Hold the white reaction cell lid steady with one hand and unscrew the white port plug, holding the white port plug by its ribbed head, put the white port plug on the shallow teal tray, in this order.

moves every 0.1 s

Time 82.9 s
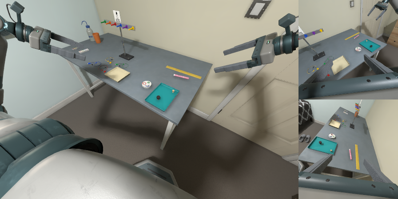C551 R592567371447564556556476579128e648576268 L417561382574555538545502411128e352580294

R500499499500500500495 L501499498500500500497
R493500501499501500500 L507503497501500500500
R481502505498502500496 L517510495503499499497
R466505510496502499500 L529519493506499498500
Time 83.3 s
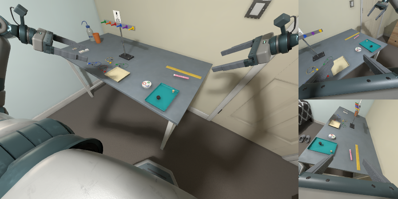C551 R589568372448565556557478579120e647576270 L420563382574554540545503411122e352581293

R454507514494503499496 L539526490508498497497
R446509516493504499500 L546530489509498496500
R443510517493505499496 L550531488510498496496
R442510517492505499500 L551531488511498496500e508533480
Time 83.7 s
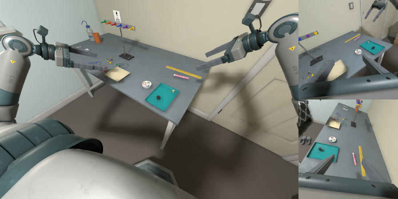C551 R571571378452570553561483578112e639574281 L436574379575547547548511413115e355592287

R442510516492506499496 L552531488512497496495
R442511516492506499500 L552531489513497496500
R442511516492506498495 L552530490513497495494
R442512516492506498500 L552529491515496495500
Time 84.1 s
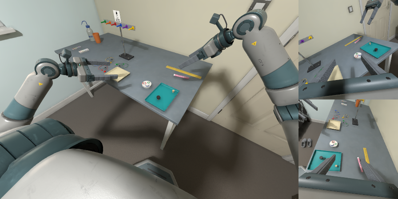C551 R551575384456576548566490575103e626571294 L453585376575536556552521417104e358603281

R443513515491507498494 L552528492516495494495
R443515514491508498500 L550524493518494494500
R443515514490508498493e446491532 L547519495520494494497
R443516513490509497500e441491531 L541514497521493495500
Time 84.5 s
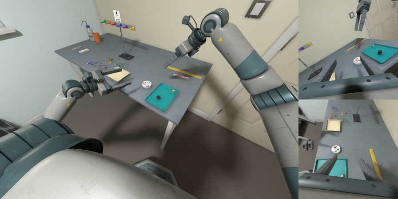C551 R531581389462582542572497569090e610567305 L469593375572518567559534427096e370622276

R443518512489510497491 L535511500520492495500
R444519510489511496500 L528510501517493496500
R446523509488512496487 L522511502513495497500
R448526506487514495500 L515509501508497498500
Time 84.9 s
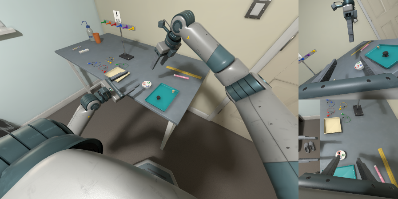C551 R512589393471589534580503559068e589563314 L479598375567501574566544440096e389640268

R451531503485517493488 L508506500
R459536496483519491500
R470541489481522490500e433487507 L501500499
R485540484483522489500e447490503
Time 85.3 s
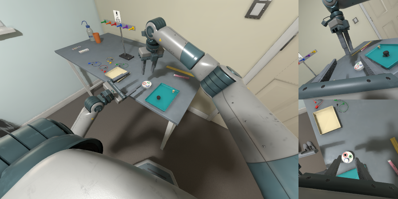C551 R499601392487597519592505539056e566559318 L480599376566499575567545441096e393643266

R499536481485521489500e463493500
R505525484490515492500e478496500
R505513489
R503504495498503498500
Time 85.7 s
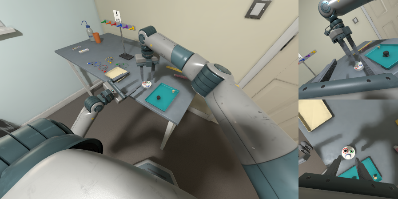C551 R499610387498600509597500523056e557557318 L480599376566499575567545441096e393643266

hold
hold
hold
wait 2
R501498497 L501498498
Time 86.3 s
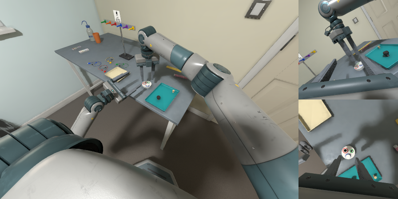C551 R499610387498600509597500522056e556557319 L480599376566500575567545441096e393643266

hold
hold
hold
R501500498500500500476
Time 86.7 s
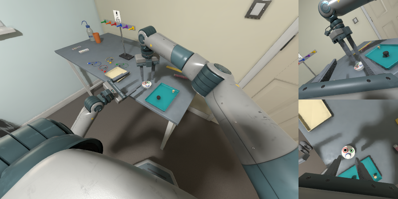C551 R499610387498600509597500522056e557557319 L480598375566500575567545441096e393643266

R501506499
R501514499500501501500
R500521499
R500524499
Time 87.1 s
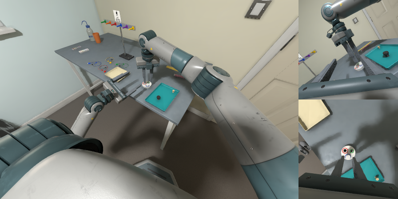C551 R500615387498600508598500522032e557559318 L480598375566500575567545441096e393643266

R500522498
R500518498
R501513498
R501509499
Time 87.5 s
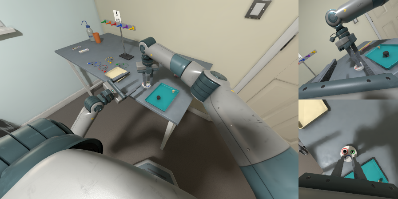C551 R499621387498600508598500522032e557563318 L480598375566499575567545441096e393643266

hold
hold
hold
R500499498500500500481
hold
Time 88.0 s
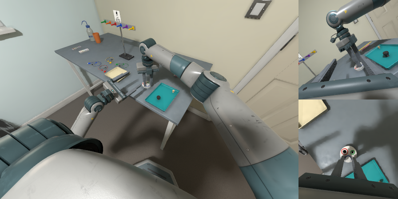C551 R500622387498600508598500522023e557564318 L480598375566499575567545441096e393643266

hold
hold
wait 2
R500489499501502501500
R500479499503506501500
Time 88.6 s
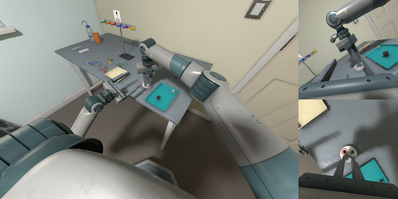C551 R499622387498600508598501521023e557564318 L480598375566500575567545441096e393643266

R500469500506513503500
R499465500508519504500
R498465501510525507500
R497467501511529508500e516500499
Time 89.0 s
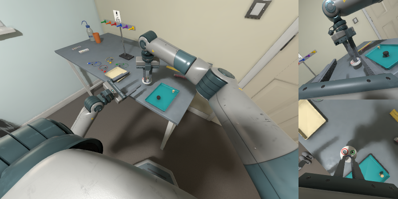C551 R499611388496598517600504502023e563560318 L480598375566499575567545441096e393643266

R497470501512531510500e516504499
R496473500512531511500
R496474500512531513500
R495475499512530514500
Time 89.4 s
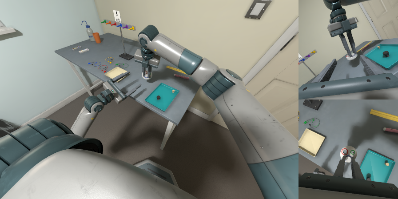C551 R497602388493594533593518468023e568562318 L480598375566499575567545441096e393643266

R495477499511530515500
R495478499511528516500
R495481499510525515500
R496485498508521513500
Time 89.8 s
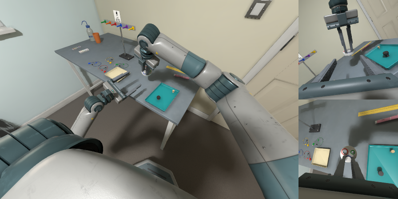C551 R496595388490587548572539443023e572565317 L480599375566499575567545441096e393643266

R497491498505513508500
hold
R500497499501502501500
hold
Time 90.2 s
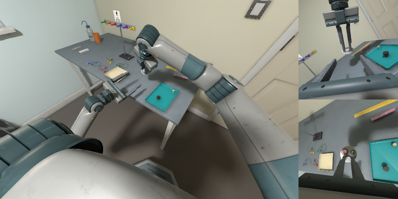C551 R495593388490585552562546437023e572567317 L480599376566500575567545441096e393643266

hold
L508496506500500500495
L516494513500500500491
L525492521
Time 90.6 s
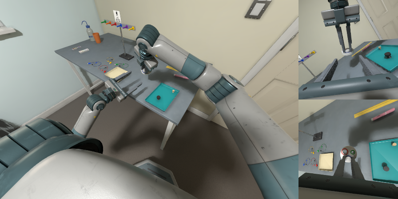C551 R495593388490585552562546437023e572567317 L483598379566499575567545441087e396644269

L530491525500500500497
L532489527
L532489527
L529490524e532504539
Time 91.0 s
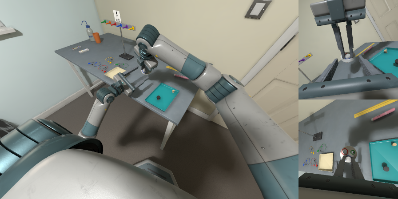C551 R495593388490585552562546437023e572567317 L494595388566499575567545441084e408648283

L525492521e526502532
L518493515e519500524
L512495510e514500516
L507496504e508499509
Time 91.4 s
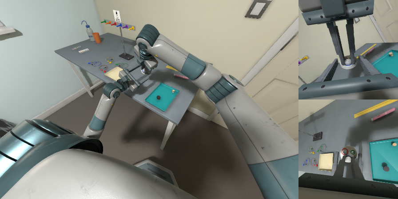C551 R495593388490585552562546437023e572566317 L499593393566500575567545441084e416649292

Le504499505
hold
hold
L501499499500500500472
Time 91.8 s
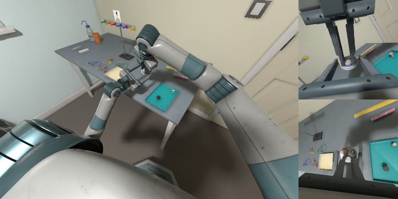C551 R495593388490585552562546437023e572566317 L500593394566500575567545441083e417649293

hold
hold
hold
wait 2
R500498498504485492500
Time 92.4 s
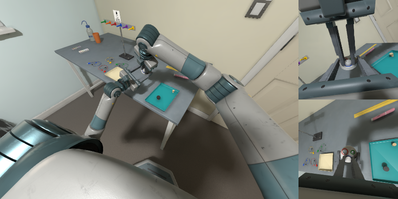C551 R495593388490585552563546437023e572566317 L500593394566500575567545441069e417649293

R500498498507468483500
R500498498509452474500
R500498498511444470500
R500498498511440467500
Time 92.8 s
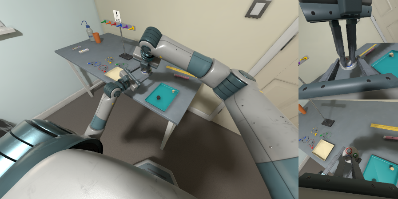C551 R495593388486582555595526486023e578561317 L500593394566500575567545441069e417649292

R500498498512438466500
R500498498512438466500
R500498498512438466500
R500498498512439467500
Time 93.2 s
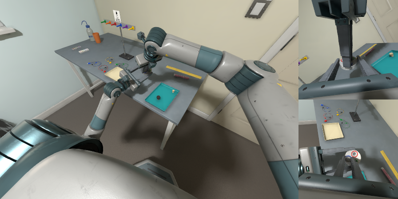C551 R495593388479582553582485555023e584553316 L500593394566500575567545441069e416649292

R500498498511440467500
R500498498511441468500
R500498498511442468500
R500498498511443469500e497479499
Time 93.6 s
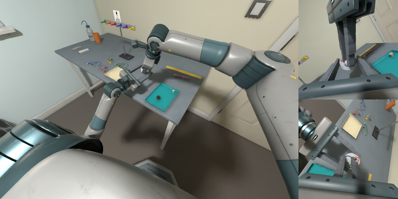C551 R495593388475585547517456588023e586545315 L500593394566500575567544441069e417649292

R500498498511443469500
R500498498511443469500
R500498498511442468500
R500498498511441468500
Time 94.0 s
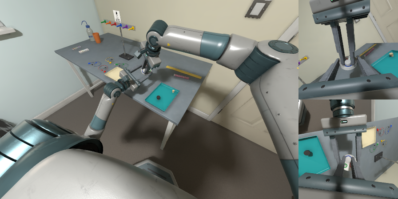C551 R495593388477588542444453568023e583538315 L500593394566499575567545441069e417649292

R500498498511441468500
R500498498512440468500
R501498498512439467500
R501498498512440467500
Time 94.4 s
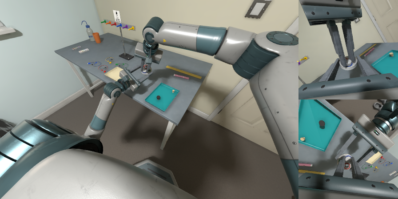C551 R495593388483590539403479506023e579534315 L500593394566500575567545441069e417649292

R501498499511444469500
R501498499509454475500
R501498499505471485500
hold
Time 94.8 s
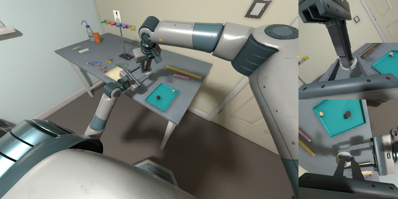C551 R495593388487591540409506458023e576530315 L500593394566500575567545441069e417649292

R501498498501496498500
hold
R500498498
R500499499500500500510
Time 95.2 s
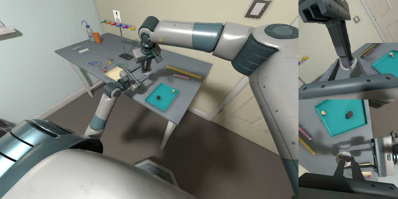C551 R495593388488591540410507457025e575530315 L500593394566500575567545441069e417649292

R500499499500500500507
R501499499500501501500
R501499498498514508500
R500499498495532518500
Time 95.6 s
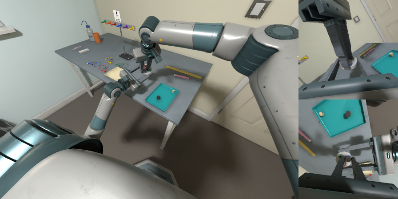C551 R495593388487591540407502464030e576530315 L500593394566500575567544441069e417649292

R500499498493547526500
R500498498491555530500
R501498499491559532500
R501498499490560533500
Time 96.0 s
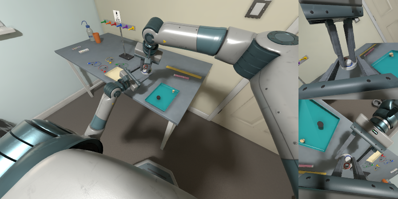C551 R495593388481589541409468528030e579533315 L500593394566500575567544441069e417649292

R500499499490560532500
R501498499490560532500 L500498499
R501499498490561532500
R501499498489561532500
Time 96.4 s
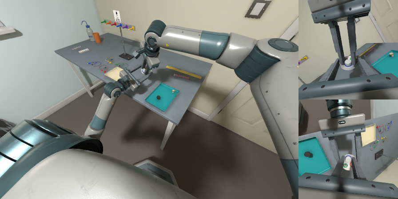C551 R495593388479587545466450580030e582537315 L500593394566500575567544441069e417649293

R500499498489561532500
R500499499489561532500
R500500499489561531500
R500499499488561531500
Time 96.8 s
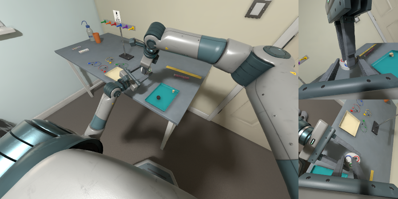C551 R495593388481586548544464582030e583542316 L500593394566500575567544441069e417649293

R500499498488560532500
R500498498488560532500
R501499498488560532500
R500499499488560532500
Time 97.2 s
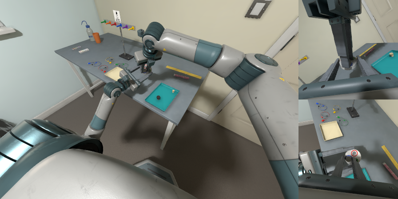C551 R495593388482586548594501533030e581548316 L500593394566500575567545441069e417649293

R500500499488560532500
R500499499488560533500
R500499499488560533500
R500499499488560533500
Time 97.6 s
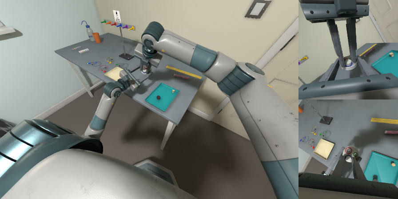C551 R495593388483586547585537463030e579555317 L500593394566500575567544441069e417649293

R500499499488560533500e487527501
R500499499489560532500
R500499499490552528500
R500499499493542522500
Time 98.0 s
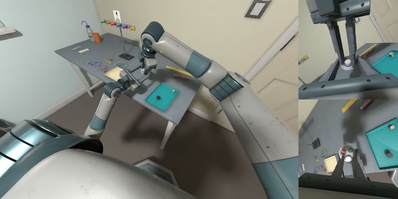C551 R494593388483587547527550418030e575564317 L500593394566500575567544441069e417649292

R501500499495527514500
R501500499498514507483
hold
hold
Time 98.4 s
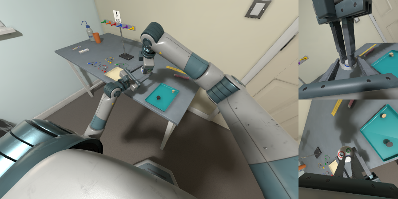C551 R495593388484586548508549413022e574567317 L500593394566500575567545441069e417649292

hold
R500499498500499500500
R500498498502488494500
R500498498505473486500
R500499498508459477500
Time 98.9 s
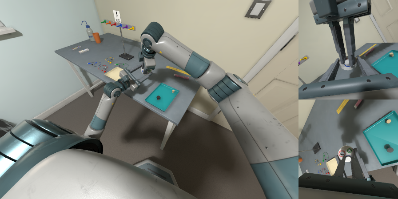C551 R494593388483587547528550418022e574565317 L500593394566500575567545441069e417649292

R501499498510449472500
R501499498511444469500
R501499498511442469500
R501498498511441468500
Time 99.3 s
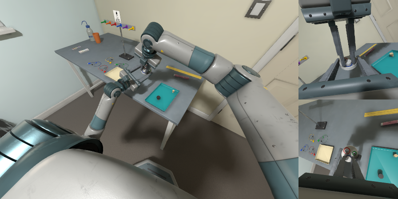C551 R495593388483587547585537462022e578557317 L500593394566500575567545441069e417649292

R501498498511441468500
R501498499511441468500
R501499499511441468500
R500499499511440468500
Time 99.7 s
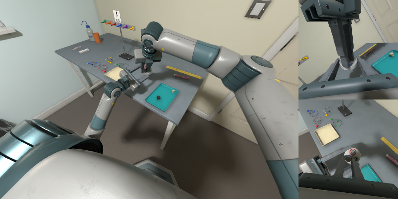C551 R495593388484587547595501531022e580549317 L500593394566500575567545441069e417649292

R500499499511440468500
R500498499511440468500
R500498499511441469500
R500498499511441469500
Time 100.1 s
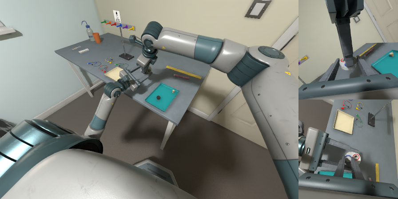C551 R495593388484587547547465581022e580542316 L500593394566500575567545441069e417649292

R500498499511441469500
R500498499511440468500
R500498499511440468500
R500499498511440468500
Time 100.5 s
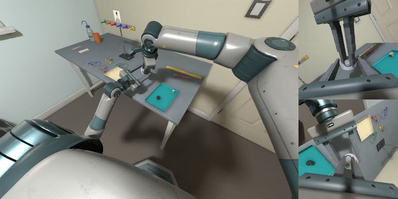C551 R495593388484587547470450581022e580537315 L500593394566500575567544441069e417649292

R500499498511441468500
R499499498511441468500
R499499498511441468500
R499499498511441468500
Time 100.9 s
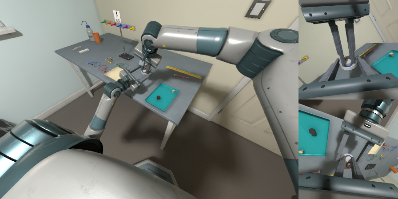C551 R495593388484587547411466532022e580532315 L500593394566500575567545441069e417649292

R499499498511441468500
R499499498510444470500
R499499498509450473500
R500499498506464481500
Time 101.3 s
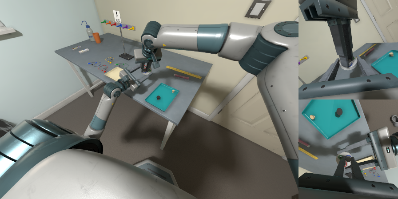C551 R495593388484587547405499469022e579529314 L500593394566500575567545441069e417649292

hold
R500499498502492496500
hold
hold
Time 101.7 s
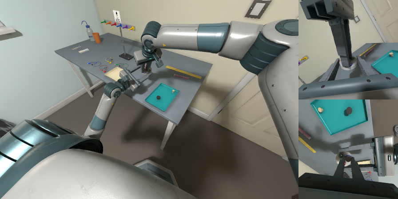C551 R495593388484586548409506459022e579528314 L500593394566500575567545441069e417649292

hold
R500499499500500501510
R500499499500500501507
R501499499
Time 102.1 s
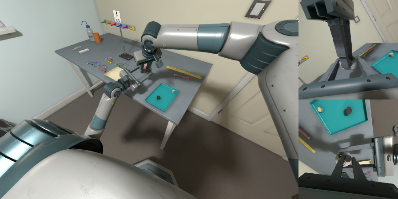C551 R494593388483586548409505458029e579528314 L500593394566500575567544441069e417649292

hold
R501498498498507503500
R501498498495523512500
R501498498492540522500
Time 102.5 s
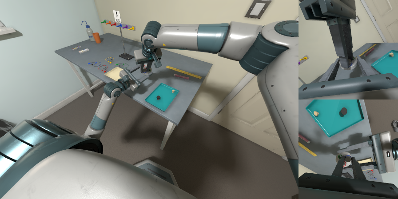C551 R495593388484587547404497472029e579528314 L500593394566500575567544441069e417649293

R501498498490552528500
R502499499490557531500
R501499499489559532500
R501499498489560532500
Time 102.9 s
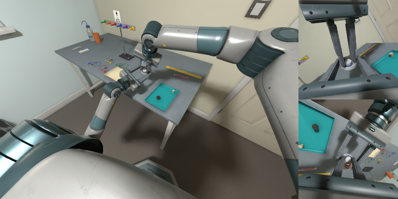C551 R495593388484587547415464538029e580532315 L500593394566500575567544441069e417649292

R501499498489560532500
R501499498489560533500
R500499498489560533500
R501499498489560533500
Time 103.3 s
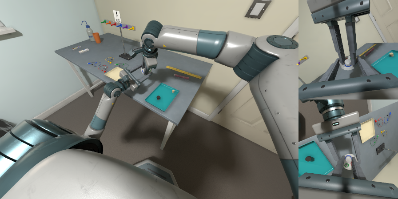C551 R495592388483587546478451584029e580536315 L500593394566500575567544441069e417649292

R500499498489559532500
R500499498489559532500
R500499498490560532500
R500499498489560532500
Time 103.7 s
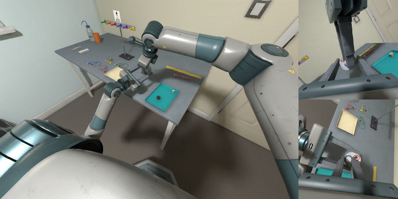C551 R495593387483587547554469578029e581541316 L500593394566500575567544441069e417649292

R500499498489560532500e498523502
R500499498489560533500
R500499499489560532500
R500499499489560532500
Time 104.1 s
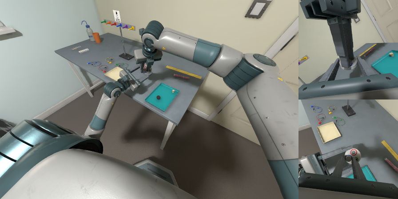C551 R495592387483587546597507523029e580548316 L500593394566500575567544441069e417649293

R499499499489560532500
R500499499490560532500
R500499499490560532500
R500498499489560532500
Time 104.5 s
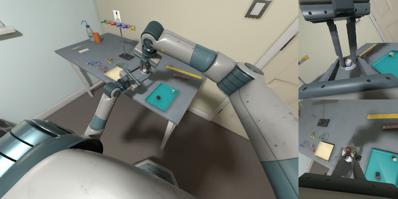C551 R495592388483587547579540454029e578555317 L500593394566500575567544441069e417649293

R500499499489560532500
R500499499490556530500
R500500499492547525500
R500499499494534519500
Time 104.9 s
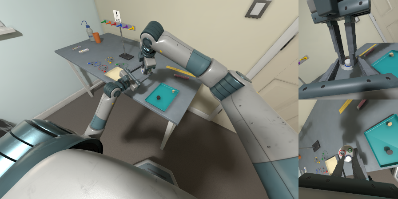C551 R494593388484587547521550416029e575563317 L500593394566500575567544441069e417649293

R501499499496520511500
R501499499499509505483
R501499499
hold
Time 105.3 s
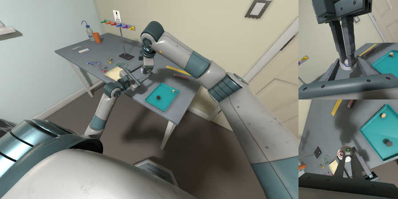C551 R494593388483587547507549413022e574565317 L500593394566500575567545441069e417649293

hold
R500499499501494497500
R500499498504481490500
R500499498507466481500
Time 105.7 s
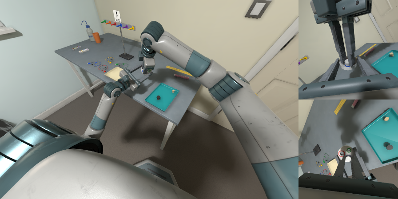C551 R494593388483587547521550416022e575564317 L500593394566500575567545441069e417649293

R501499498509453474500
R501499498510446471500
R501499499511443469500
R501499499511441469500
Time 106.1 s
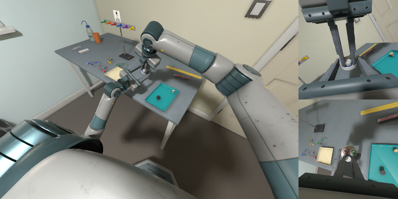C551 R495593388484587547580540454022e578556317 L500593394566500575567545441069e417649293

R500499499511441468500
R500499499511441468500
R500499499512441469500 L501498498500500500500
R500499499512440469500
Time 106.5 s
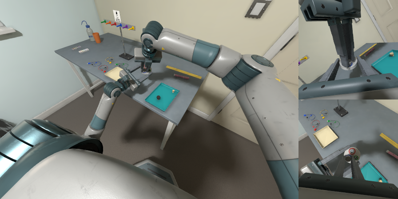C551 R495593388484587547597506522022e579549317 L500593394566500575567545441069e417649293

R500498499511440469500
R500498499511440468500
R499498499511440468500
R499499499511440468500
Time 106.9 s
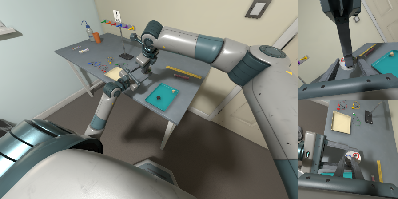C551 R495592388484587547555468577022e580542316 L500593394566500575567545441069e417649293

R499499499511440469500
R499499498511441469500
R499499498511441469500
R499499498511440468500
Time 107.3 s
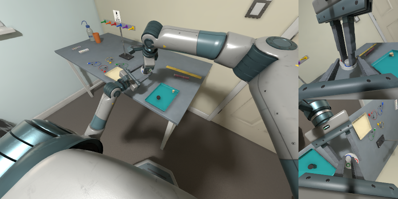C551 R495592388484587547480450584022e581536315 L500593394566500575567545441069e417649293

R499499498511440468500
R498499498510440468500
R498499498510441468500
R498499498510441468500 L501498499
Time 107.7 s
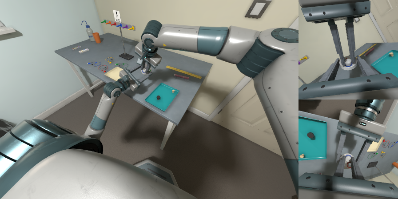C551 R495592388484587547416463540022e580532315 L500593394566500575567544441069e417649292

R498500498511441468500
R499500498511442469500
R499500498510446471500
R499500498508456476500
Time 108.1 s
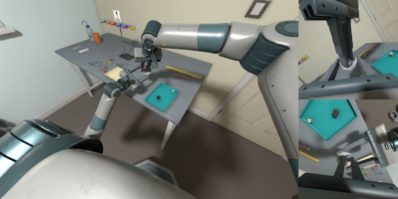C551 R495592388484587547403496475022e580528314 L500593394566500575567545441069e417649292

R499499498505473485500
R500500498502487493500
R500500498
hold
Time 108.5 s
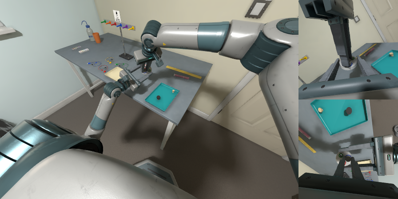C551 R495592388484587547409506459022e579527314 L500593394566500575567545441069e417649292

hold
R500500498500500500510
R500500498500500500507
hold
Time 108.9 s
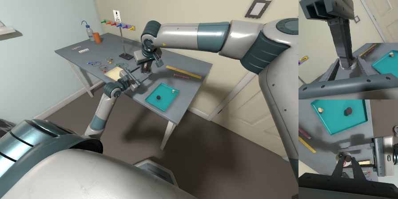C551 R495592388484587547409506458029e579527314 L500593394566500575567545441069e417649293

hold
R500498498500502501500
R501498498497515508500
R501498498494532518500
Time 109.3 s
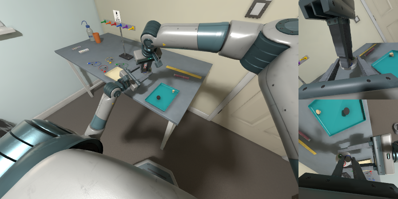C551 R495592388484587547406501467029e579527314 L500593394566500575567545441069e417649293

R501498498491547526500
R501498498490555530500
R502498498489558531500
R501499498489559532500
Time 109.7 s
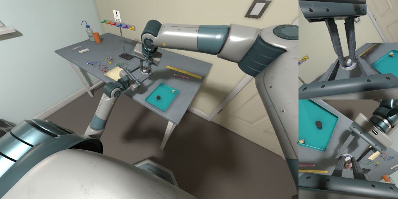C551 R495592388484587547410467530029e580530314 L500593394566500575567545441069e417649293

R501499498489560533500
R501499498489560533500
R501499498489560533500
R501499498489560532500
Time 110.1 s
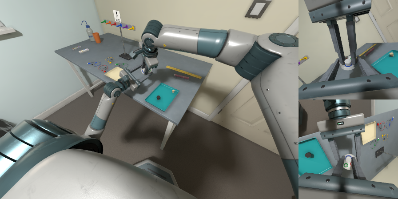C551 R495592387483587546468451581029e581534315 L500593394566500575567545441069e417649293

R500499499489560532500
R500499498489560532500
R500499498489560532500
R500499498490560532500
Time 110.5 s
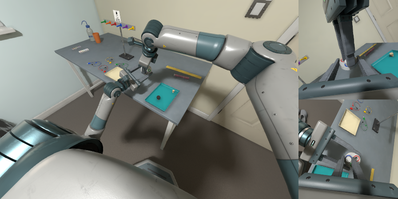C551 R495592387484587546546465582029e581539316 L500593394566500575567545441069e417649293

R500499498490560532500
R500499498490559532500
R500499499489559533500
R500499499489560533500
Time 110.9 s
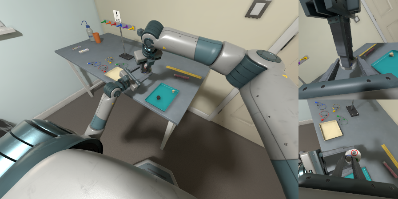C551 R495592387483587547595501532029e581545316 L500593394566500575567545441069e417649293

R500499499489560533500e495525502 Le500500500
R500499499489560532500
R500499499489560532500
R500499499489560532500
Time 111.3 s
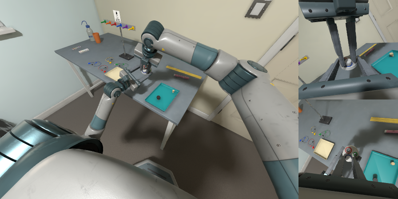C551 R495592387483587547585537462029e579553317 L500593394566500575567545441069e417649293

R500499499489560532500
R500499499489559532500
R500499499491552528500
R500499499493542522500
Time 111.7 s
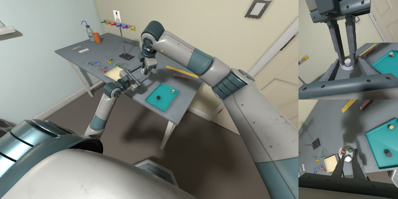C551 R494592387483587547527550418029e576561317 L500593394566500575567545441069e417649293

R500499499495527514500
R500499499497514507484
hold
hold
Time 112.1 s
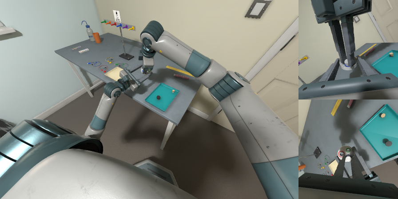C551 R494592388484587547507548413023e575563317 L500593394566500575567545441069e417649292

hold
R501499498501499499500
R501499498503488494500
R501499498505473486500
R501499498508458477500
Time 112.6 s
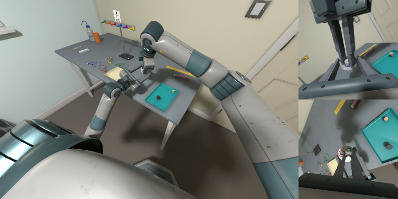C551 R494592387483587547521550416023e576562317 L500593394566500575567545441069e417649292

R501499498510449472500
R501499498511444470500
R501499498511442469500
R501499498511441468500
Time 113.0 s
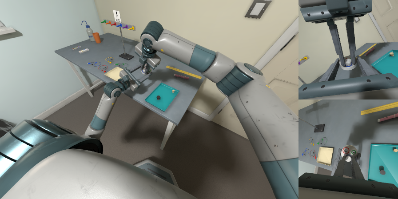C551 R495593387484587547580540454023e578554317 L500593394566500575567545441069e417649292

R501498499511441468500
R500499499511440468500
R500498499511440469500
R500498499511440469500
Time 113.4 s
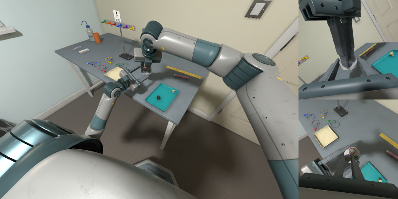C551 R495593387484587547597505523023e580547317 L500593394566500575567545441069e417649293

R500498499511440469500
R500498499511440469500
R499499499511440469500
R499499498511440469500
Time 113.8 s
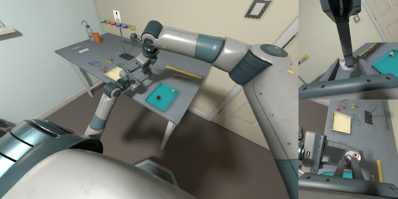C551 R495592388484587547555469577023e581540316 L499593394566500575567545441069e417649293

R499499498511440469500
R499498498511440469500
R499499498510441468500
R498499498510441468500
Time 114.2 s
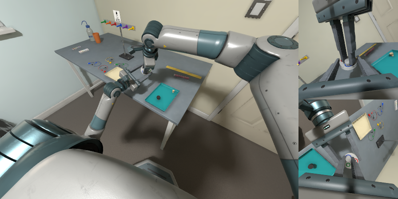C551 R495592388484587547480450584023e581535315 L499593394566500575567545441069e417649292

R498499498510441468500
R498499498510440468500
R499499497510440468500
R499500497510440468500
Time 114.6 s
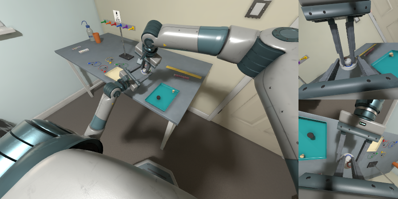C551 R495592388484587547416463540023e580531314 L500593394566500575567544441069e417649292

R499500497510441468500
R499500497510445470500
R499500497509450472500
R499500497506464480500
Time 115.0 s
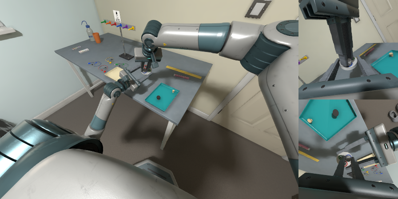C551 R495592388484586547403495475023e580528314 L500593394566500575567544441069e417649292

hold
R500500498501493496500
hold
hold
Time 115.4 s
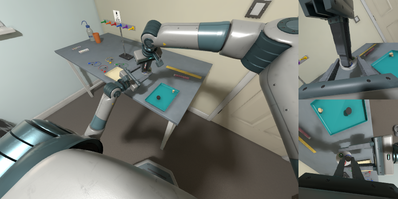C551 R495592388484586548409505459023e579527314 L500593394566500575567544441069e417649292

R500500497499500500510
R500500497499500500507
hold
hold
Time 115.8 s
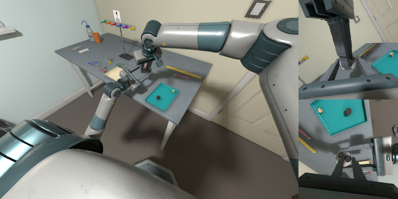C551 R495592388484587547409505459030e579527314 L500593394566500575567545441069e417649293

R500499499500502501500
R501498498498515508500
R501498498494532517500
R502498498491547525500
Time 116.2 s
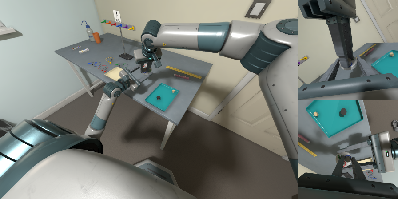C551 R495592387484587547404497473030e579528314 L500593394566500575567545441069e417649293

R502498498490555530500
R501498498489558531500
R501499498489559532500
R501499498489560532500
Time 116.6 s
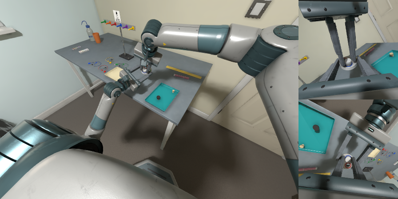C551 R495592387484587546415464538030e580531314 L500593394566500575567545441069e417649293

R501499498489560532500
R501499498490560532500
R501499498490560532500
R500499498489560532500
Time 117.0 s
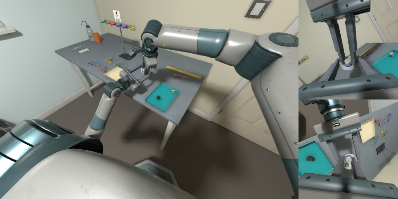C551 R495592387484587546478451584030e581535315 L500593394566500575567545441069e417649293

R500499498489560533500
R500500498489560533500
R500499498490560532500
R501499499489560532500
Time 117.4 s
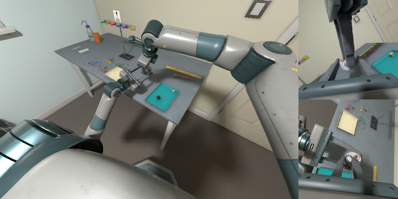C551 R495592387484587546555469578030e581540316 L500593394566500575567545441069e417649293

R500498498489559532500
R500499499489560532500
R500499498489560532500
R499499499490560532500
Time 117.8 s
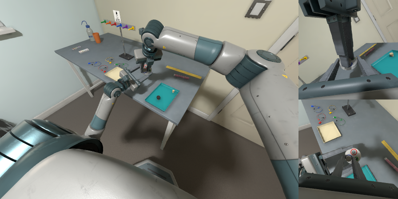C551 R495592387483587546597506523030e580546316 L500593394566500575567545441069e417649293

R500499499490560532500
R499498499489560532500
R500499499489560532500
R500499499489560532500
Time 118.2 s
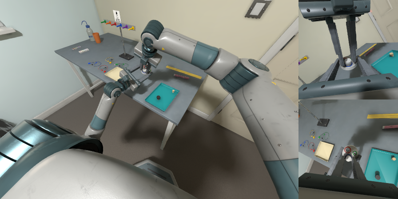C551 R494592387483587547579540454030e579553317 L500593394566500575567545441069e417649293

R500499499489559532500
R500499500491552528500
R501500500493542522500
R500499499495527514500
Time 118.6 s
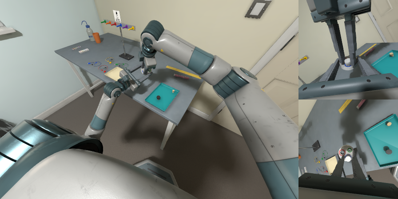C551 R494592387483587547521550416030e577560317 L500593394566500575567545441069e417649293

R500499499498514507483
hold
R501499498
R501499498500500500500
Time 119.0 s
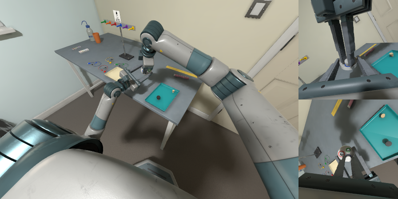C551 R494592387484587547507549413023e576561317 L500593394566500575567545441069e417649292

R501499498500499499500
R501499498502488494500
R501499498505473486500
R501499498508458477500
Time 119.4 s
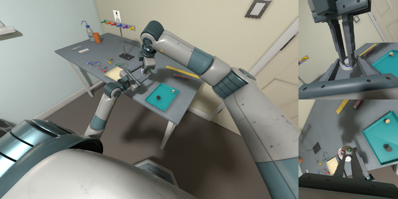C551 R494592387483587547527550418023e577560317 L500593394566500575567545441069e417649292

R501499498510449472500
R501499498511443469500
R501499498511441469500
R501499498511441469500
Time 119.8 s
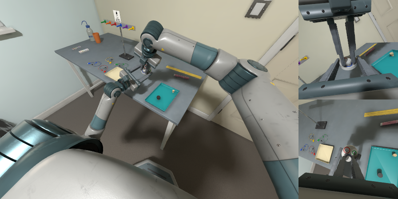C551 R495592387484587547585536462023e579552317 L500593394566500575567545441069e417649293

R501499498511441469500
R500498498511441468500
R500498498511440468500
R500498499511440469500
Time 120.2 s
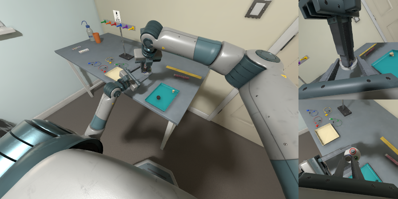C551 R495592387485587547595500531023e580545316 L499593394566500575567545441069e417649293

R500498499511440469500
R500498499511440469500
R499498499511440469500
R499499498510440469500
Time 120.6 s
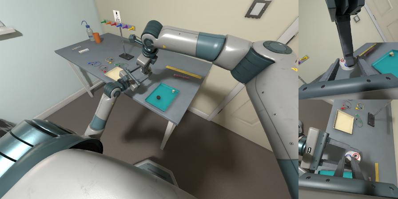C551 R495592387484587547547464581023e581539316 L499593394566500575567545441069e417649293

R499499498510440469500
R499499498510440469500
R499499498510440469500
R498499498510440468500
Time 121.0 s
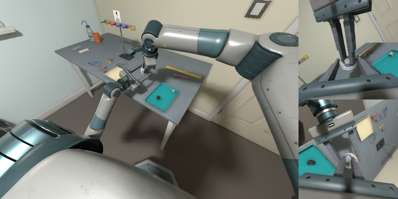C551 R495592388484587547470450581023e581534315 L499593394566500575567544441069e417649292

R498499497510440468500
R498499497510441468500
R498499497510441468500
R499500497510441468500
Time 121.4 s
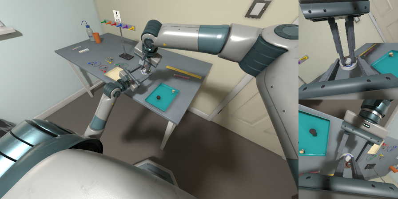C551 R495592388484586548411466532023e580530314 L500593394566500575567544441069e417649292

R499500497510441468500
R499500497509444470500
R499500497508450472500
R499500497506464480500
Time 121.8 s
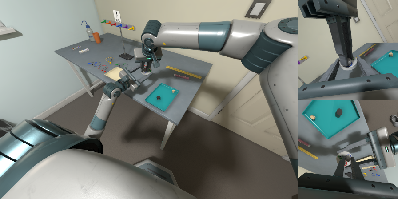C551 R495591388484587547405499469023e579527314 L500593394566500575567544441069e417649292

hold
hold
hold
hold
R500499499500500500500
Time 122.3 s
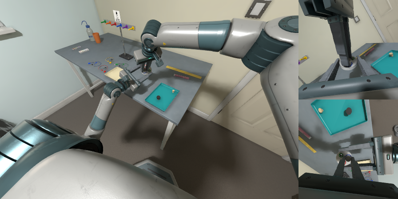C551 R495591388484586548409506459023e579526313 L500593394566500575567544441069e417649292

hold
hold
R501499498
hold
R500499499500500500500
R500499499
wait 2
R500499498500500500510
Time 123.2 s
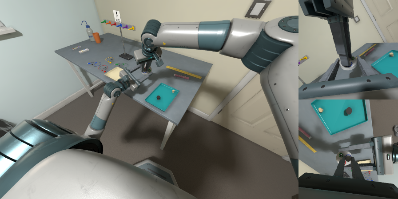C551 R495591388484586548409506459023e579526314 L500593394566500575567544441069e417649292

R501499498500500500507
hold
hold
R501499498498508504500
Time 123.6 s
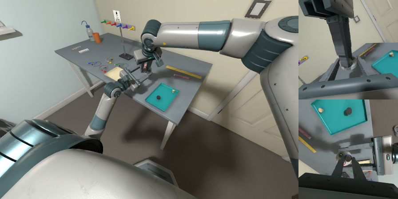C551 R495591388484587547409506459030e579526314 L500593394566500575567545441069e417649293

R501499497494525513500
R501499496491541523500
R501499496490552529500
R502499497490557531500
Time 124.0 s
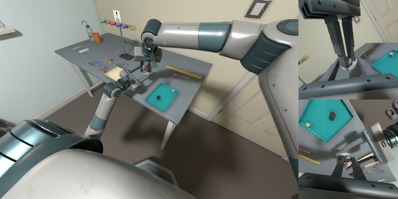C551 R495592387484587546401483497030e580528314 L500593394566500575567545441069e417649293

R501498498489560531500
R501498498489560532500
R500499498489560532500
R501500498489560532500
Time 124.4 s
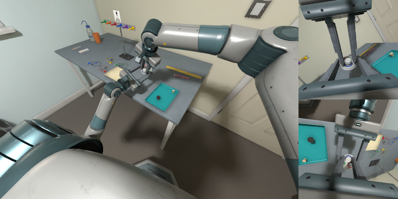C551 R495592387484587546435456562030e580531314 L500593394566500575567545441069e417649293

R501499498489560532500
R501499498489560532500
R500499498489560532500
R500499498490560532500
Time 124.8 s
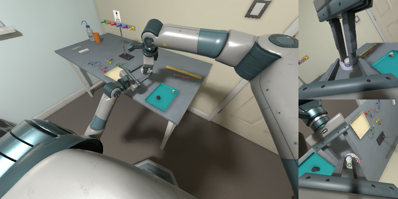C551 R495592387484587546509455589030e581535315 L500593394566500575567545441069e417649293

R500499499490560532500
R500499498489560532500
R500499498489560532500
R500499498489560532500
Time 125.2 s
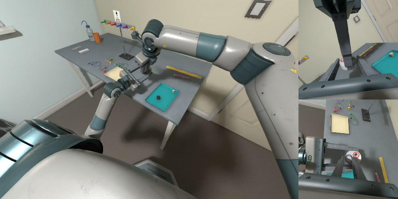C551 R495592386483587546578483561030e581541316 L500593394566500575567545441069e417649293

R500499499489560532500
R500499499489560532500
R500498499489560532500
R500499499489560532500
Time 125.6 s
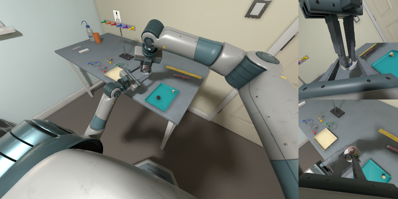C551 R495592386483587546597522495030e580547316 L500593394566500575567545441069e417649293

R500498499490560532500
R500499499489560531500
R500499499489560531500
R499499500490556529500
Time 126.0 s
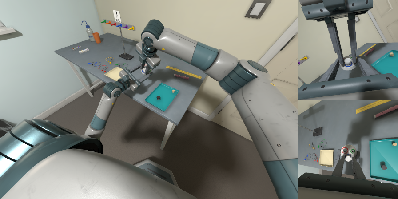C551 R495592387483587546557547433030e579554317 L500593394566500575567545441069e417649293

R500500499492547525500
R501500499494533518500
R501499499497519510500
R500499499499508504483
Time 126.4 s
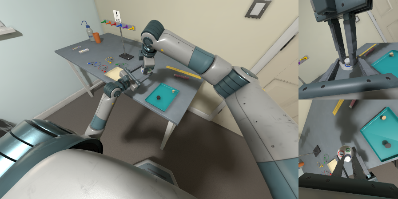C551 R495592387483587547510548413030e577559317 L500593394566500575567545441069e417649293

hold
hold
hold
R501499498501493496500
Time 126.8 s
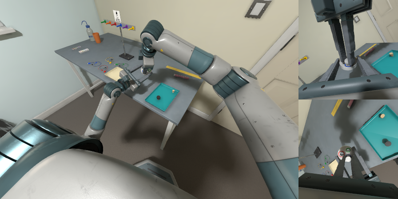C551 R494592387484587547508549413023e577559317 L500593394566500575567545441069e417649292

R501499498503479489500
R501499498506464481500
R501499497509452474500
R501499497510445471500
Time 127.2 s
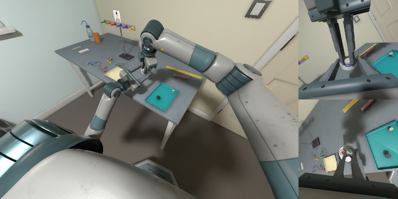C551 R495592387484587547545549425023e578555317 L500593394566500575567545441069e417649292

R501499497511442469500
R500499498511441469500
R500499498511440469500
R500499498511440469500
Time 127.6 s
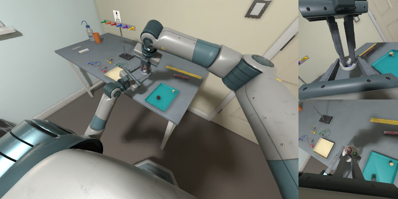C551 R495592387484587547594528480023e580548317 L500593394566500575567545441069e417649292

R500499498511440469500
R500498498511440469500
R500499498510440469500
R500499498510440469500
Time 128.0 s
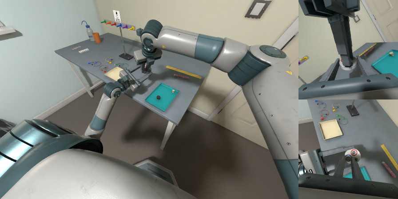C551 R495592387485587547587489549023e580541316 L500593394566500575567545441069e417649292

R500499498510440470500
R500499498510440469500
R499499498510440469500
R499499498510440469500
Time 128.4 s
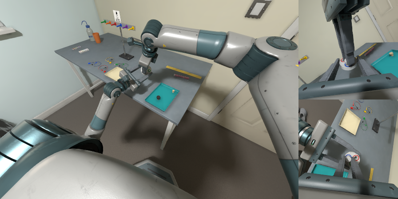C551 R495592387485587547526458587023e580536315 L499593394566500575567545441069e417649292

R499499498510440469500
R499499498510440469500
R499499498510440469500
R499499498510440468500
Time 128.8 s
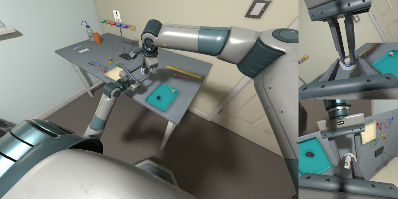C551 R495591387484587547450452572023e580532315 L499593394566500575567544441069e417649292

R499499497510440468500
R499500497510440468500
R499500497510441468500
R499500497509443469500
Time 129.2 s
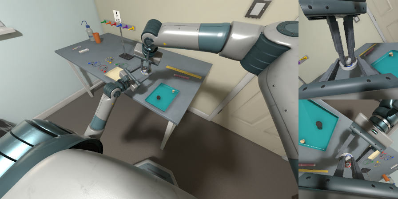C551 R495591387484587547404475513023e580528314 L500593394566500575567544441069e417649292

R499500497509447471500
R499500497507458477500
R500500497504474486500
R500500497501488494500
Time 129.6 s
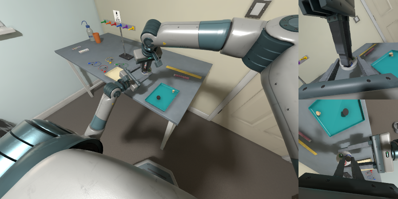C551 R495591387484587547408504462023e579526313 L500593394566500575567544441069e417649292

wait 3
R500499499500500500500
hold
hold
R501499498
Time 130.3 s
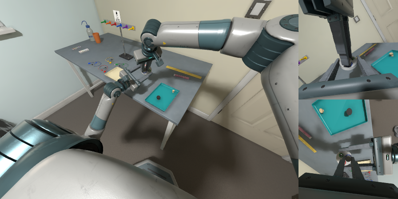C551 R495591387484587547409506458023e579526313 L500593394566500575567545441069e417649292

R501499499500500500500
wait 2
R500499498
hold
R500499498500500500510
R500499498500500500507
hold
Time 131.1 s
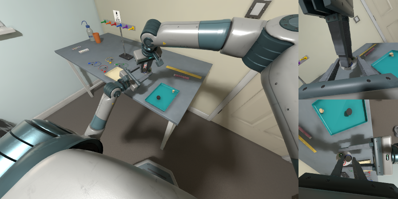C551 R495591387484587547409507458029e579526313 L500593394566500575567545441069e417649293

hold
R501499498497510506500
R501499498494527515500
R501499497491543524500
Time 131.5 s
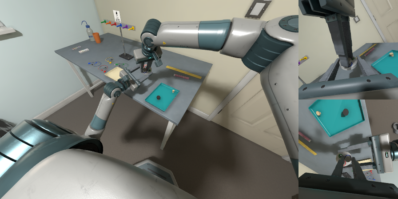C551 R495591387484587547405500469030e579526314 L500593394566500575567545441069e417649293

R501499498490553529500
R501499498490558531500
R501499498489560532500
R501498498489560532500
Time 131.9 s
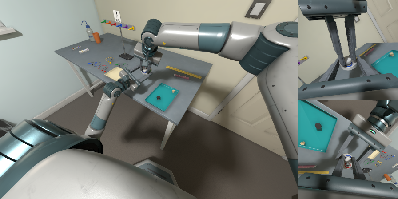C551 R495591387484587546412466533030e580529314 L500593394566500575567545441069e417649293

R501498498489560532500
R501499498489560532500
R501499498489560532500
R501499498489560532500
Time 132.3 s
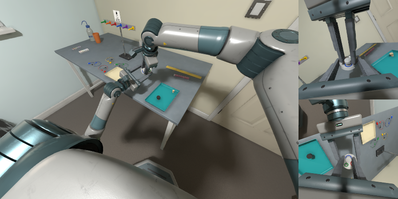C551 R495591387484587546472451583030e581533315 L500593394566500575567545441069e417649293

R501499498489560532500
R500499498490560532500
R500499498490560532500
R500499498489560532500
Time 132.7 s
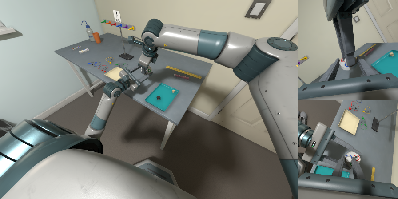C551 R495591386483587546549467581030e581537315 L500593394566500575567545441069e417649293

R500499498489560532500
R500499499489560532500
R500499499489560532500
R500499499489560532500
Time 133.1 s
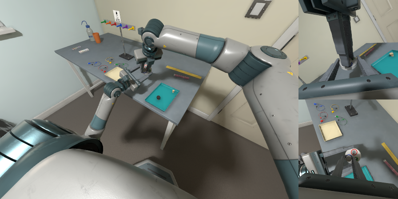C551 R495591386483587546596504529030e581543316 L500593394566500575567545441069e417649293

R500499499489560532500
R500499499489560532500
R499498499489560532500
R500499499489560531500
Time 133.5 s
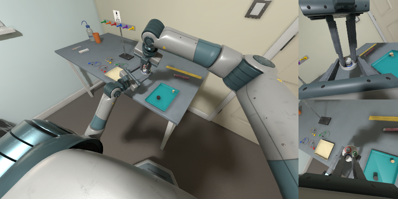C551 R495591386483587546583538459030e580550317 L500593394566500575567545441069e417649293

R500499499489560531500
R500500499490555529500
R500500499492546524500
R500499499495532517500
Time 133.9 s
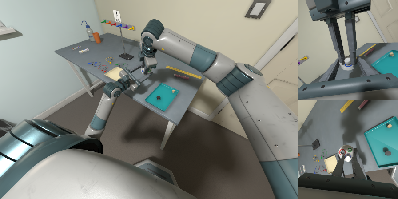C551 R495592387483587546525549417030e578556317 L500593394566500575567545441069e417649293

R500499499497517509500
R500499499499507504483
hold
hold
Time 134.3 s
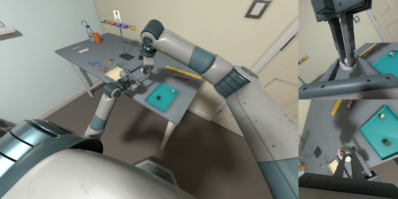C551 R494592387483587547507548413023e577558317 L500593394566500575567545441069e417649292

R501499498
R501499498501492495500
R501499498504478488500
R501499498507462480500
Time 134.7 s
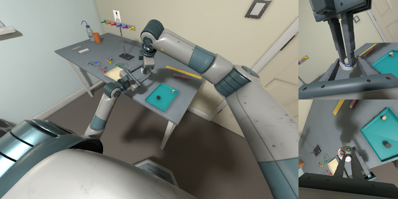C551 R494592387483587547518549415023e577557317 L500593394566500575567545441069e417649292

R501499498509451474500
R501499498510445470500
R501499498511442469500
R501499498511441469500
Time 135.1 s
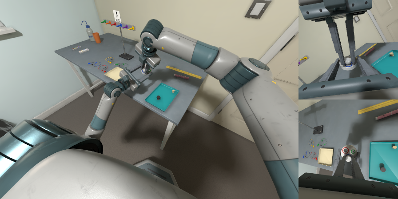C551 R495592387484587546576541449023e579550317 L500593394566500575567545441069e417649293

R501498498511440469500
R501498498511440469500
R500498498511440469500
R500498498511440469500
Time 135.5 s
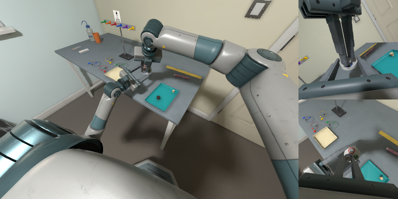C551 R495592387484587546598509517023e580543316 L500593394566500575567545441069e417649293

R500498499511440469500
R500498499511440470500
R499499499511440470500
R499499498511440470500
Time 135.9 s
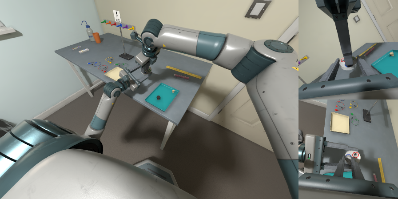C551 R495591387485587546560471574023e581538315 L499593394566500575567545441069e417649293

R499499498511439469500
R499498498510439469500
R499499498510440469500
R499499498510440469500
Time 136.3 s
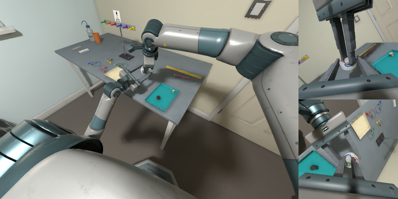C551 R495591387484587547485451586023e581533315 L499593394566500575567544441069e417649292

R498499498510440468500
R498499497510440468500
R498499497510441468500
R499499497510441468500
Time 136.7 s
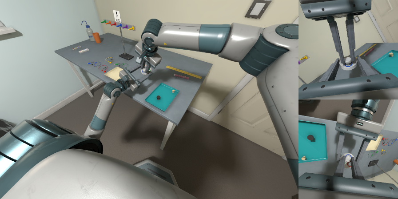C551 R495591387484587547419461544023e580529314 L499593394566500575567544441069e417649292

R499500497510441468500
R499500497509443469500
R499500497509447472500
R499500497506459478500
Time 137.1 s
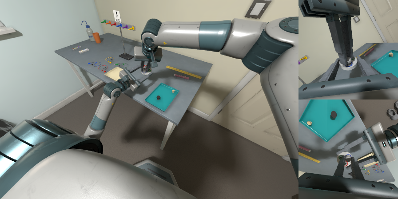C551 R495591387484587547402493479023e580526313 L500593394566500575567544441069e417649292

R500500497504476487500
hold
R500500497500497498500
hold
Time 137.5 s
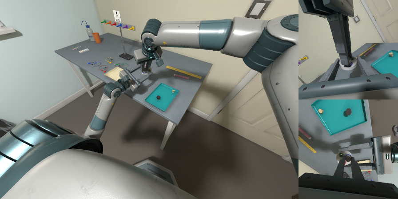C551 R495591387484587547409506459023e579526313 L500593394566500575567545441069e417649292

hold
R500499499500500500500
hold
hold
R501499498
R501499499500500500500
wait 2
R500499498
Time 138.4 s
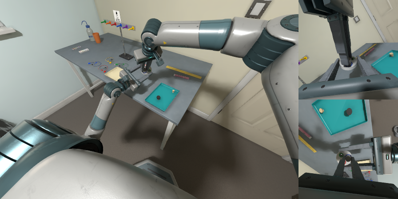C551 R495591387484587547409506458023e579526313 L500593394566500575567545441069e417649292

R500499498500500500510
R500499498500500500507
hold
R501499498497512506500
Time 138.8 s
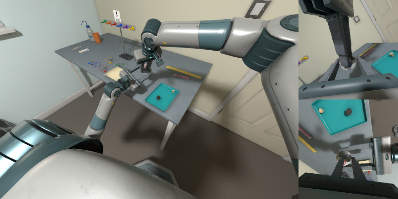C551 R495591387484587547409506458030e579526313 L500593394566500575567545441069e417649293

R501499497494529516500
R501499496491545524500
R502498497490554529500
R502498497489558531500
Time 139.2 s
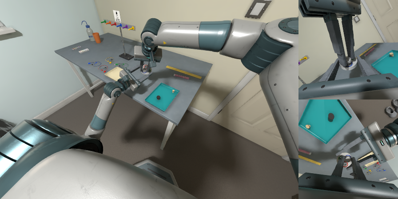C551 R495591387484587546402482500030e580527314 L500593394566500575567545441069e417649293

R501499498489559532500
R501499498489560532500
R501499498489560532500
R501499498489560532500
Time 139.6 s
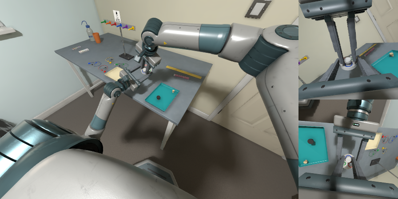C551 R495591386484587546438455564030e580531314 L500593394566500575567545441069e417649293

R500499498489560532500
R500499498489560532500
R500499499489560532500
R500499498490560532500
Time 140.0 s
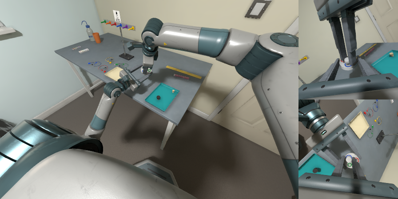C551 R495591386483587546513456589030e581535315 L500593394566500575567545441069e417649293

R501499498489560532500
R500499498489560532500
R501499499489560532500
R500499499489560532500
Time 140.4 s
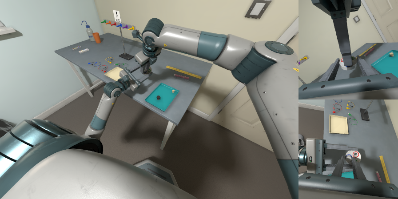C551 R495591386483587546580485558030e581540316 L500593394566500575567545441069e417649293

R500499498489560532500
R499498498489560532500
R500499498489560531500
R500499499489560531500
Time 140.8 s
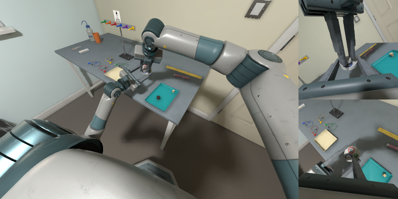C551 R495591386483587546597524492030e581546316 L500593394566500575567545441069e417649293

R500499500489560532500
R500499500489560532500
R500499500489560532500
R500500499490554528500
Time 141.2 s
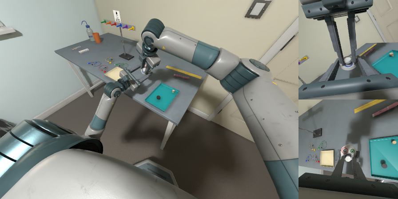C551 R495591386483587546553548430030e579553317 L500593394566500575567545441069e417649293

R500500499492545523500
R500499499495530516500
R500499499497516509483
hold
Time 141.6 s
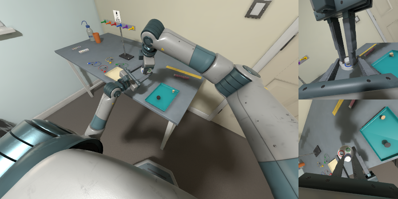C551 R495591386483587546509548413028e578557317 L500593394566500575567545441069e417649293

hold
hold
R501499498
R501499498502491495500
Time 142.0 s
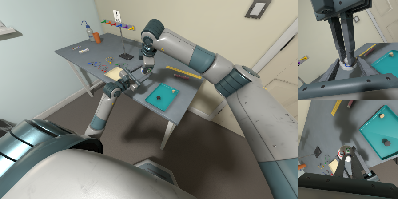C551 R494591387483587547508548413022e577558317 L500593394566500575567545441069e417649292

R501499498505477487500
R501499498507461479500
R501499498509450473500
R501499498510444470500
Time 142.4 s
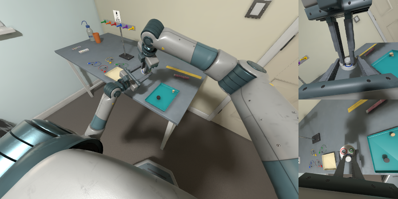C551 R495591387483587546556547432022e579553317 L500593394566500575567545441069e417649292

R501498498511442469500
R501498498512441469500
R501498498512441469500
R500498498512440469500
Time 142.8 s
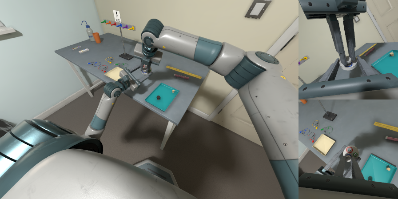C551 R495591386484587546597522493022e580546316 L500593394566500575567545441069e417649293

R500499498511440469500
R500499499511440469500
R500498499511440469500
R500498499511440469500
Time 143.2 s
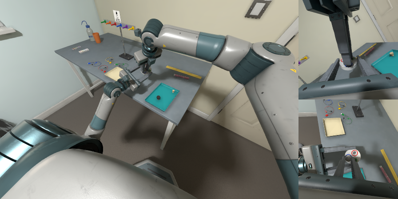C551 R495591386484587546579483558022e581540316 L499593394566500575567545441069e417649293

R500498498511440469500
R499498498511440469500
R499498498510440469500
R499498498510440469500
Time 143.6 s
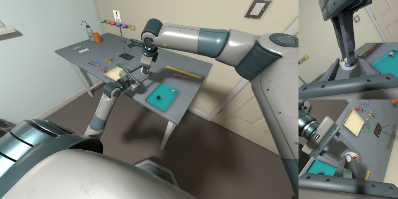C551 R495591387485587547513455588022e581535315 L499593394566500575567544441069e417649292

R499499498510440469500
R499499498510440469500
R498499498510440469500
R498499497510440469500
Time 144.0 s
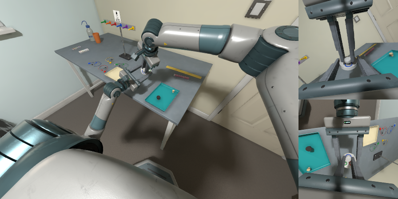C551 R495591387484587547439454564022e581531314 L499593394566500575567544441069e417649292

R498499497510440468500
R499500497510440468500
R499500497510441468500
R499500497509444469500
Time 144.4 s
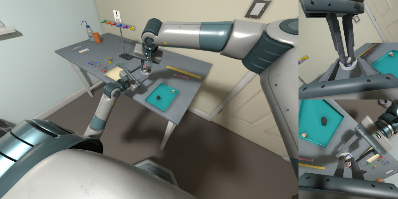C551 R495591387484587547402481501022e580527314 L500593394566500575567544441069e417649292

R499500497509448472500
R499500497506461479500
R500500497503477488500
hold
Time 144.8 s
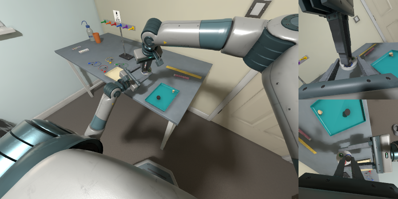C551 R495591387484587547409505460022e580525313 L500593394566500575567545441069e417649292

R500500497
hold
hold
R501499499500500500500
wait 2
R500499498
hold
R500499498
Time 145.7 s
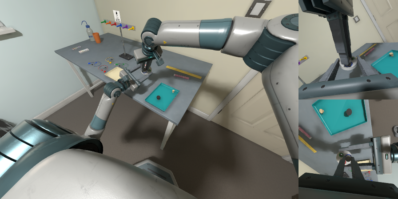C551 R495590387484587547409506458022e579525313 L500593394566500575567545441069e417649292

hold
R501499499
hold
R501499499500500500510
R501499498500500500507
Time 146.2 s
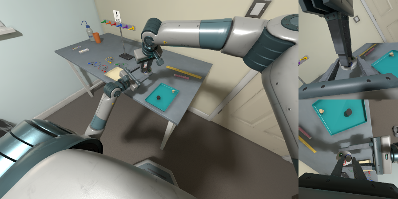C551 R495591387484587547409506458032e579525313 L500593394566500575567545441069e417649293

hold
hold
R500498498499504502500
R500499497496520511500
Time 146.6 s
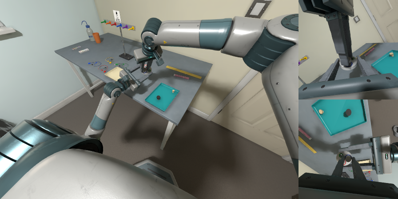C551 R495590387484587547408504461029e579525313 L500593394566500575567545441069e417649293

R500499497493537520500
R501499497491551527500
R502498497490557530500
R502499497489559532500
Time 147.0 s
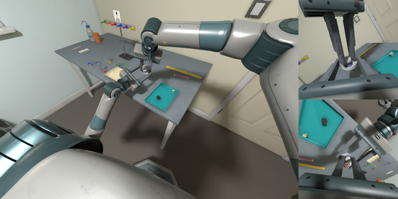C551 R495590386484587546405473518029e580527314 L500593394566500575567545441069e417649293

R501499498489559532500
R501499499489560532500
R501499499489560532500
R500499498489560532500
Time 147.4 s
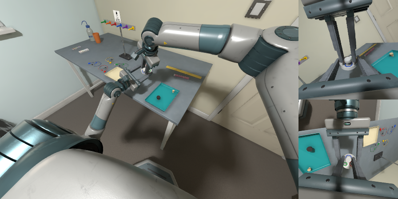C551 R495591386484587546455452575029e581531314 L500593394566500575567545441069e417649293

R500499498489560532500
R500499498490560532500
R500499498490560532500
R500499498489560532500
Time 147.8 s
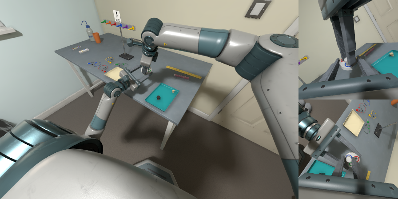C551 R495591386484587546533461586029e581535315 L500593394566500575567545441069e417649293

R501499498489560532500
R500499498489560532500
R500499498490560532500
R500499498490560532500
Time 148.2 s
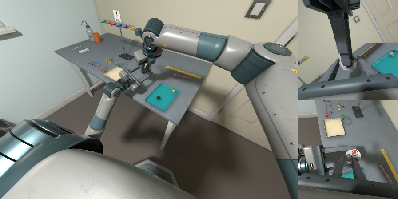C551 R495591386483587546590494543029e581540316 L500593394566500575567545441069e417649293

R500499499489560532500
R500499499489560532500
R500498499489560532500
R500499499489560532500
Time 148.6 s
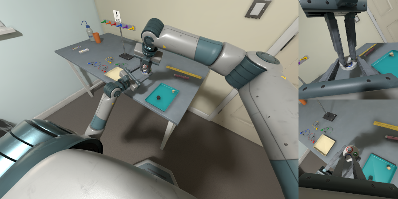C551 R495591386483587546591532474029e581546316 L500593394566500575567545441069e417649293

R500498499489560532500
R499499499489560532500
R500499499490558531500
R500500499491549526500
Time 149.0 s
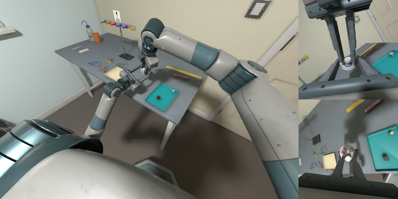C551 R495591386483587547537549421029e579553317 L500593394566500575567545441069e417649293

R500500499493538520500
R501499499496523512500
R500499499498511505483
hold
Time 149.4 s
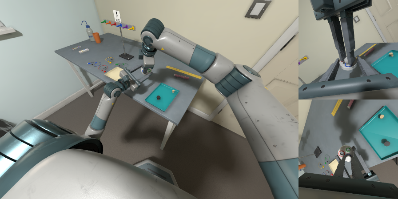C551 R495591386483587547508548413022e578557317 L500593394566500575567545441069e417649292

hold
R501499498500500500500
R501499498501496498500
R501499498503484491500
R501499498506469483500
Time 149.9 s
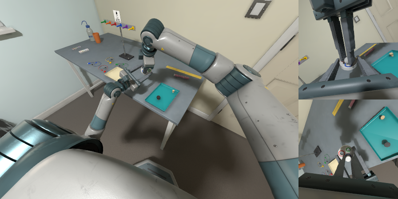C551 R495591386484587547514549414022e578556317 L500593394566500575567545441069e417649292

R501499498508455476500
R501499498510447472500
R501499498511443470500
R501499498511441469500
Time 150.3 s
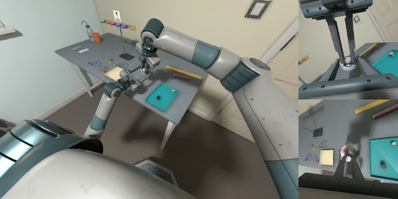C551 R495591386484587546571543444022e580550317 L500593394566500575567545441069e417649292

R501499498511440469500
R500498498511440468500
R500498499512440469500
R500498499512440469500
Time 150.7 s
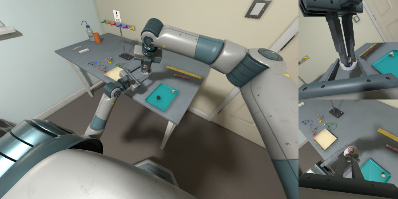C551 R495591386484587546599512510022e580543316 L500593394566500575567545441069e417649292

R500499499511440469500
R500498499511440469500
R500498498511440469500
R500498498511440469500
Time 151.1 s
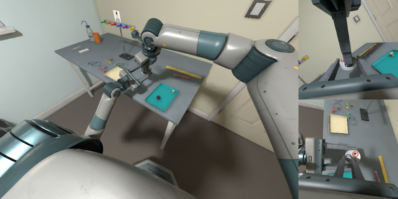C551 R495591386484587547566474571022e581537315 L499593394566500575567545441069e417649293

R499499498510440469500
R499499498510440469500
R499499498510440469500
R499499498510440469500
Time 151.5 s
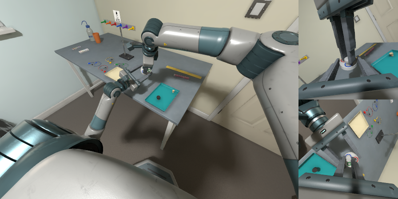C551 R495591386484587547493451587023e581533315 L499593394566500575567544441069e417649292

R499499498510440469500
R498499498510440468500
R498499497510441468500
R498499497510441468500
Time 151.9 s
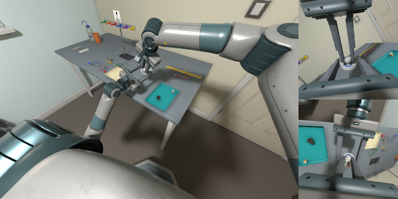C551 R495590387484587547424459551023e581529314 L500593394566500575567544441069e417649292

R499500497510441468500
R499500497510441469500
R499500497509445471500
R499499497508453475500
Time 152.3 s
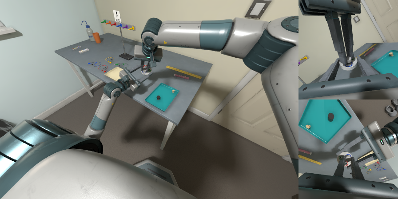C551 R495590387484587547402490485023e580526313 L500593394566500575567545441069e417649292

R500498496505469483500
R500497496
R500497496
hold
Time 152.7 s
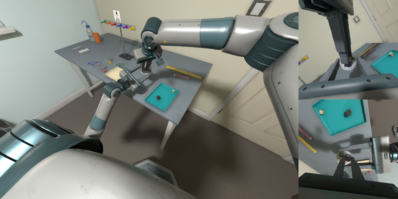C551 R495590386484587547409506459023e580525313 L500593393566500575567545441069e417649292

hold
hold
R501498498
hold
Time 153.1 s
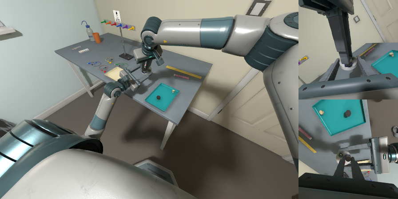C551 R495590386484587546409505459023e580525313 L500593394566500575567545441069e417649293

R504491494499502501500
R507481488498505502500
R514472480494513505500
R521469475488523508500
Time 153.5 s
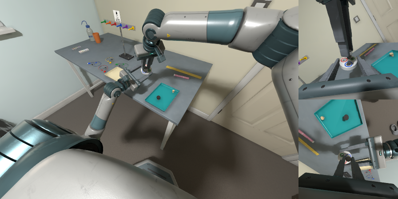C551 R498584382485588544406500467023e582521312 L500593394566500575567545441069e417649292

R528477476483533510500
R532490479479540511500
R535507485478545510500
R537520490479547509500
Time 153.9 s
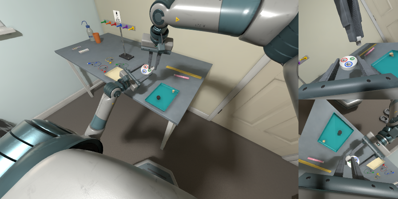C551 R508581376491595528402486515023e586518310 L500593394566500575567545441069e417649293

R538532494480548506500e502514504
R537541496481548504500
R533548497482546501500
R528552498484543500500
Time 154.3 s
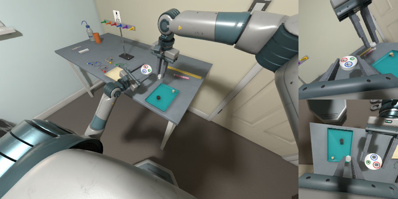C551 R520596375497600509426491567023e586524311 L500593394566500575567545441069e417649293

R522553499488534499500
R517550499492524498500
R511545499496513499500
R507540499
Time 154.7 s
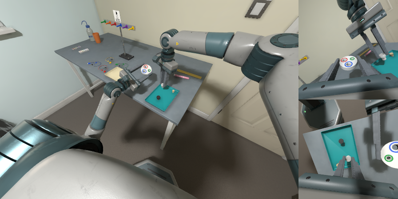C551 R526613375499600500447500585023e585534314 L500593394566500575567545441069e417649292

R504532499500502500500
R502524499
R500517499
R500512499
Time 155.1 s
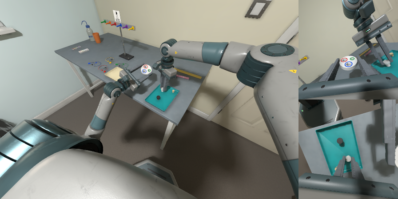C551 R526621375500600500448500585023e585540315 L500593394566500575567545441069e417649292

R500507499
hold
R501502499
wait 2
R501499499
hold
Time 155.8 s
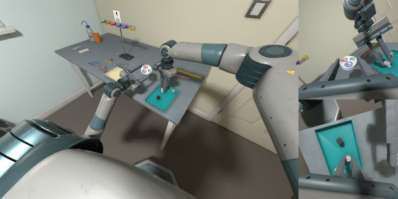C551 R526622375499600500448500585023e585541315 L500593394566500575567545441069e417649293

hold
hold
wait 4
R500499499500500500512
hold
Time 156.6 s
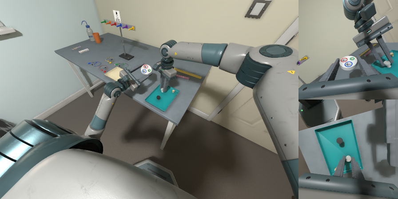C551 R526622375500600500448500585035e585541315 L500593394566500575567545441069e417649293

R500498498500500500503
R500491498501501500500
R499480499501502500509
R495465500503506502500
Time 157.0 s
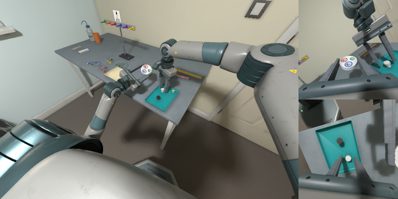C551 R526620375500600500449500586047e585539315 L500593394566500575567545441069e417649292

R491453501506512504508
R486445502510520508500
R482444504514528512509
R478447506516533516500
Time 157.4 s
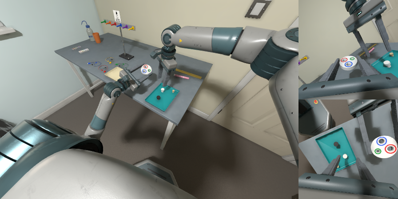C551 R522603376493599511468487594064e589529312 L500593394566500575567545441069e417649292

R475452507516536518509
R472458508515536521500
R470463508514536524508
R470471509512534526500
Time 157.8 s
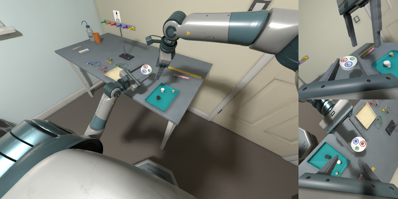C551 R513589380481592535514467594081e595521308 L500593394566500575567545441069e417649293

R471476510511533528507e509493494
R474485511510532530500e509504498
R476492512510530532500
R479499512508526530500
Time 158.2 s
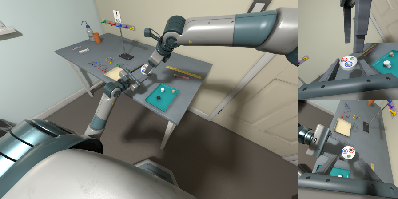C551 R503583384470578555558469575088e598520307 L500593394566500575567545441069e417649293

R484504512507521526500
R489505509505514518500
R495503504503507510500
hold
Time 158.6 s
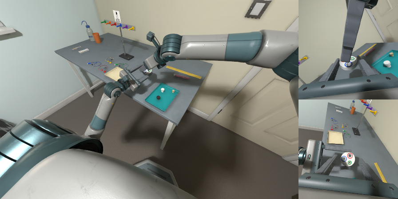C551 R499585387464566566577481561088e600530308 L500593394566500575567545441069e417649292

R500499499
hold
hold
R499507504500500500496
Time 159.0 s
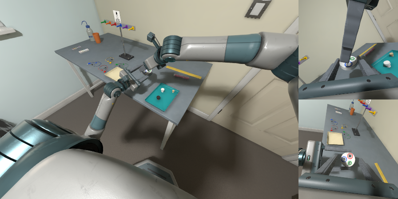C551 R499585388464566566578482560088e600531308 L500593394566500575567545441069e417649292

R498514509
R496521513
R496522513e490517507
R496519511500501501500e490513506
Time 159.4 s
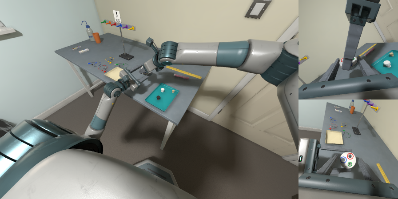C551 R497592392464566566578482560084e597535310 L500593394566500575567545441069e417649292

R497513507e493509504
R499507503e498509502
Re499505501
hold
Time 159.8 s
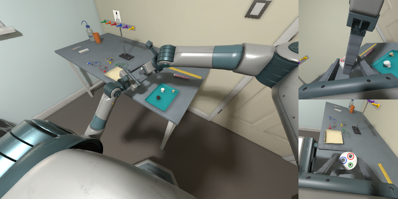C551 R497595394464566566578483560084e596538311 L500593394566500575567545441069e417649293

hold
hold
R500499499500500500472
hold
hold
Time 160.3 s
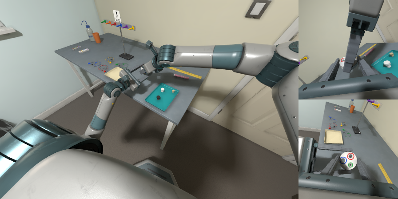C551 R497594394464566566578483560069e596537311 L500593394566500575567545441069e417649293

hold
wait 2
L500498498500500500523
hold
hold
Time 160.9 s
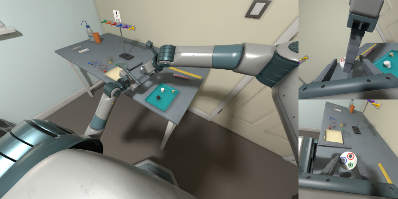C551 R497595394464566566578483560069e596537311 L500592394566500575567544441092e417649293

L501499499
L497499495
L491499487
L482499478
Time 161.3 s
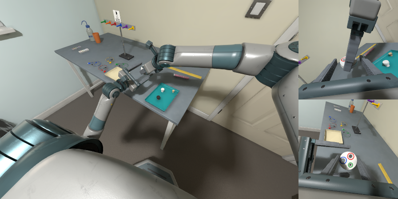C551 R497595394464566566578483560069e596537311 L498592392566500575567544441092e416649291

L474499470
R500502499500498498500 L467499468
R500509500498495496500 L463499469
R500517500494489492500 L460499477e452482466
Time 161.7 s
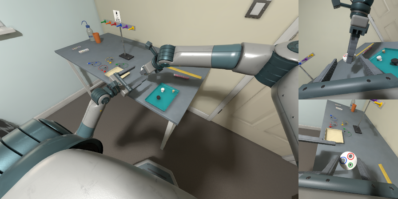C551 R497597394464568564576481563069e595537312 L486593382566500575567544441092e404647281

R501522499490482488500 L458498488e450476473
R501522499488477485500 L460498500e453473482
R501521497487474484500 L466498508e461475492
R500521496487472485500 L476499510e473481498
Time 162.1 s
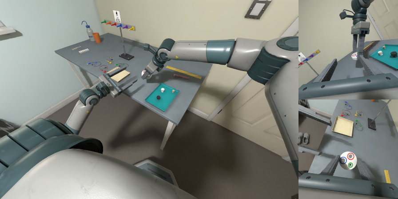C551 R497605395463582543553480583069e590536313 L474593382566500575567544441092e389639273

R500522494487470487500 L487498507e485490500
R500523493486469489500 Le495497501
R500523492486468490500 L499498500
R500525492487469492500
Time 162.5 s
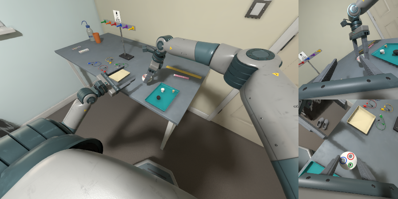C551 R497613393464592515518491598069e578544317 L471593383566500575567544441092e385636273

R500528493489474494500
R500528494492481496500
R501525496496489498500
R501520497
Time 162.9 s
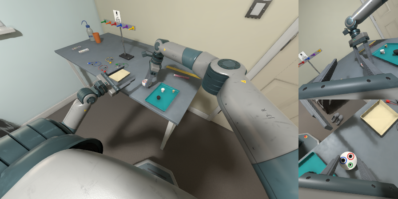C551 R497623391466594499496500600069e564553318 L471593383566500575567544441092e385636273

R502514498
R501508498
hold
hold
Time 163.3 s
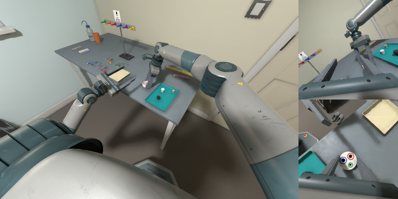C551 R497626391466594499496500600069e563555319 L471593383566500575567544441092e385636273

R500500499500500500500
hold
hold
hold
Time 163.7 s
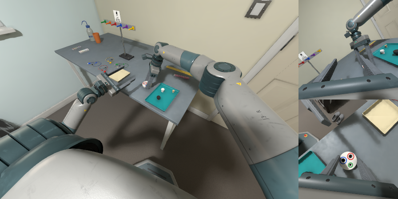C551 R497626392466594498495500600069e562556319 L471593383566500575567544441092e385636273

R500499499501500500523
hold
R501499498
hold
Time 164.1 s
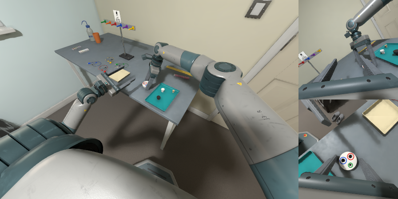C551 R497626391467594499495500600092e562555319 L471593383566500575567544441092e385636273

R501497498
R502489497
R504478496
R507466491
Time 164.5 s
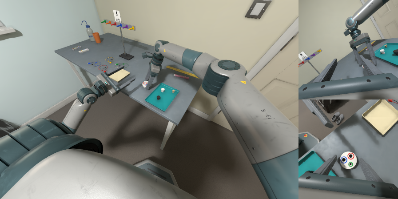C551 R498622391466594499495499600092e564554318 L471593383566500575567544441092e385636273

R510458486
R513456478
R515457471
R516462464
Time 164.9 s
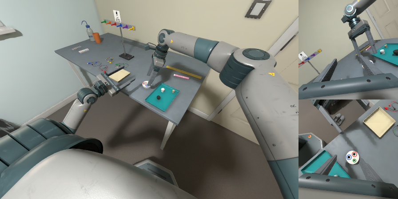C551 R502608384467594500496499600092e575544317 L471593383566500575567544441092e385636273

R517468460
R515475461
R513481466
R509489476
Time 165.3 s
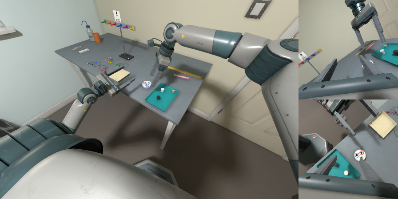C551 R507600372467594500496499600092e590537313 L471593383566500575567544441092e385636273

hold
R502498494
hold
R500499498499500500500
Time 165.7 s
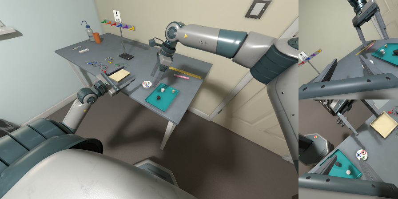C551 R508599370466594499495499600092e592536312 L471593383566500575567544441092e385636273

hold
hold
hold
hold
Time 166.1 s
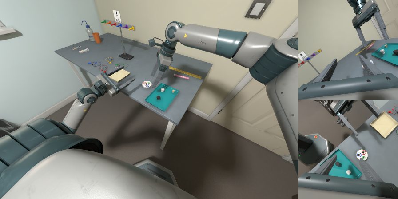C551 R507599370466594498496500600092e592536312 L471593383566500575567544441092e385636273

hold
hold
hold
hold
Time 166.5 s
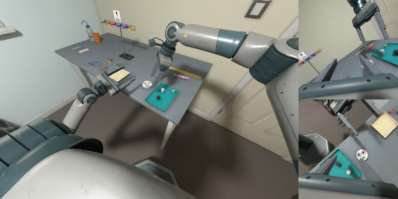C551 R507599370466594498496500600092e592536312 L471593383566500575567544441092e385636273

done
